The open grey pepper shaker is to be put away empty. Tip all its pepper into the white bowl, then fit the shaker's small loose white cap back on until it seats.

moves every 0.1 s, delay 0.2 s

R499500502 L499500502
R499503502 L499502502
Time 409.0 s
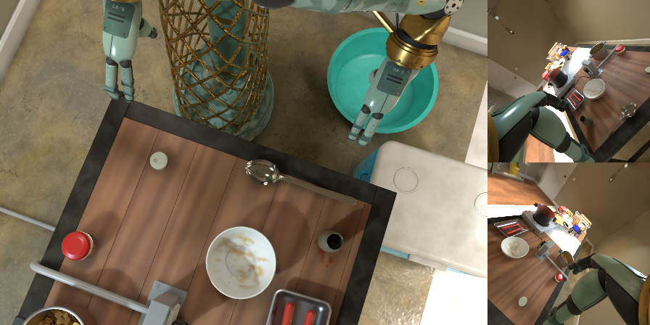C580 R463644312500600500466500406080t513490603i518589604m503590605e421595361 L547663300500600500534500594080t513510603i518411604m503411605e508602320

R499510502e501510498 L499509502e500510499
R499518501e501519498 L500518501e500519499
R499522501e501523498 L500522501e500523498
R500522502e501522498 L499521501e500522498
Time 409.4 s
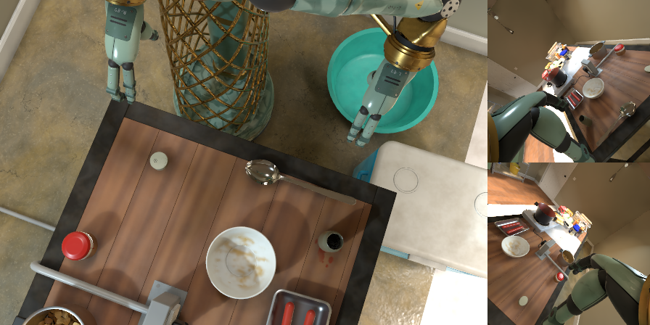C580 R463648312500600500466500406080t513490603i518589604m503590605e421596361 L547666301500600500534500594080t513510603i518411604m503411605e508604320

R500518502e501521499 L499518502e499520500
R499511502e501516499 L499511502e499516501
hold
hold
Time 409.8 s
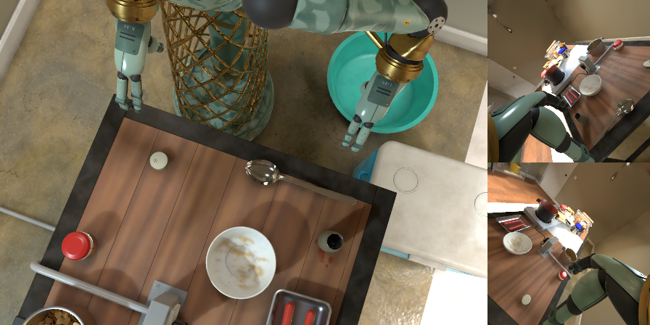C580 R463657312500600500466500406080t513490603i518589604m503590605e421607361 L547676300500600500534500594080t513510603i518411604m503411605e508615320

hold
hold
hold
L501505498498496503500t500495501i500505501m500505500
L502511495496491506500
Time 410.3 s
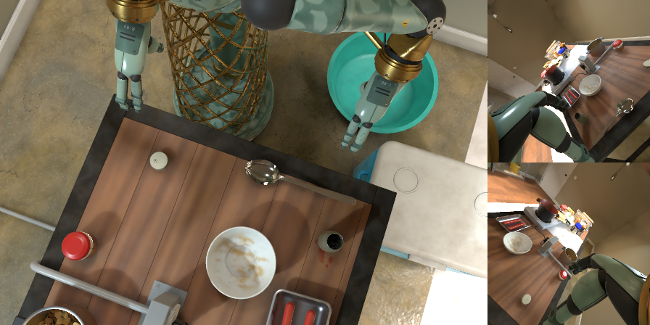C580 R463657312500600500466500406080t513490603i518589604m503590605e421607361 L547676301500600500534500594080t513510603i518411604m503411605e508615320

L504516491495486510500i500506501m500505500
L505520488493482513500t500495501m500501500
L505523486492481514500t500484502i500509502m500504501
L505523486492481513500t500494501i500502500m500502500
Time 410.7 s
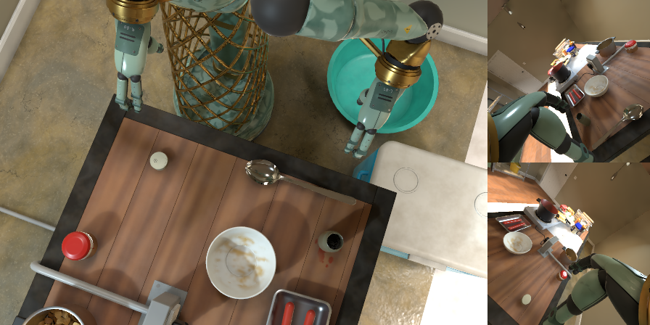C580 R463657312500600500466500406080t513490603i518589604m503590605e421607361 L548681297488599493518509598076t513505604i518417606m503416605e514617317

L505522487492481513500t500487501i500508501m500505500
L504522488492480514500t500507499i500495499m500499500
L504523487493481514500i500496499m500499500
L505523487493481513500
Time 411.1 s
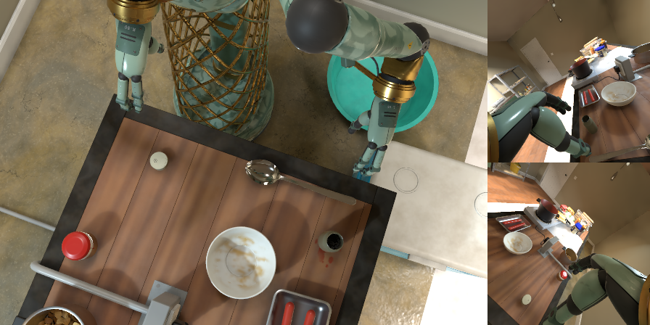C580 R463657312500600500466500406080t513490603i518589604m503590605e421607361 L550690290474594478490520597062t513496606i518422606m504418605e522620315

L505523487492480513500t500505499i500498499
L504523487492481513500
L504523487492481513500
L503523487492481514500
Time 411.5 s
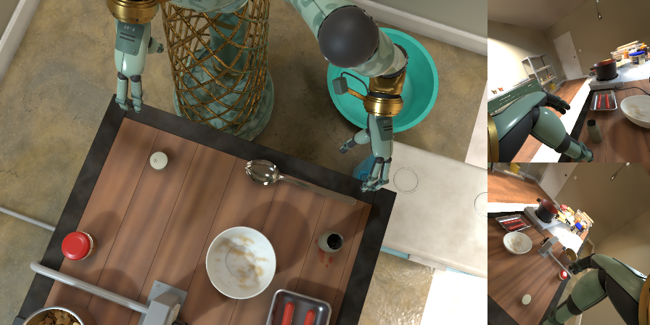C580 R463657312500600500466500406080t513490603i518589604m503590605e421607361 L552702282463582456453525585072t513503605i518418605m504417606e536628312

L502524487493481514500e519526498
L502525487493481514500e518528499
L501526488492481513500e517531500
L500528489492481513500
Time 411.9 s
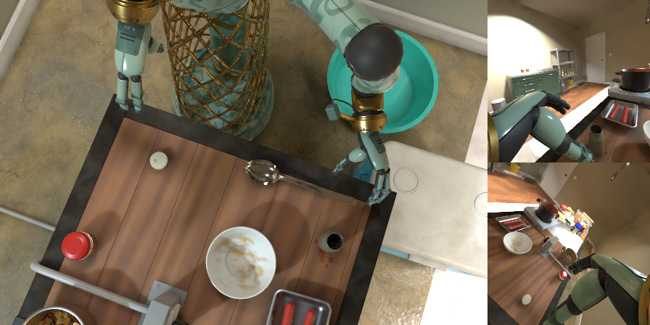C580 R463657312500600500466500406080t513490603i518589604m503590605e421607361 L553713275463567436425520564073t513504605i518418605m504417606e545640312

L499531490493481514500
L497532491493482514500
L497526494494486511500
L497518497496490507500
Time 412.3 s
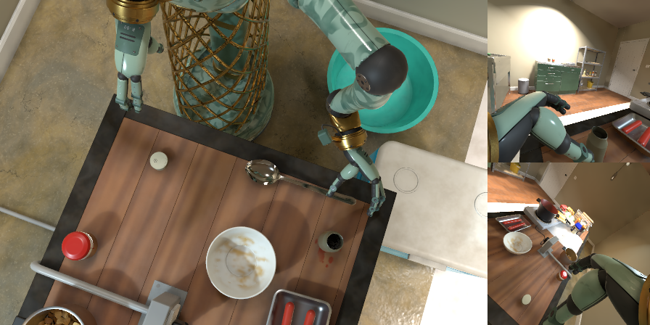C580 R463657312500600500466500406080t513490603i518589604m503590605e421607361 L554724269471554421409510540073t513504605i518418605m504417606e550652313

L497509499499495504500
hold
hold
hold
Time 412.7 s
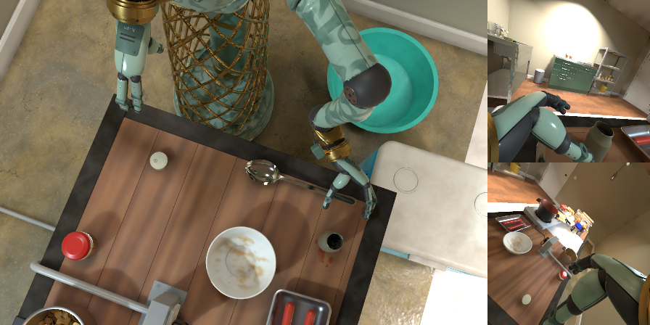C580 R463657312500600500466500406080t513490603i518589604m503590605e421607361 L553732266479545414403500524073t513504605i518418605m504417606e548662312

hold
hold
L498499501
L498499502
hold
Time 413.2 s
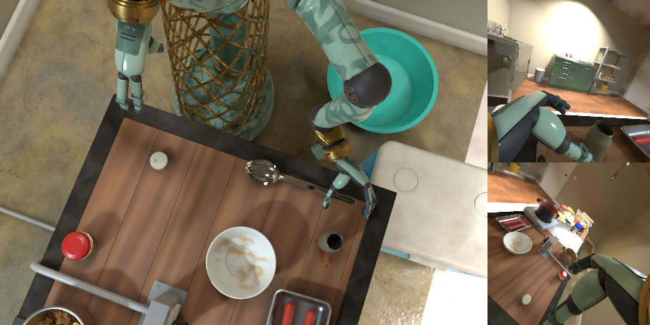C580 R463657312500600500466500406080t513490603i518589604m503590605e421607361 L553732267478546414403500524073t513504605i518418605m504417606e548662312

hold
L498504495t500496500i500504500m500504500
L495509488t500495501i500505501m500501500
L493515481t501481501i500513501m500506500
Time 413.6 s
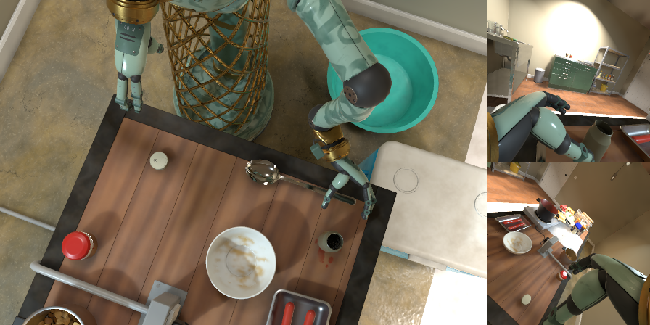C580 R463657312500600500466500406080t513490603i518589604m503590605e421607361 L553733266478546414403500524073t513504605i518418605m504418606e547663311

L492519476t500497501i500503501m500501500
L491518477t501483500i500511500m500507500
L492514480t500508499i500495499m500500499
L495509486t500507498m500499500
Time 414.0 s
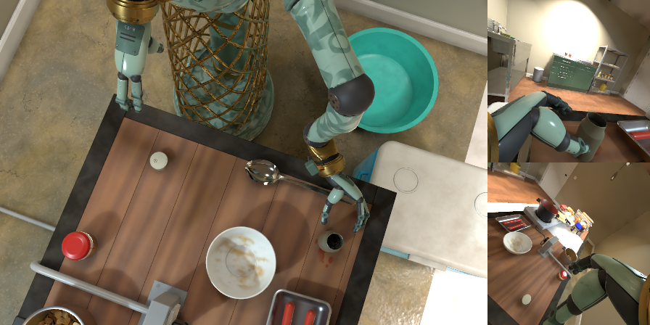C580 R463657312500600500466500406080t513490603i518589604m503590605e421607361 L550740257478545414403500524056t513493606i518427606m504422606e539671309

L497504492t499511498i500492499
L498501497m500499500
hold
hold
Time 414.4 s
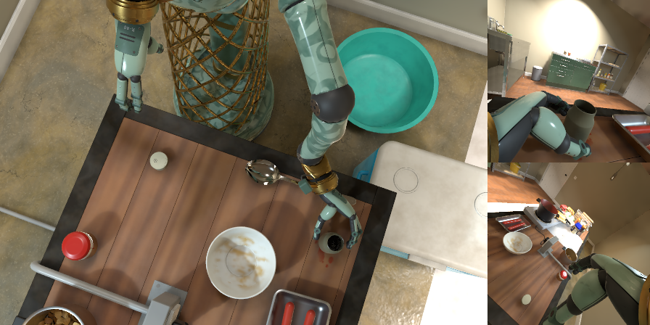C580 R463657312500600500466500406080t513490603i518589604m503590605e421607361 L548744251478546414403500524063t513498605i518423605m504422605e536675309

hold
L500499501t500494500i500505500m500504500
Lt500486500i500513500m500512500
Li500513500m500512500
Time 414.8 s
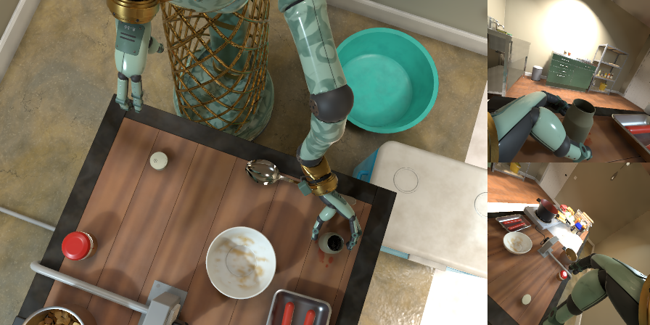C580 R463657312500600500466500406080t513490603i518589604m503590605e421607361 L548744250478546414403500524065t513500604i518422605m504422605e536675309

Lt500488500i500512500m500512500
Lt500489500i500511500m500512500
Lt500497500i500503500m500501500
Lt501488499i500507499m500503499
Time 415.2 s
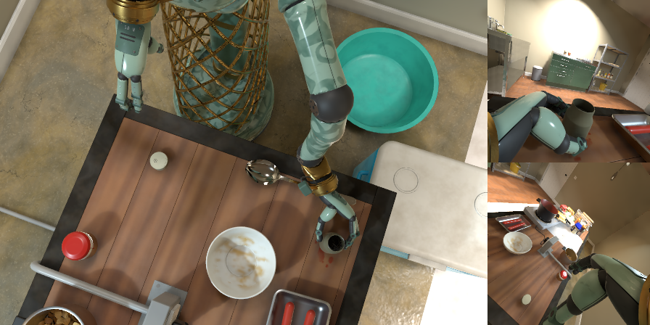C580 R463657312500600500466500406080t513490603i518589604m503590605e421607361 L548744250478546414403500524042t512488604i518434605m504434605e536675309

Lt501479496i499512497m500506498
Lt501478496i499514497m500507498
Lm500507498
Lm500507498
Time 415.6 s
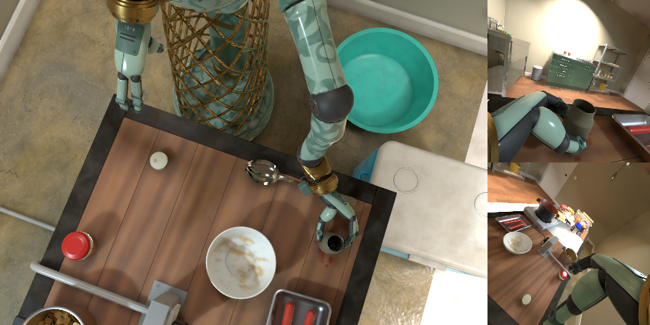C580 R463657312500600500466500406080t513490603i518589604m503590605e421607361 L548744250478546414403500524039t513488605i518436605m503435605e536675309

Lt502479495
hold
hold
hold
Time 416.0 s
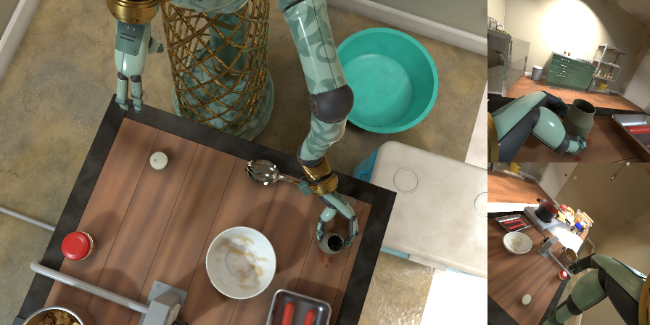C580 R463657312500600500466500406080t513490603i518589604m503590605e421607361 L548744250478546414403500524039t512488605i518436605m503436605e536675309

hold
L499490502
L499480501
L500469501
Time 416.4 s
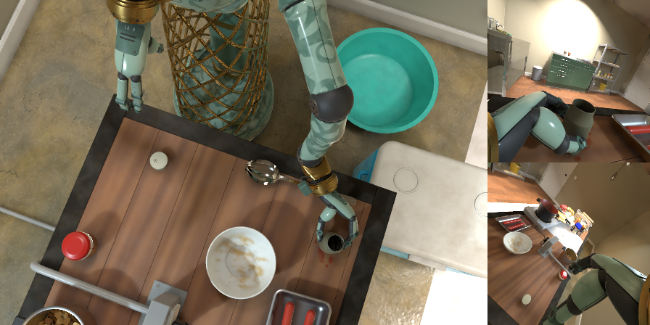C580 R463657312500600500466500406080t513490603i518589604m503590605e421607361 L548744250478546414403500524039t513487604i518436605m503436605e536675309

L498462501499501499500
L493464499500504495500
L488470497501507491500
L484481495501510488500
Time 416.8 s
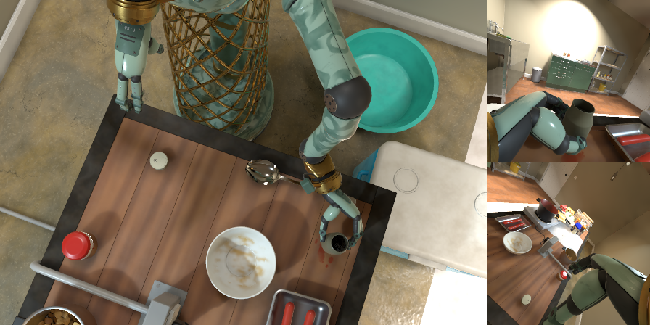C580 R463657312500600500466500406080t513490603i518589604m503590605e421607361 L548732250478546414403501525039t513487604i517436605m503436605e541663308

L482491494502511487500
L481496494502511487500
L482497495501511487500
L482497495501511487500
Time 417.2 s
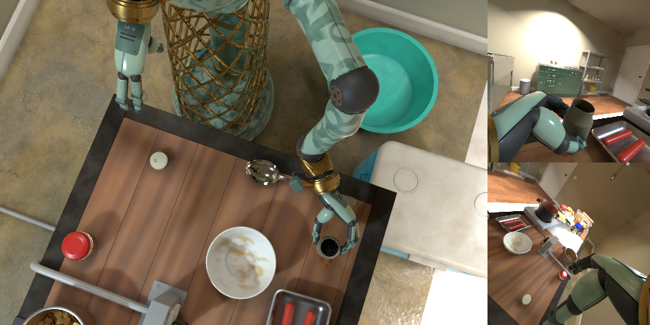C580 R463657312500600500466500406080t513490603i518589604m503590605e421607361 L540723247474553419410518540039t513487604i517436605m503436605e538655306

L482498495502510488500
L482498495502510488500
L482498495502511487500
L482498494502511487500
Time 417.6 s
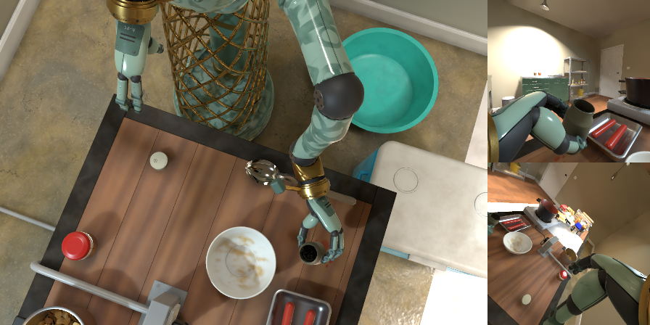C580 R463657312500600500466500406080t513490603i518589604m503590605e421607361 L533723245473559424421531553039t513487604i517436605m503436605e534655305

L482498494502511487500
L482498495502511487500
L482499495502510487500
L482498495502510487500
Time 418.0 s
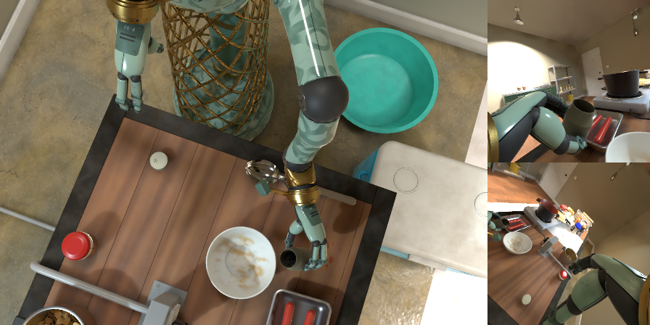C580 R463657312500600500466500406080t513490603i518589604m503590605e421607361 L524723242473568432442545568039t513487604i517436605m503436605e527653303

L482498495502510488500
L486498496502509491500
L490499498501506494500
L495499501500503497500
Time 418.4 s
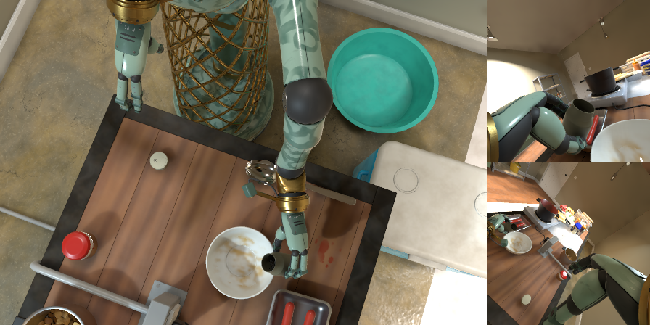C580 R463657312500600500466500406080t513490603i518589604m503590605e421607361 L517723239477575438462552577039t513487604i517436605m503436605e521652303

hold
hold
hold
hold
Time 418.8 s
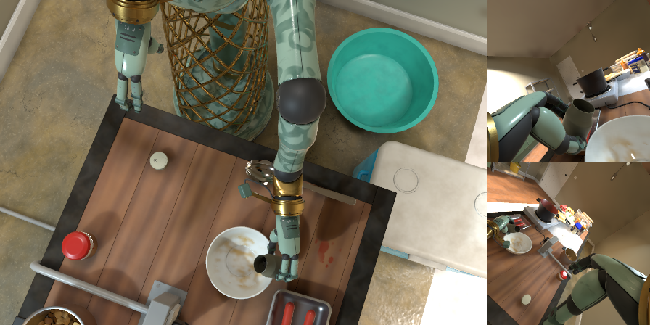C580 R463657312500600500466500406080t513490603i518589604m503590605e421607361 L515723238477576440468553579039t513487604i517436605m503436605e520652303

hold
hold
L500499502500500499500
hold
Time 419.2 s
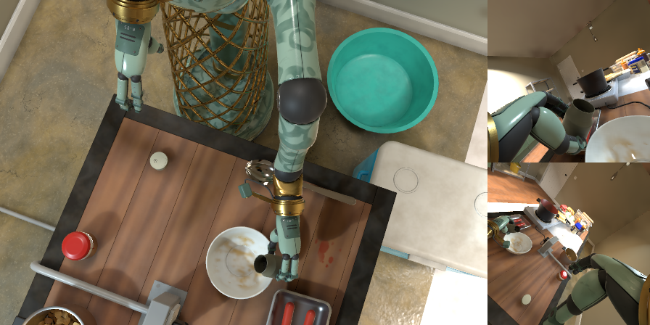C580 R463657312500600500466500406080t513490603i518589604m503590605e421607361 L515723238477576440467553579039t513487604i517436605m503436605e521652303

hold
hold
hold
hold
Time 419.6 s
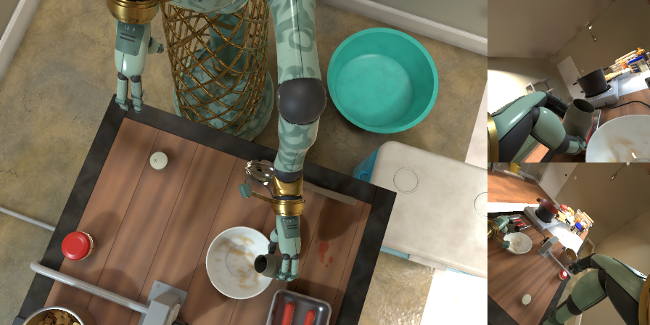C580 R463657312500600500466500406080t513490603i518589604m503590605e421607361 L515723238478577440468553579039t513487604i517436605m503436605e520652303

hold
hold
hold
hold
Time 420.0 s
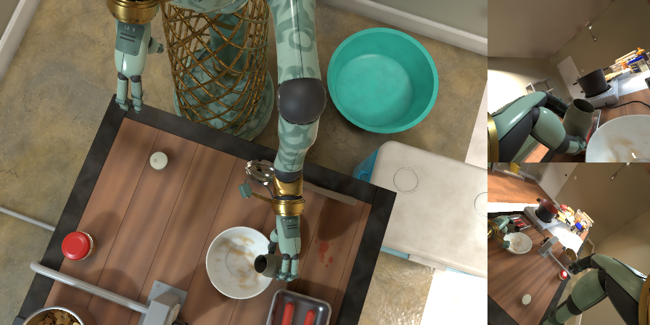C580 R463657312500600500466500406080t513490603i518589604m503590605e421607361 L515723238478577440468553579039t513487604i517436605m503436605e520652303

hold
hold
hold
hold
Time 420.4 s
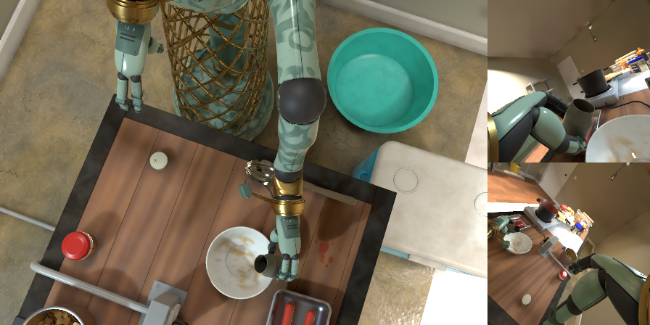C580 R463657312500600500466500406080t513490603i518589604m503590605e421607361 L515723238478577440468553579039t513487604i517436605m503436605e520652303

hold
hold
hold
hold
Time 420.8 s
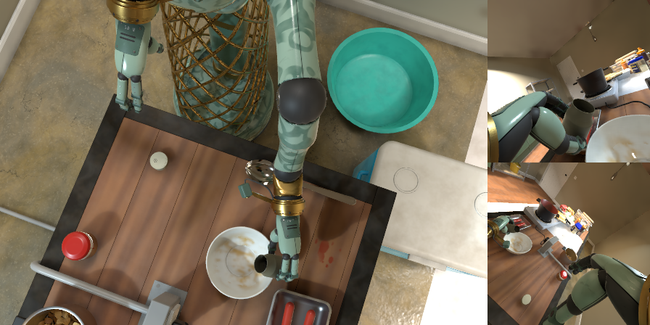C580 R463657312500600500466500406080t513490603i518589604m503590605e421607361 L515723238478577440468553579039t513487604i517436605m503436605e520652303

hold
hold
hold
hold
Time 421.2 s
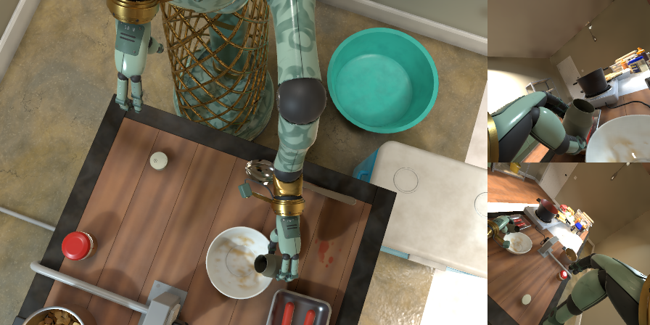C580 R463657312500600500466500406080t513490603i518589604m503590605e421607361 L515723238478577440468553579039t513487604i517436605m503436605e520652303

hold
hold
hold
hold
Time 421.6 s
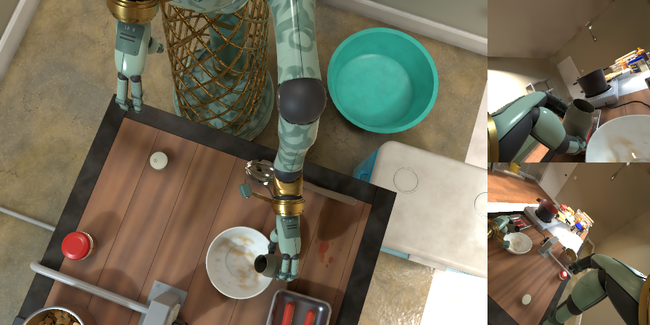C580 R463657312500600500466500406080t513490603i518589604m503590605e421607361 L515723238478577440468553579039t513487604i517436605m503436605e520652303

hold
hold
hold
hold
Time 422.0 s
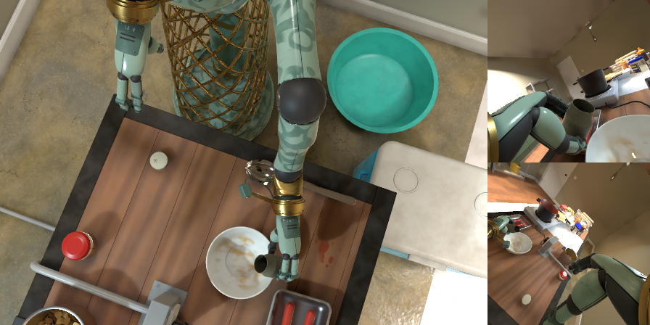C580 R463657312500600500466500406080t513490603i518589604m503590605e421607361 L515723238478577440468553579039t513487604i517436605m503436605e520652303

hold
hold
hold
hold
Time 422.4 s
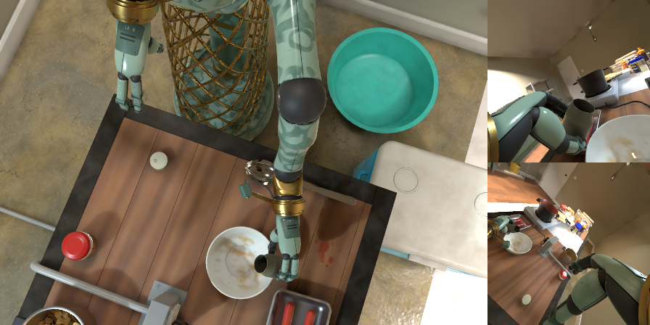C580 R463657312500600500466500406080t513490603i518589604m503590605e421607361 L515723238478577440468553579039t513487604i517436605m503436605e520652303

hold
hold
hold
hold
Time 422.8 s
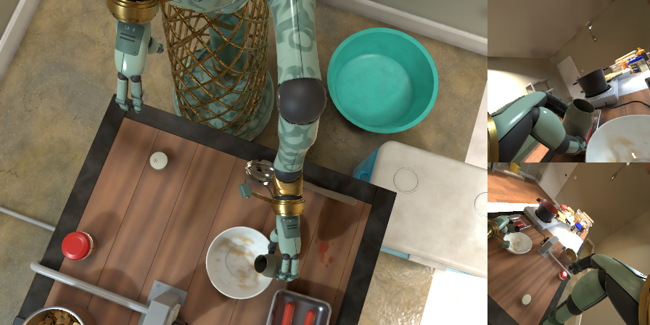C580 R463657312500600500466500406080t513490603i518589604m503590605e421607361 L515723238478577440468553579039t513487604i517436605m503436605e520652303

L499499500499502497500
L498499499498506493500
L497500498498509489500
L497500497497510487500
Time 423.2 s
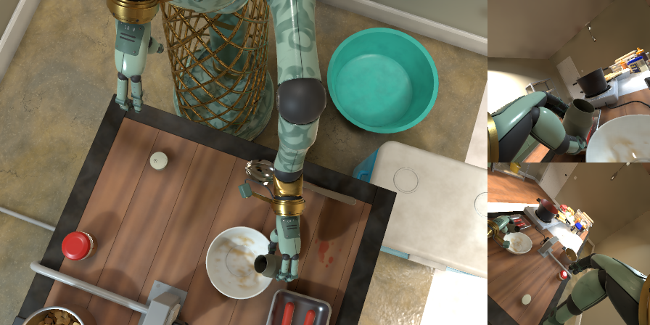C580 R463657312500600500466500406080t513490603i518589604m503590605e421607361 L515723238479577440470554579039t513487604i517436605m503436605e520652302

L497499496497510487500
L497499497497510486500
L496499498496509485500
L496500498496508485500
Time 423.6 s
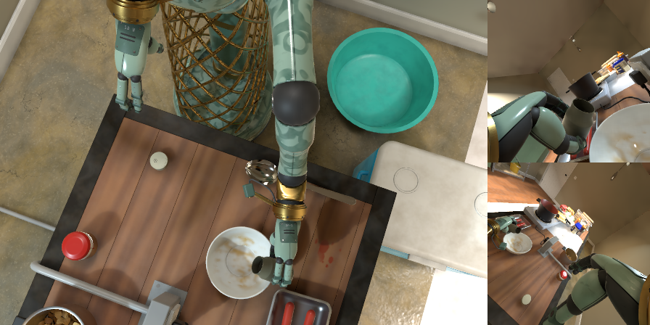C580 R463657312500600500466500406080t513490603i518589604m503590605e421607361 L514723236484578439492560579039t513487604i517436605m503436605e518654302

L496500500496506484500
L495500501495505484500
L495501501494504484500
L495501502494503483500
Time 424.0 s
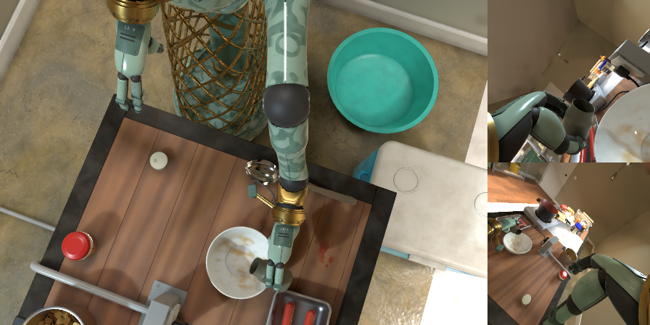C580 R463657312500600500466500406080t513490603i518589604m503590605e421607361 L513723234497576435519564575039t513487604i517436605m503436605e514657302

L495501502495503483500
L495500502495503484500
L495500502494503484500
L495500502494502484500
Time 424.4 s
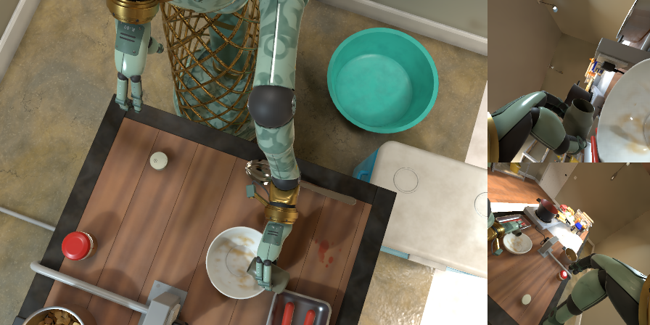C580 R463657312500600500466500406080t513490603i518589604m503590605e421607361 L512724234510570430537563568039t513487604i517436605m503436605e510659303

L494500503494502484500
L494500503494502483500
L494500503494502483500
L494500503494502484500
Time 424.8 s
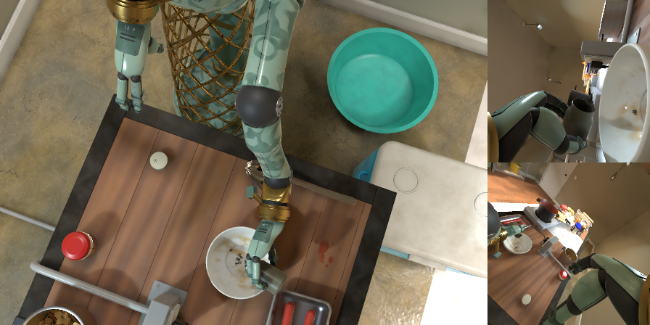C580 R463657312500600500466500406080t513490603i518589604m503590605e421607361 L510724234523560423555557561039t513487604i517436605m503436605e505662304

L493500503494501484500
L493500503494501483500
L493500504494501483500
L493500504494501484500
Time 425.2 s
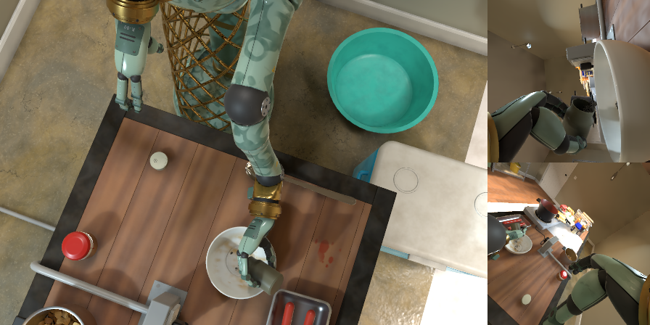C580 R463657312500600500466500406080t513490603i518589604m503590605e421607361 L507724235536543417571545554039t513487604i517436605m503436605e499666306

L493500504494500484500
L493499503494500484500
L493498504494500483500
L493497504494500483500
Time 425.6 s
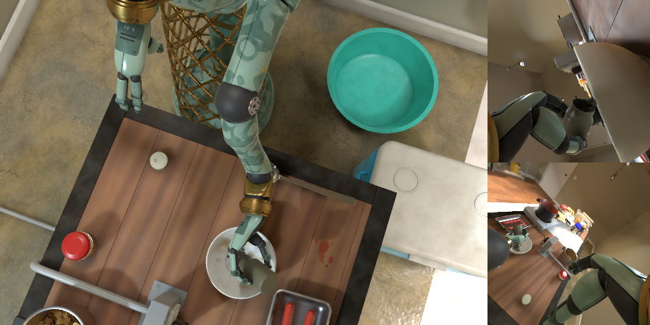C580 R463657312500600500466500406080t513490603i518589604m503590605e421607361 L505724235544524413582530550039t513487604i517436605m503436605e496670309

L493497504494500484500
L492496504493499484500
L492496504493499484500
L493496504493499484500
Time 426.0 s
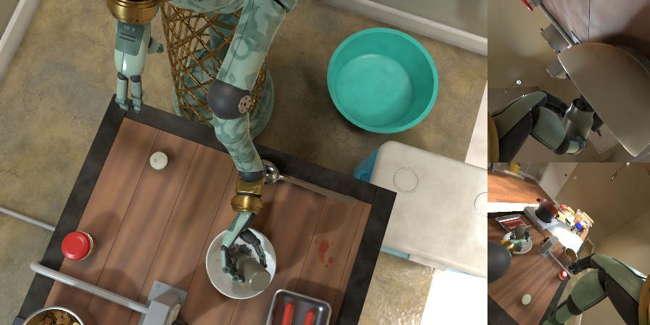C580 R463657312500600500466500406080t513490603i518589604m503590605e421607361 L502723236547507412587515548039t513487604i517436605m503436605e493673310

L494496504494498484500
L493496504494498484500
L494497504494499485500
L495496504495499487500
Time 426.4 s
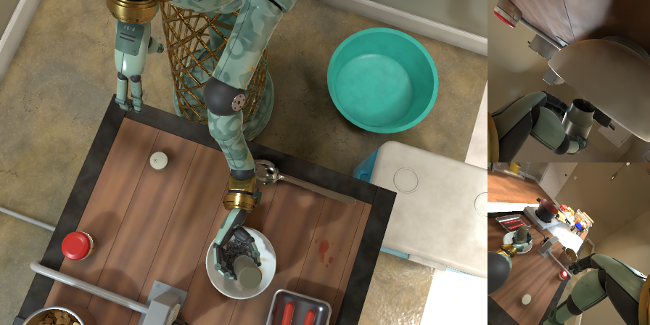C580 R463657312500600500466500406080t513490603i518589604m503590605e422607361 L499721237548486414587498549039t513487604i517436605m503436605e491676313

L497485503497499492500
L499479502
L500496502e504498496
L500513502
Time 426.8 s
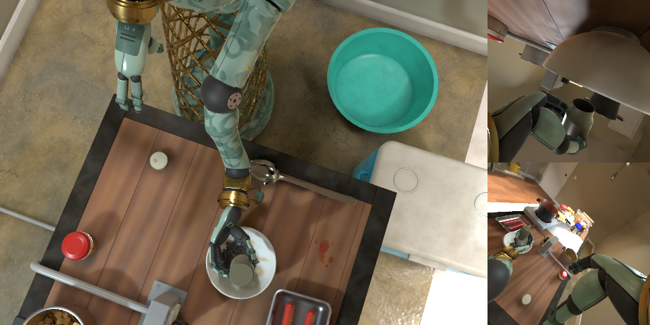C580 R463657312500600500466500406080t513490603i518589604m503590605e422607361 L497717238546471416585485551039t513487604i517436605m503436605e490676314

L500501501
L500485501
L500496502
L499515502
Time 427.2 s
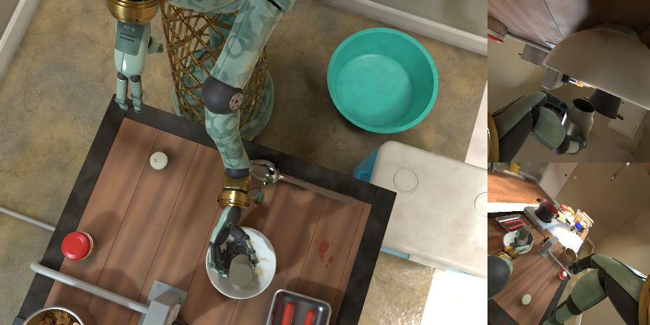C580 R463657312500600500466500406080t513490603i518589604m503590605e422607361 L497717238546471416585485551039t513487604i517436605m503436605e490676313

L500514502
hold
L500500502
L499499502
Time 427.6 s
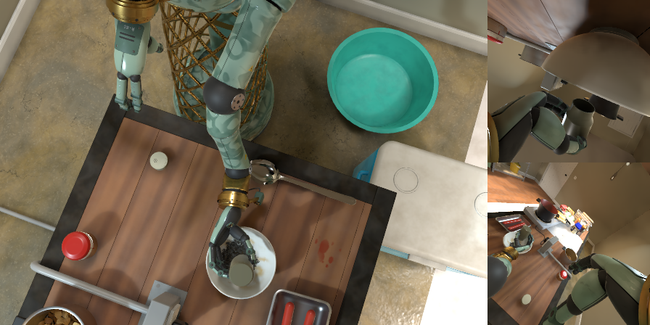C580 R463657312500600500466500406080t513490603i518589604m503590605e422607361 L497719238546471416585485551039t513487604i517436605m503436605e492678314

L499499502500500501500
L501500501502500505500
L504501500504501511500
L507502499506502517500
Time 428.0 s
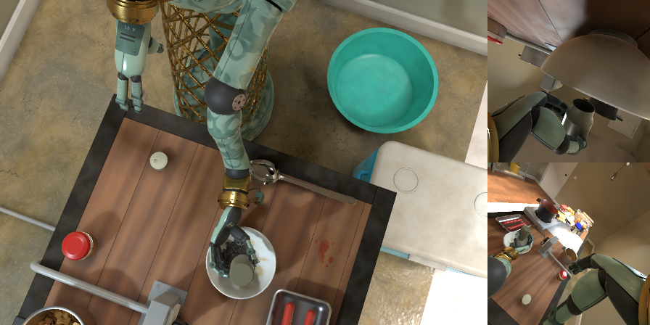C580 R463657312500600500466500406080t513490603i518589604m503590605e422607361 L497719238546471416585486551039t513487604i517436605m503436605e492678314

L509503499508502521500
L510503499509502524500
L509502498510502524500
L509501498509501524500
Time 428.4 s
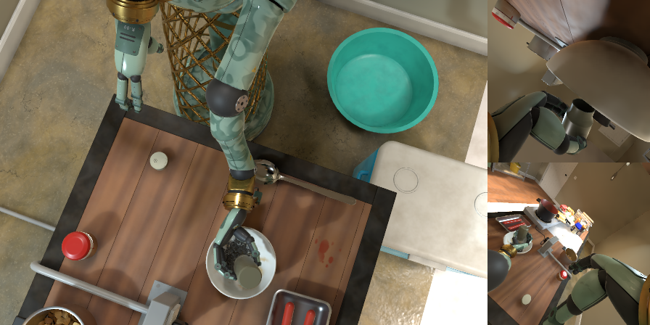C580 R463657312500600500466500406080t513490603i518589604m503590605e422607361 L501722237549495413587505548039t513487604i517436605m503436605e494674311

L510500499509500524500
L510499499509500524500
L510498498509500524500
L509498499509499525500
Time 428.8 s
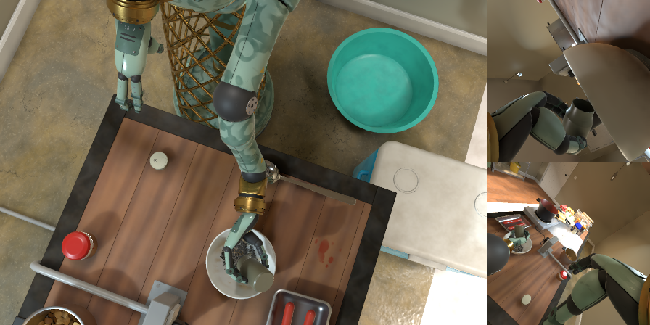C580 R463657312500600500466500406080t513490603i518589604m503590605e421607361 L505724235544525414581530550039t513487604i517436605m503436605e498668307

L509498500508498525500
L509497500508497524500
L508497500508497524500
L507497500508497524500
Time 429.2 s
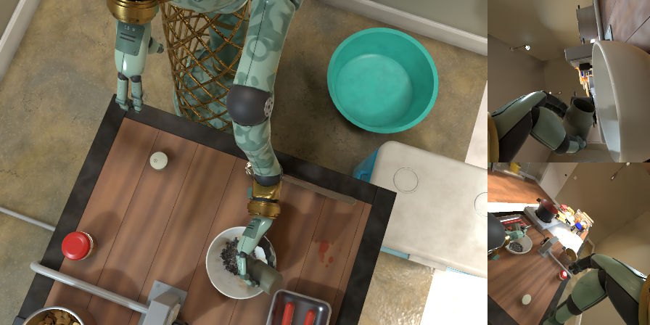C580 R463657312500600500466500406080t513490603i518589604m503590605e421607361 L508724235532548419567549556039t513487604i517436605m503436605e503664305

L507497501508497524500
L507497501508496524500
L507497501508495524500
L506497502508495524500
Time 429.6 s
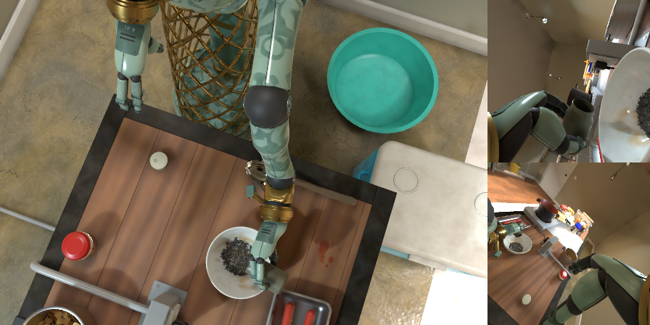C580 R463657312500600500466500406080t513490603i518589604m503590605e421607361 L511724234514567428543562566039t513487604i517436605m503436605e510659303

L505497503507494524500
L505497505506491523500
L505496507505488521500
L505497509504486520500
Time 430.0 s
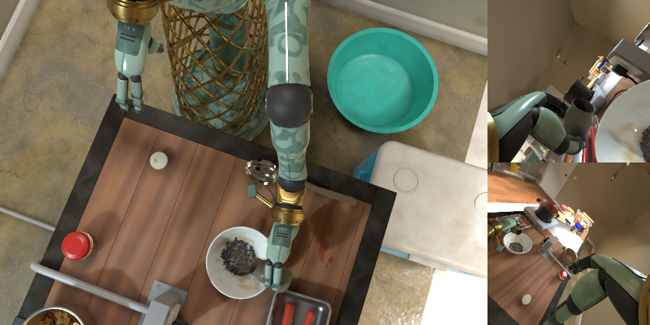C580 R463657312500600500466500406080t513490603i518589604m503590605e421607361 L514723235490578438509563577039t513487604i517436605m503436605e519655302

L506498510503485520500
L512498511502484520500
L520499513501483520500
L527501515499483520500
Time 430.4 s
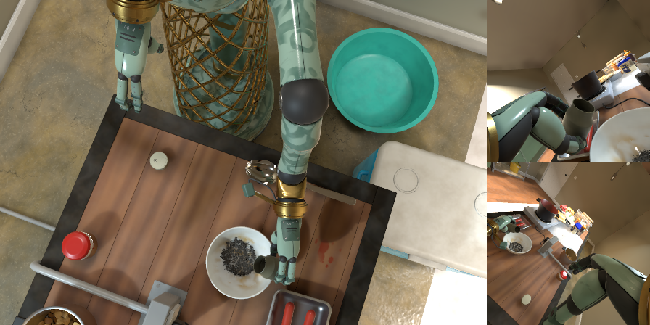C580 R463657312500600500466500406080t513490603i518589604m503590605e421607361 L516722238479576439472555578039t513487604i517436605m503436605e524652303

L532502515498484519500
L534502515498484519500
L534501515497483519500
L533502515497482518500
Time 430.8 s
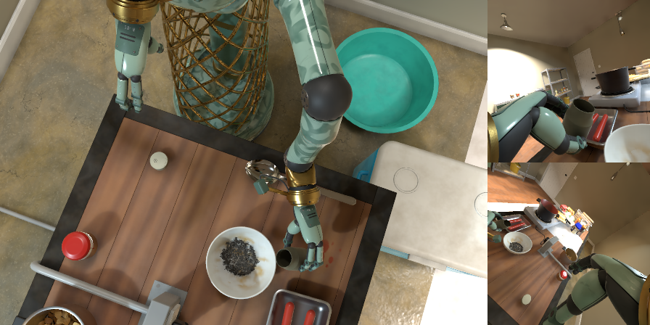C580 R463657312500600500466500406080t513490603i518589604m503590605e421607361 L527723243474569433441544568039t513487604i517436605m503436605e531653304

L531504515498483519500
L527513513498484519500
L521522510498484518500
L512530507498486515500
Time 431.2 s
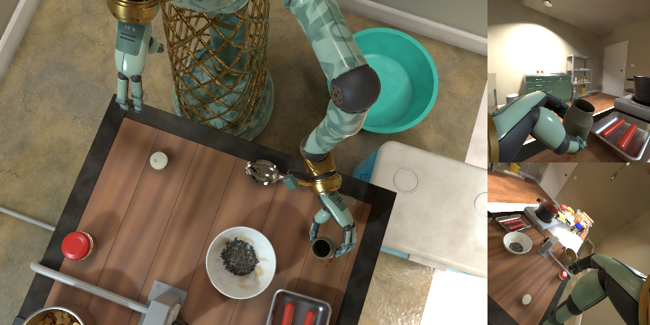C580 R463657312500600500466500406080t513490603i518589604m503590605e421607361 L542724249474559423415524548039t513487604i517436605m503436605e542654308

L503534503499490511500
L499531502499493507500
L499524502500496505500
L499514502500498502500
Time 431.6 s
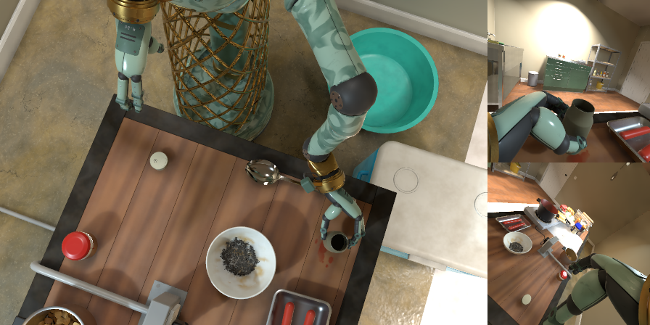C580 R463657312500600500466500406080t513490603i518589604m503590605e421607361 L549736251477551417404504528039t513487604i517436605m503436605e542666309

L499507503
L500502502500500500500
hold
hold
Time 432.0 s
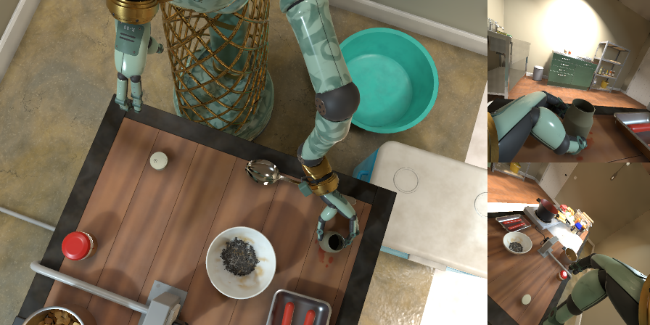C580 R463657312500600500466500406080t513490603i518589604m503590605e421607361 L548744251479549415403500524039t513487604i518436605m503436605e538673309

L499500501
Lt501484497i500511498m500506499
Lt500494500i500504500m500502500
Lt500501500i500499500m500499500
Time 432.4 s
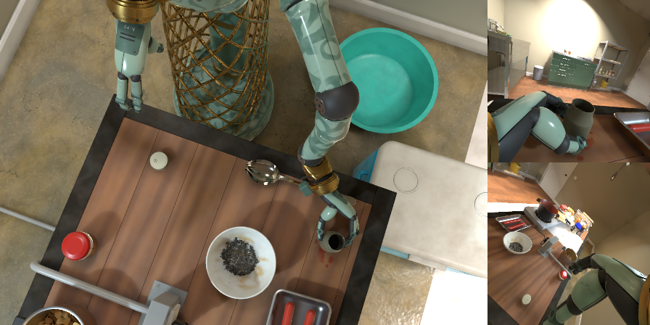C580 R463657312500600500466500406080t513490603i518589604m503590605e421607361 L548744251479549416403500524039t513487604i518436605m503436605e538673309

Lt500502500i500498500m500498500
Lt500503500i500496500m500496500
Lt500504500i500496500m500496500
Lt500510500i500488500m500489500
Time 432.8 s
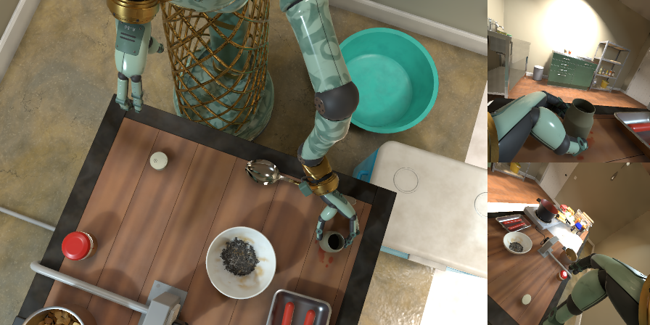C580 R463657312500600500466500406080t513490603i518589604m503590605e421607361 L548744251479549416403500524043t513490604i518434606m503434605e538673309

Lt500510500i500489500m500489500
L500498502t500507500
hold
L500497503
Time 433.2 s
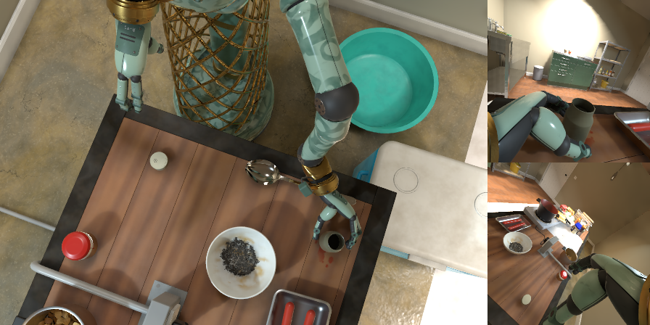C580 R463657312500600500466500406080t513490603i518589604m503590605e421607361 L548744251479549416403500524065t513500605i518422606m503422605e538673309

L502489510501502498500
L502480518503506496500
L494473527505511492500
L482471533507515489500
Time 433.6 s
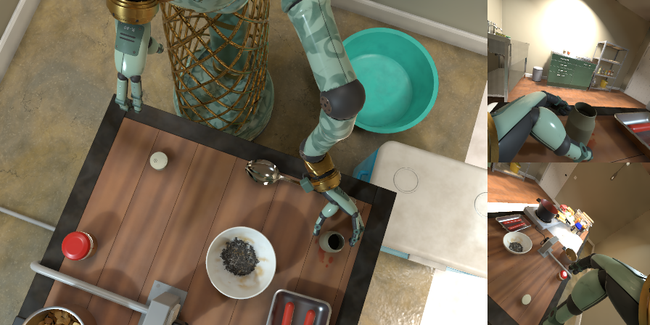C580 R463657312500600500466500406080t513490603i518589604m503590605e421607361 L549740255477552418404502528067t513501605i518421606m503421605e542668310

L463480529509517487500
L448491522509519486500
L441497519509520486500
L440498519510520486500
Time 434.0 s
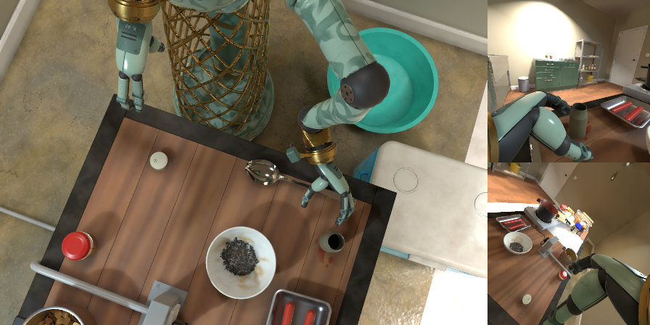C580 R463657312500600500466500406080t513490603i518589604m503590605e421607361 L535732268469567432416514552067t513501605i518421606m503421605e542656308

L441497519510520486500
L441497519510520486500
L441497520510520486500
L441498520510520486500
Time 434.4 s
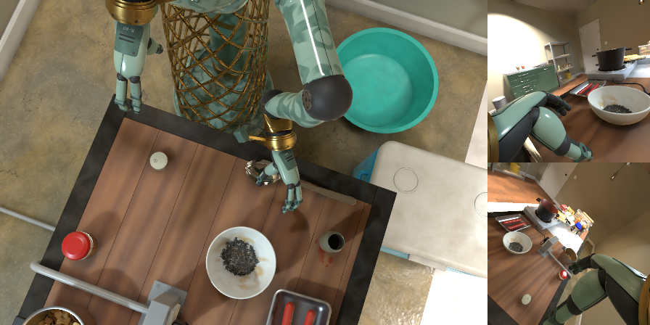C580 R463657312500600500466500406080t513490603i518589604m503590605e421607361 L508731276468583453439520577067t513501605i518421606m503421605e526652303

L441498520510520486500
L441498520510520487500
L441499519510520487500
L441501519510520486500
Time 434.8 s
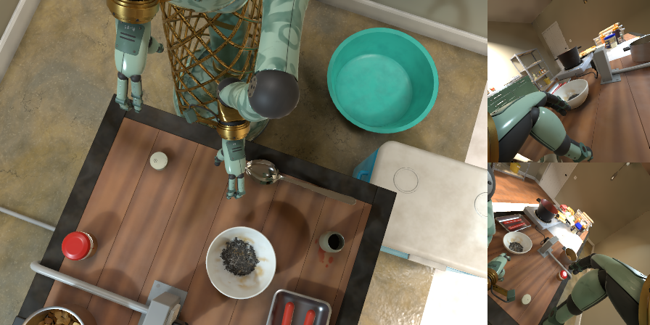C580 R463657312500600500466500406080t513490603i518589604m503590605e421607361 L486731284476593473466518592067t513501605i518421606m503421605e510648303

L442508519510520486500
L446514518509519487500
L457515514507515490500
L472512509505510493500e487515506
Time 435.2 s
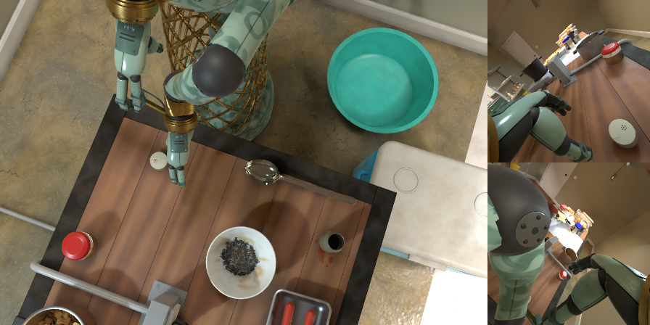C580 R463657312500600500466500406080t513490603i518589604m503590605e422607361 L460733293492599493498507600067t513501605i518421606m503421605e491644310

L487506505503505497500
L498502501501502500500
hold
hold
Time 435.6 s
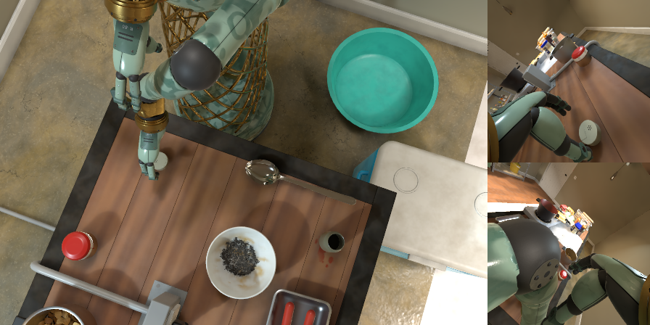C580 R462657312500600500466500406080t513490603i518589604m503590605e422607361 L449737297501600500512500599067t513501605i518421606m503421605e483648314

hold
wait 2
L501500501
hold
hold
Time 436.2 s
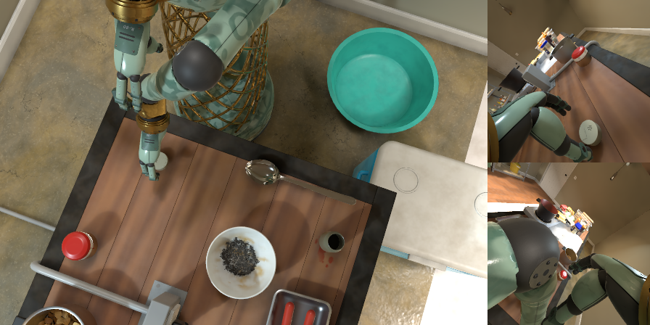C580 R463657312500600500466500406080t513490603i518589604m503590605e422607361 L450738297500600500512500599067t513501605i518421606m503421605e484649314

L501508501t500496500i500503500m500504500e504511496
L501517501e504523495
Re499502498 L502523500t500499500i500499500m501500500e502525498
L501524500t500494500i500503500m500502500
L500518501t500498500i500502500m500501500
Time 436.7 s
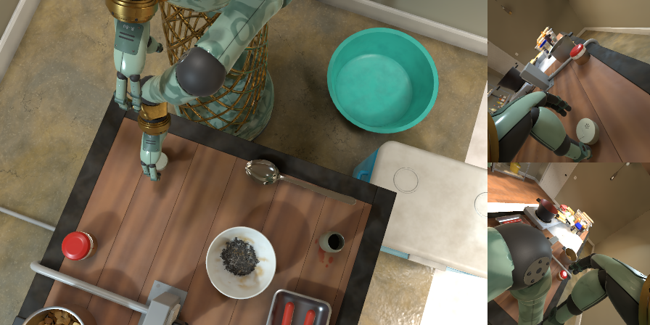C580 R463657312500600500466500406080t513490603i518589604m503590605e422607361 L450741297500600500512500599062t513498605i518423606m503424605e485653312

L501511501t500494500m500503500
L501506502t500501500m500501500
hold
Lm500499500
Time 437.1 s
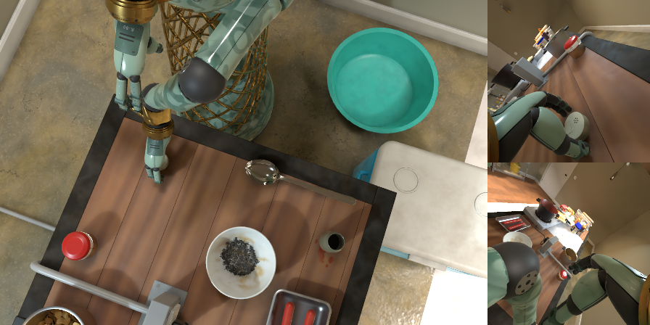C580 R463657312500600500466500406080t513490603i518589604m503590605e422607361 L450750297500600500512500599057t513495605i518425606m503425605e484661313

hold
Lt500496500i500503500m500504500
Lt500488500i500510500m500512500
Li500510500m500512500
Lt500489500i500511500m500512500
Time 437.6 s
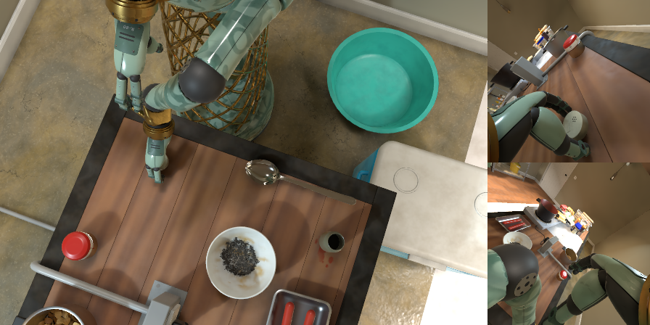C580 R463657312500600500466500406080t513490603i518589604m503590605e422607361 L450750297500600500512500599055t513494605i518427606m503427605e484661313

Lt500490500i500512500m500511500
Lt500502500i500501500m500506500
Lt500495499i500504499m500501499
Lt501485497i499508498m500502498
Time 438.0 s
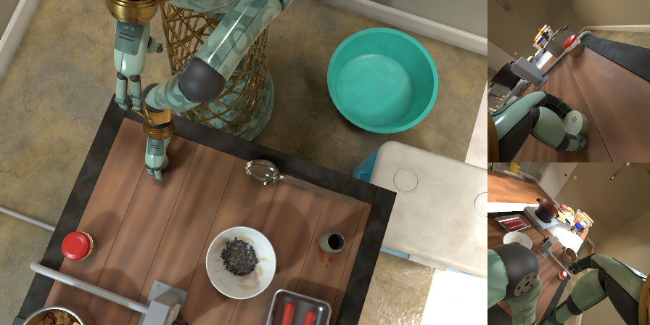C580 R463657312500600500466500406080t513490603i518589604m503590605e422607361 L450750297500600500512500599035t513486605i518437606m503440606e484661313

Lt502478495i499512497m500503498
Lm500505498
Lt502479495i500514497m500508498
Li500515497
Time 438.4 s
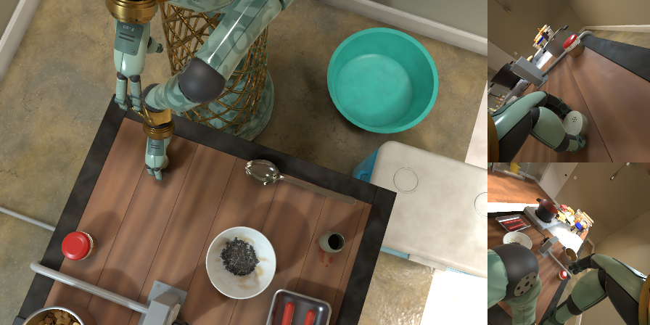C580 R463657312500600500466500406080t513490603i518589604m503590605e422607361 L450750297500600500512500599034t513485604i518437606m503439605e484661313

Lt501480495
L502498500
L507492497500499500500
L515483494500497500500
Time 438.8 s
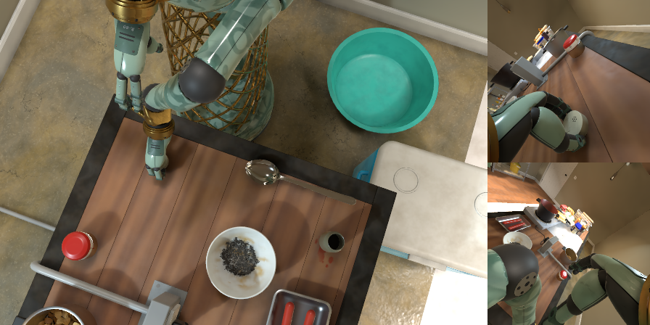C580 R463657312500600500466500406080t513490603i518589604m503590605e422607361 L450750297500600500512500599033t513485604i518437606m503440605e484661313

L524474490500495500500
L530467487500494500500
L533464485500494499500
L534465485500493499500
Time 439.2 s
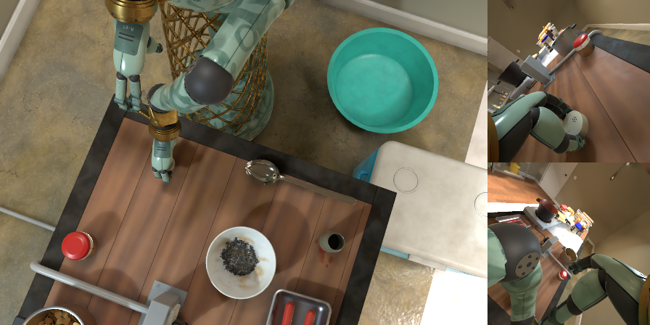C580 R463657312500600500466500406080t513490603i518589604m503590605e422607361 L456743294500600500508500600033t512485604i518438606m503440605e488654310

L537469484500493500500
L539474483500493500500
L542483482500493499500
L545491480500493499500e536491499
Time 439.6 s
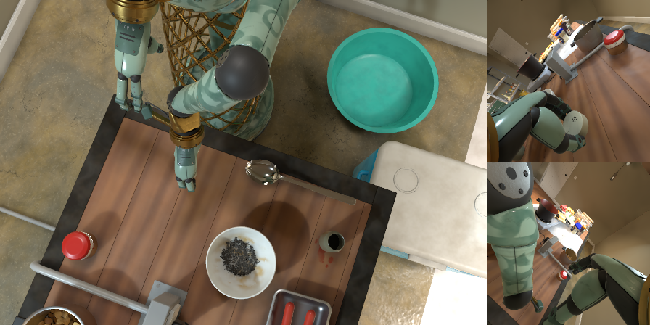C580 R463657312500600500466500406080t513490603i518589604m503590605e422607361 L474726285499600500496500600033t512485604i518438606m503440605e506635307

L546496479499493499500e536498499
L546499479499493499500
L545499479500493499500
L545499480500493499500
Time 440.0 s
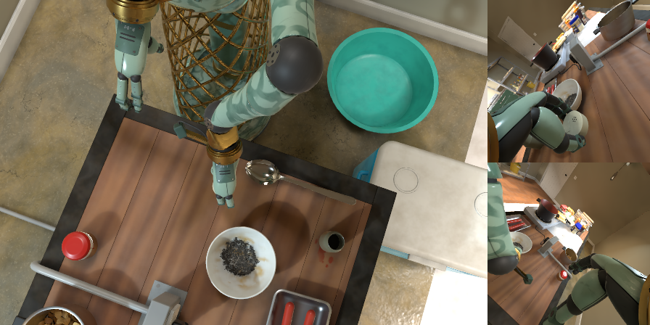C580 R463657312500600500466500406080t513490603i518589604m503590605e421608361 L492723277500600500487500599033t512485604i518438606m503440605e518633307

L545499480499493499500
L545499480499493500500
L545499480499493500500
L545498479500493499500e512506501
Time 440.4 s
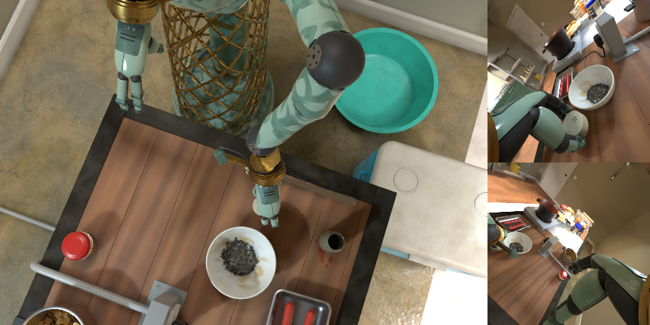C580 R463657312500600500466500406080t513490603i518589604m503590605e421608361 L515723265500600500475500597033t512485604i518438606m503440605e533633309

L546498479500493499500t503480495m501507498e507507499
L545500480499493499500
L542503482499493499500
L537506484500494499500
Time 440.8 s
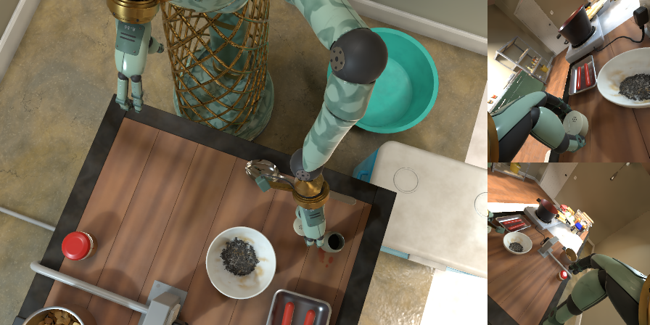C580 R463657312500600500466500406080t513490603i518589604m503590605e421607361 L533722257499600501466499594033t513485604i518438606m503440605e537634310

L521509491
L505510498499499499500
L500507502499499500500
hold
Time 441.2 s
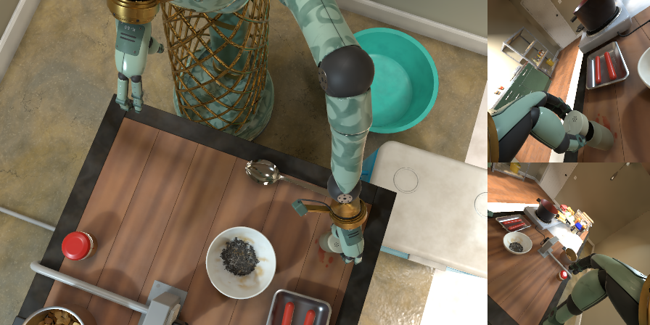C580 R463657311500600500466500406080t513490603i518589604m503590605e421607361 L549726249500600501459499591033t514485604i518438606m504440605e534641307

hold
hold
hold
hold
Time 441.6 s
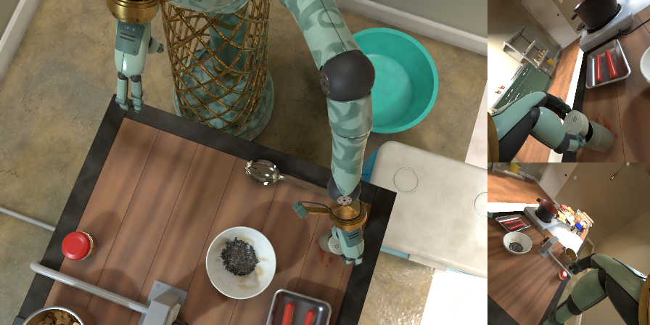C580 R463657312500600500466500406080t513490603i518589604m503590605e421607361 L549727249500600500458500591033t514485604i518438606m504440605e535642307

L498501505
L497501506
hold
L499499504
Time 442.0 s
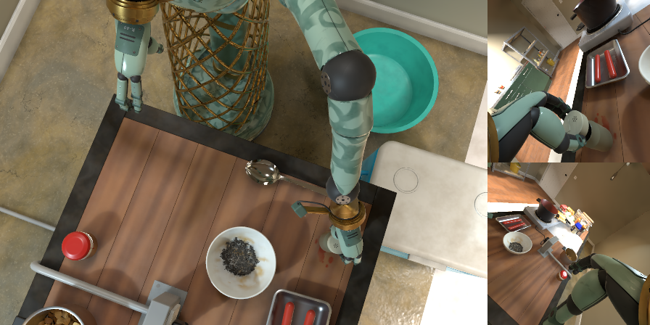C580 R463657312500600500466500406080t513490603i518589604m503590605e421607361 L548727249500600500459500591033t514485604i518438606m504440605e535642307

hold
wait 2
L500502504
L501504505
L501505505
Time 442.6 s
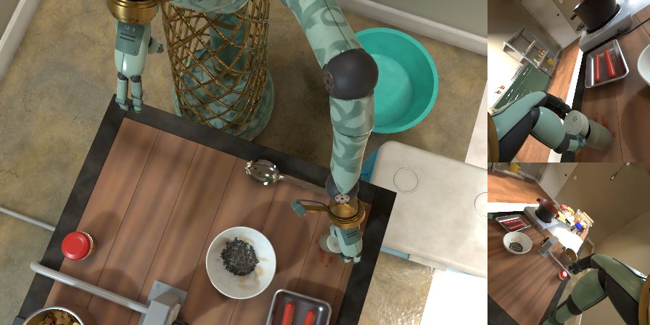C580 R463657312500600500466500406080t513490603i518589604m503590605e421607361 L548728249500600500459500591033t514485604i518438606m504440605e536642307

L500505504
L499505503
L499504503
L499504503
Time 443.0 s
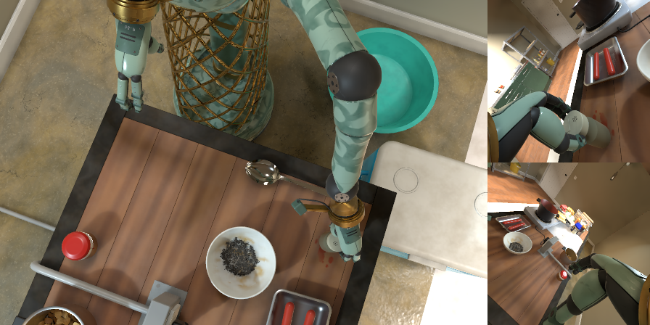C580 R463657312500600500466500406080t513490603i518589604m503590605e421607361 L549730250500600500458500591033t514485604i518438606m504440605e538644307

L499505503
L499505503
L500504503
L500504503
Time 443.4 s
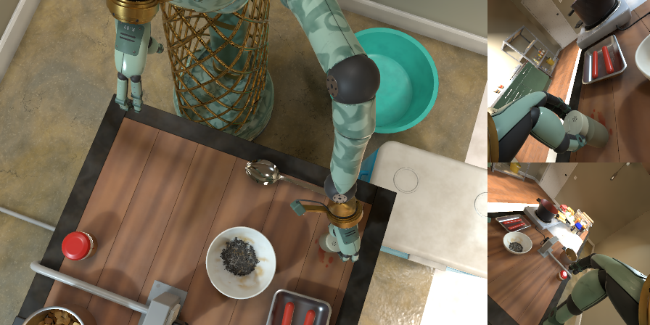C580 R463657312500600500466500406080t513490603i518589604m503590605e421607361 L548732250500600500458500591033t514485604i518438606m504440605e538646307

L499504503
L499505503
L499504503
L499499503
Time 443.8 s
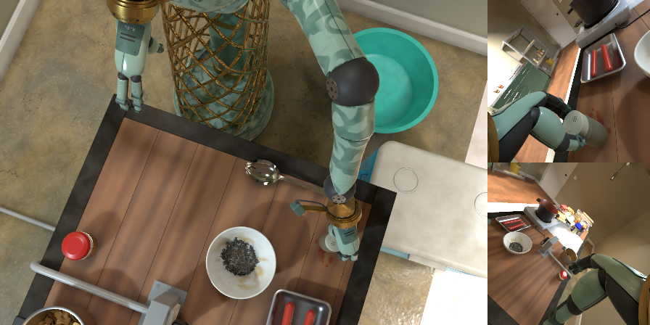C580 R463657312500600500466500406080t513490603i518589604m503590605e421607361 L548734250500600500459500591033t514485604i518438606m504440605e538648307

hold
hold
hold
hold
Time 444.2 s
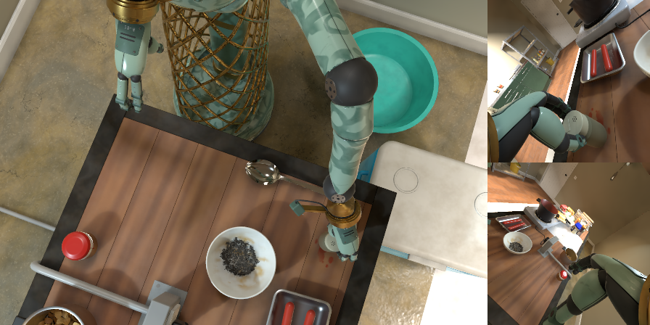C580 R463657312500600500466500406080t513490603i518589604m503590605e421607361 L548734250500600500459500591033t514485604i518438606m504440605e538647307

hold
Lt501482496i499513497m500506498
L500500503t500492499i499506499m500503499
Lt500501500i500499500m500499500
Lt500502500i500498500m500498500
Lt500502500i500497500m500497500
Lt500503500i500496500m500496500
Lt500506500i500494500m500492500
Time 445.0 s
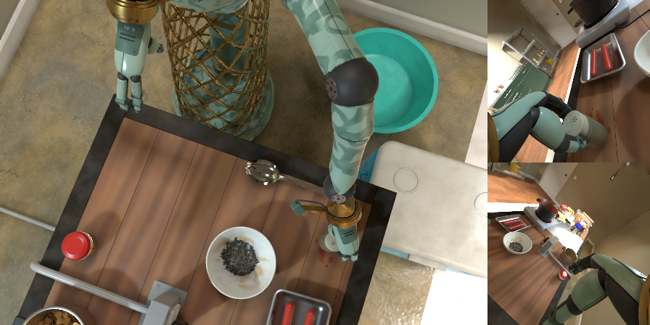C580 R463657312500600500466500406080t513490603i518589604m503590605e421607361 L548734250500600500458500591038t513488604i518436606m504439605e538647307

Lt500504500
Lt500502500
hold
hold
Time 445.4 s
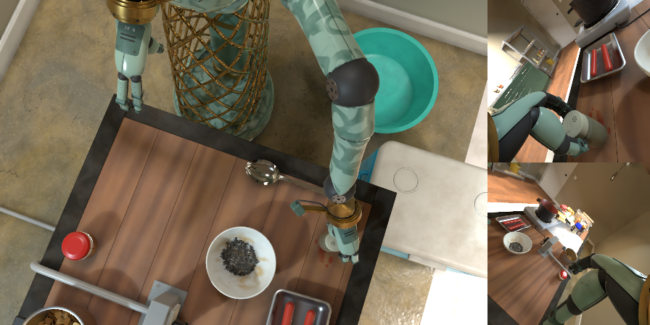C580 R463657312500600500466500406080t513490603i518589604m503590605e421607361 L548734250500600500458500591049t513492604i518430606m504431605e538647307

L499497503t499499500i499500500
L499493503
L499490503
L499488501
L499491501
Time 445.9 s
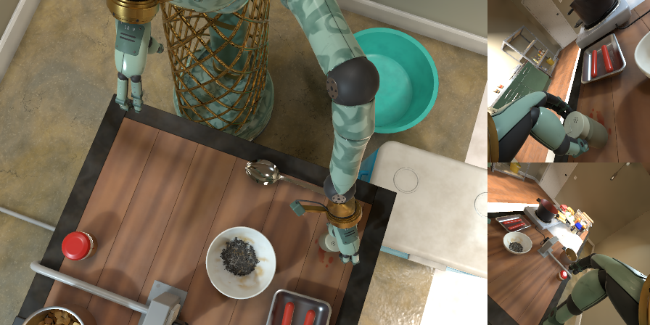C580 R463657312500600500466500406080t513490603i518589604m503590605e421607361 L548732250500600500458500591049t513491604i517430606m504430605e538645307

L499496502
hold
hold
L500498503t500494500i500505500m500506500
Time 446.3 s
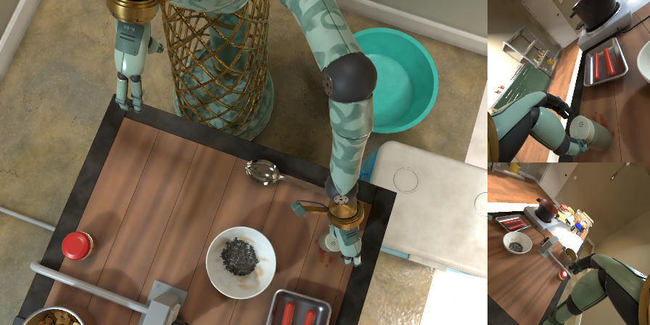C580 R463657312500600500466500406080t513490603i518589604m503590605e421607361 L548729249500600500458500591048t512491604i517430606m504430605e536643307

Lt500488500i500511500m500512500
L499498504t500488500i500511500m500512500
L499498504t500489500i500513500m500512500
L499499503t500492500i500507500m500505500
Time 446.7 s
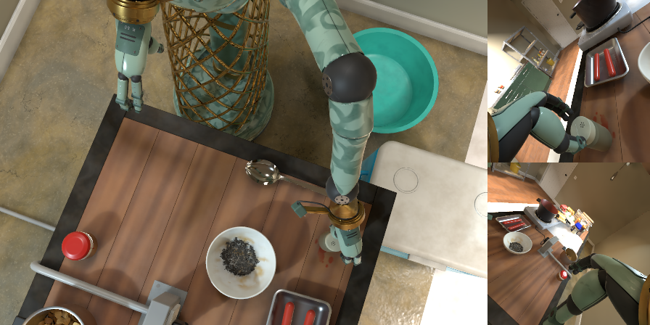C580 R463657312500600500466500406080t513490603i518589604m503590605e421607361 L548729249500600500459500591034t512484605i517436606m504438605e536643307

L499501503t500497500i500506500m500504500
L499502503t500499500m500501500
L500503503t501493498i500507498m500505499
L500504504t500498500i500501500m500501500
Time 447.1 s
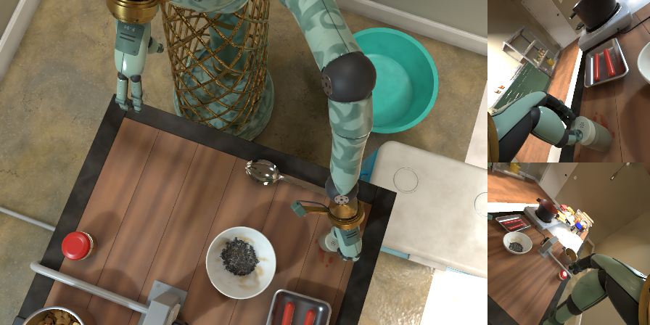C580 R463657312500600500466500406080t513490603i518589604m503590605e421607361 L548729249500600500458500591017t513476605i517447606m504446605e536643307

L499505504
L499507504
L500509503i501497500
L500512502t500503501
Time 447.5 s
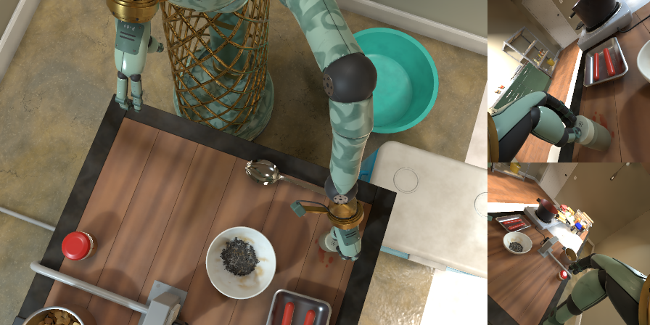C580 R463657312500600500466500406080t513490603i518589604m503590605e421607361 L548730249500600499458501591011t513472604i517449605m504448605e536644307

L500513502t500504501i501497500
L500515501
Lt499506502
Lt500504501
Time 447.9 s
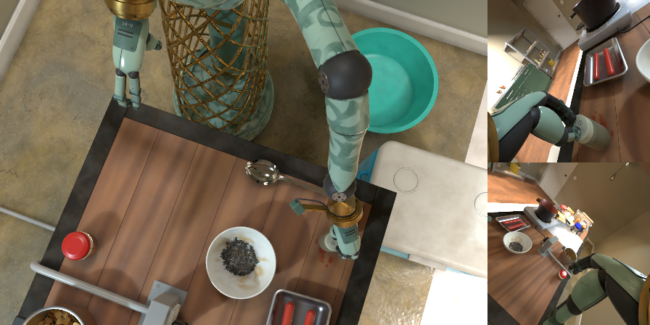C580 R462657313500600500466500406080t513490603i518589604m503590605e421608360 L548730250500600498458502591011t513470603i518447605m504446605e536646306

Lt500497499i500503499m500502499
L501511500t501491497i499507498m500504499
L501506501t501486495i499510497m500506498
L501502500t502483493i499513496m500506498
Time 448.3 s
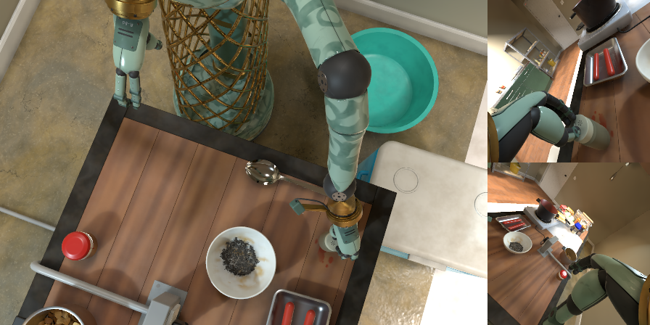C580 R462657313500600500466500406080t513490603i518589604m503590605e422608360 L548730250500600499458501591009t513469603i518447604m504448604e536646306

L500497502t499510503i500496502m500497502
L500495504i501492503m500494503
Li500493502m500495502
Li500497501
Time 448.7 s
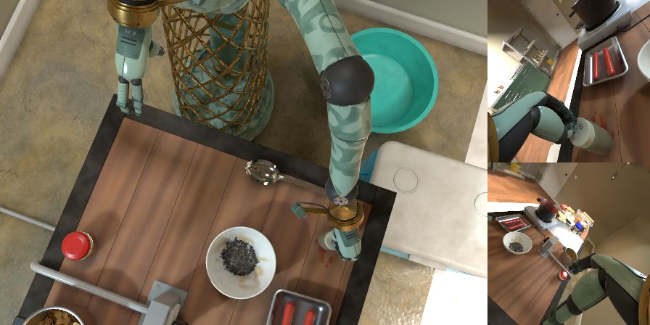C580 R463657311500600501466501406080t513490603i518589604m503590605e421608361 L548730249500600500459500591001t513465602i517452604m504450604e536644306

hold
hold
R499500501 L499499502t500502500i500499500m500499500
L499499503t500511500i500490500m500490500
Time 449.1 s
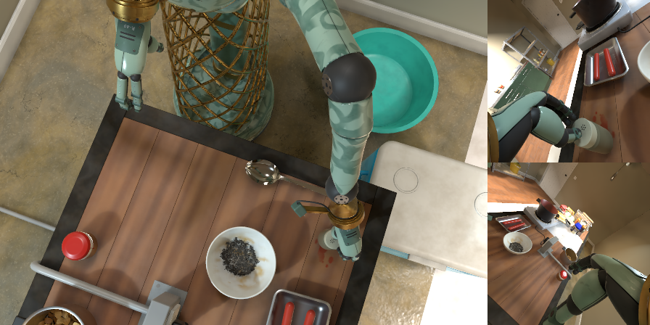C580 R463657312500600500466500406080t513490603i518589604m503590605e421607361 L548729249500600500458500591014t513473604i518447605m504447605e536644307

L498500507t500519500i500482500m500482500
L497502509t500517500i500483500m500483500
L497506507
L498509504m500496500
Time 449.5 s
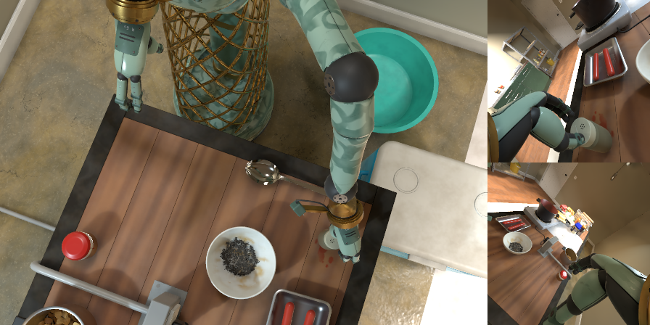C580 R463657312500600500466500406080t513490603i518589604m503590605e421607361 L548729250500600500458500591038t513486604i518435606m504435605e537643307

L500510503i500499500
L500509503
L500506503
hold
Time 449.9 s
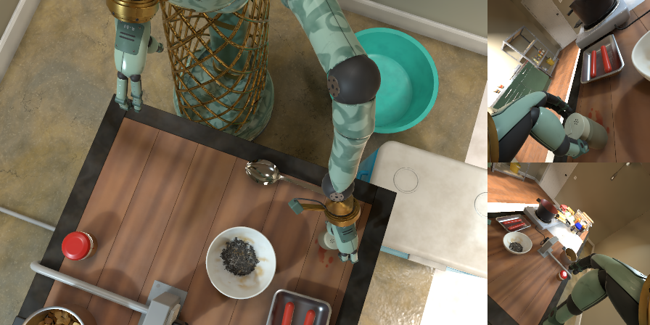C580 R463657312500600500466500406080t513490603i518589604m503590605e421607361 L548733251500600500458500591052t512493604i518428606m503428605e538646307

L499499503
hold
hold
hold
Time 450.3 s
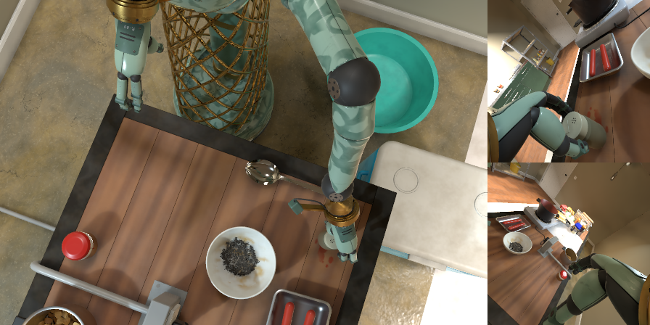C580 R463657312500600500466500406080t513490603i518589604m503590605e421607361 L548734251500600500458500591052t512493604i518428606m503428605e538647307

hold
L500499502
hold
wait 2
Lt500491500i500508500m500508500
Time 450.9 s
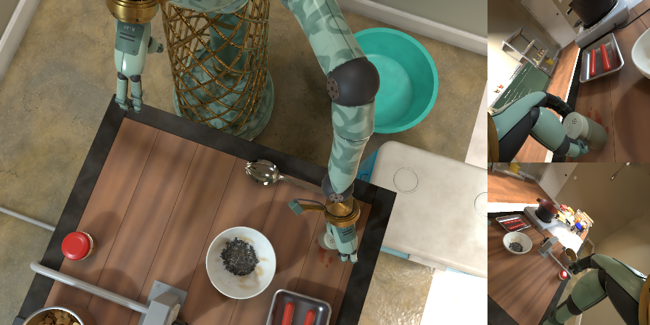C580 R463657312500600500466500406080t513490603i518589604m503590605e421607361 L548734250500600500458500591052t512493604i518428606m503428605e538647307

Lt500487500i500511500m500512500
Lt500487500i500511500m500512500
Lt500498500i500501500m500501500
Lt501495499i500503499m500499499
L499500503t501490498i500506498m500500498
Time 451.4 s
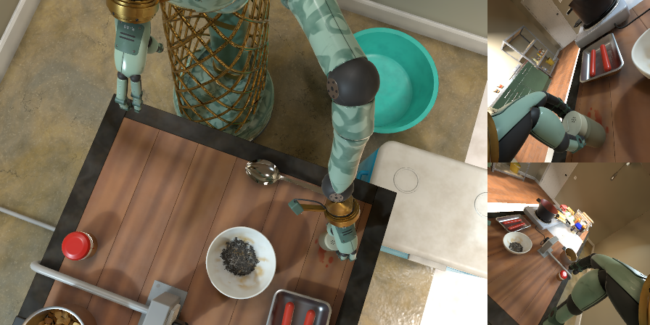C580 R463657312500600500466500406080t513490603i518589604m503590605e421607361 L548734250500600500458500591036t512485604i518435605m503436605e538647307

Lt501489498i500507499m500503499
Lt501488498i500509498m500505499
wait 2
L499498503i499509499
L500496503
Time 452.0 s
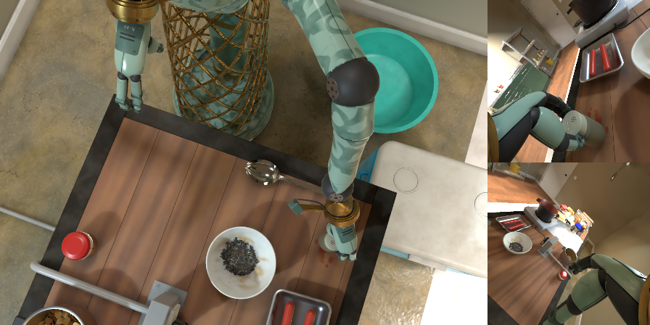C580 R463657312500600500466500406080t513490603i518589604m503590605e421607361 L548734250500600500458500591035t512484604i518436605m503437605e538647307

L500495503
L499494503
L499495503
hold
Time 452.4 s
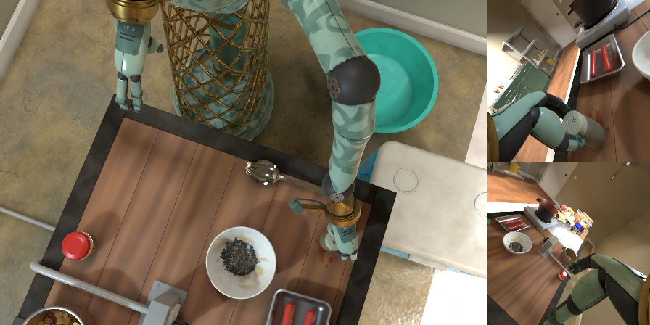C580 R463657312500600500466500406080t513490603i518589604m503590605e421607361 L548732250500600500459500591035t513484604i518436605m503438605e538646307

hold
L500502503
L500505503
L499505503
L499504502
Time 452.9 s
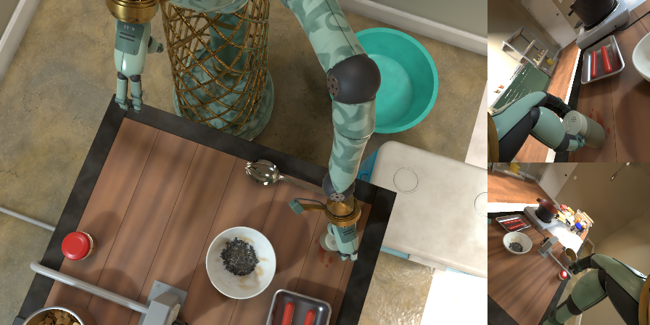C580 R463657312500600500466500406080t513490603i518589604m503590605e421607361 L548732250500600500459500591035t513484604i518436605m503438605e538646307

hold
hold
hold
Lt500491499i500507499m500502500
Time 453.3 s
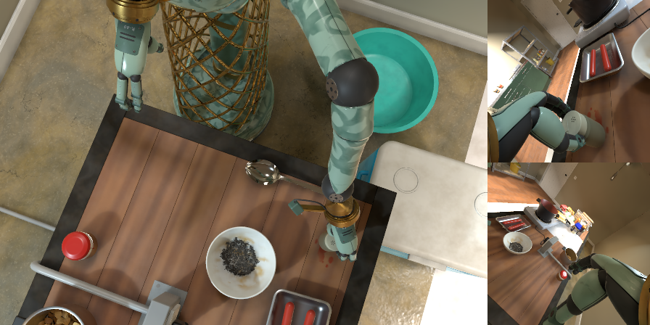C580 R463657312500600500466500406080t513490603i518589604m503590605e421607361 L548734250500600500458500591035t513484604i518436605m503438605e538647307

Lt500497500i500502500m500501500
Lt500501500i500499500m500499500
Lt500502500i500498500m500498500
Lt500503500i500497500m500496500
Lt500504500i500496500m500496500
Lt500510500i500491500m500490500
hold
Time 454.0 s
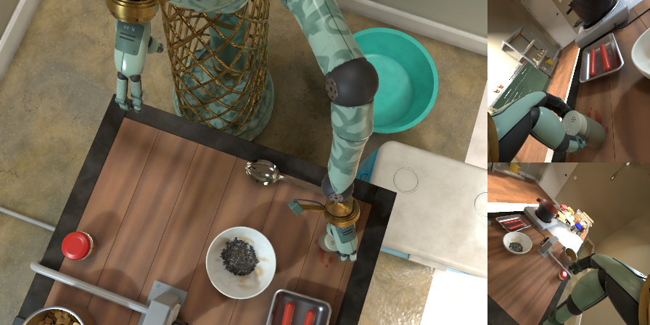C580 R463657312500600500466500406080t513490603i518589604m503590605e421607361 L548734250500600500459500591040t512487604i518433605m503434605e538647307

Li500495500
hold
L499498503
L499491503
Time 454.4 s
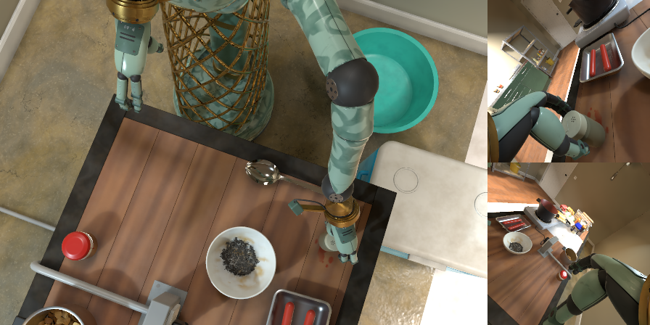C580 R463657312500600500466500406080t513490603i518589604m503590605e421607361 L548734250500600500458500591057t512496605i518425605m503426605e538647307

L499483504
L498473506
L496467510
L493467517
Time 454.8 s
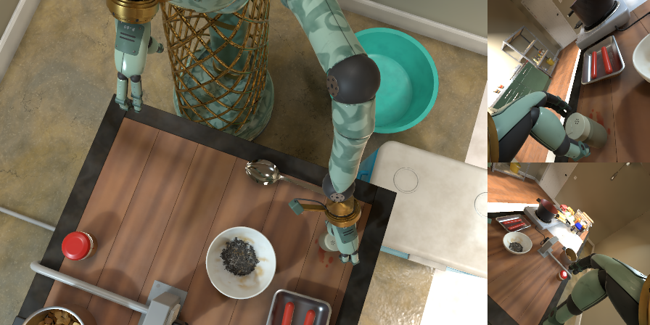C580 R463657312500600500466500406080t513490603i518589604m503590605e421607361 L547729251500600500459500591058t512496604i518425606m503425605e537641308

L491472522e506473515
L492480520e505481512
L494487515
L496493509
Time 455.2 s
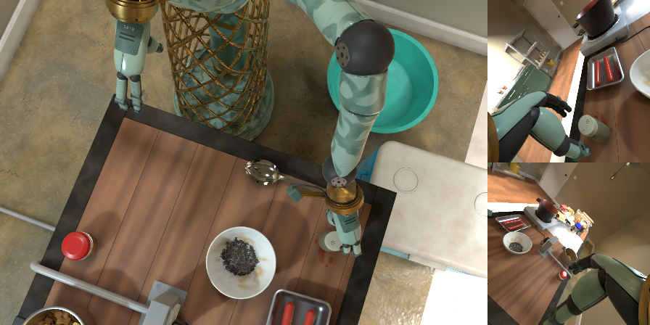C580 R463657312500600500466500406080t513490603i518589604m503590605e421607361 L545717256500600499458500591058t512496604i518425606m503425605e539630313

hold
hold
hold
hold
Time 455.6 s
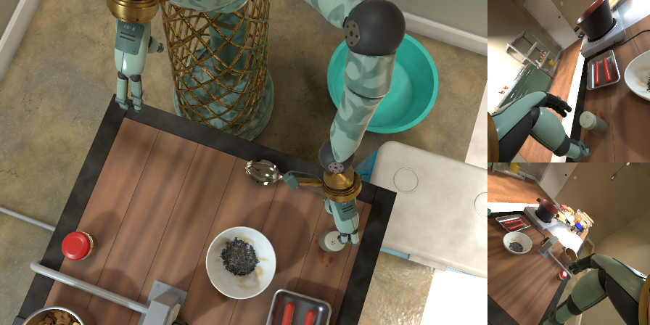C580 R463657312500600500466500406080t513490603i518589604m503590605e421607361 L543713260500600500458500591058t512496604i518425606m503425605e540626316

hold
hold
hold
hold
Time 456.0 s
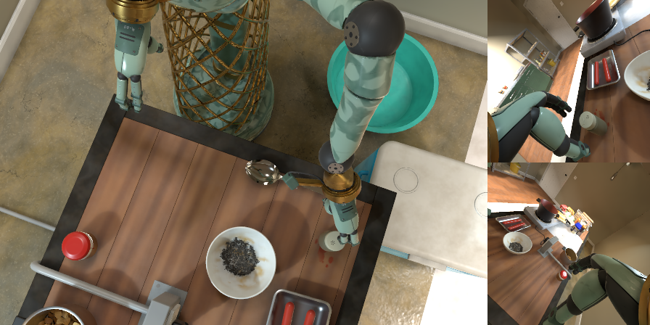C580 R463657312500600500466500406080t513490603i518589604m503590605e421607361 L543713260500600500458500591058t512496604i518425606m503425605e540626316

hold
hold
hold
hold
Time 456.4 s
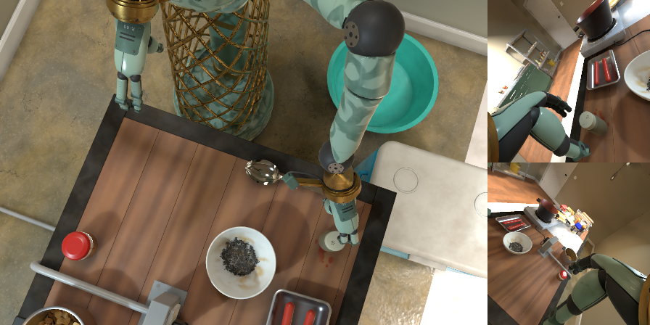C580 R463657312500600500466500406080t513490603i518589604m503590605e421607361 L543713260500600500458500591058t512496604i518425606m503425605e540626316

hold
hold
hold
hold
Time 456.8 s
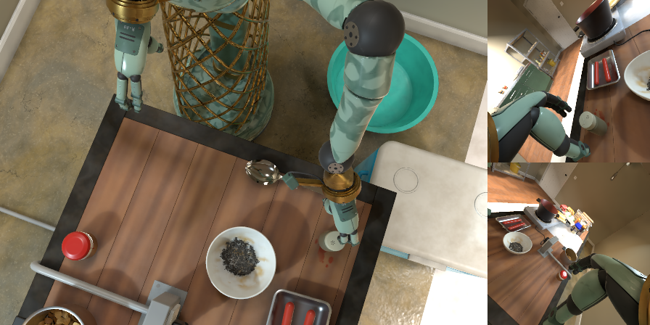C580 R463657312500600500466500406080t513490603i518589604m503590605e421607361 L543713260500600500459500591058t512496604i518425606m503425605e540626316

done
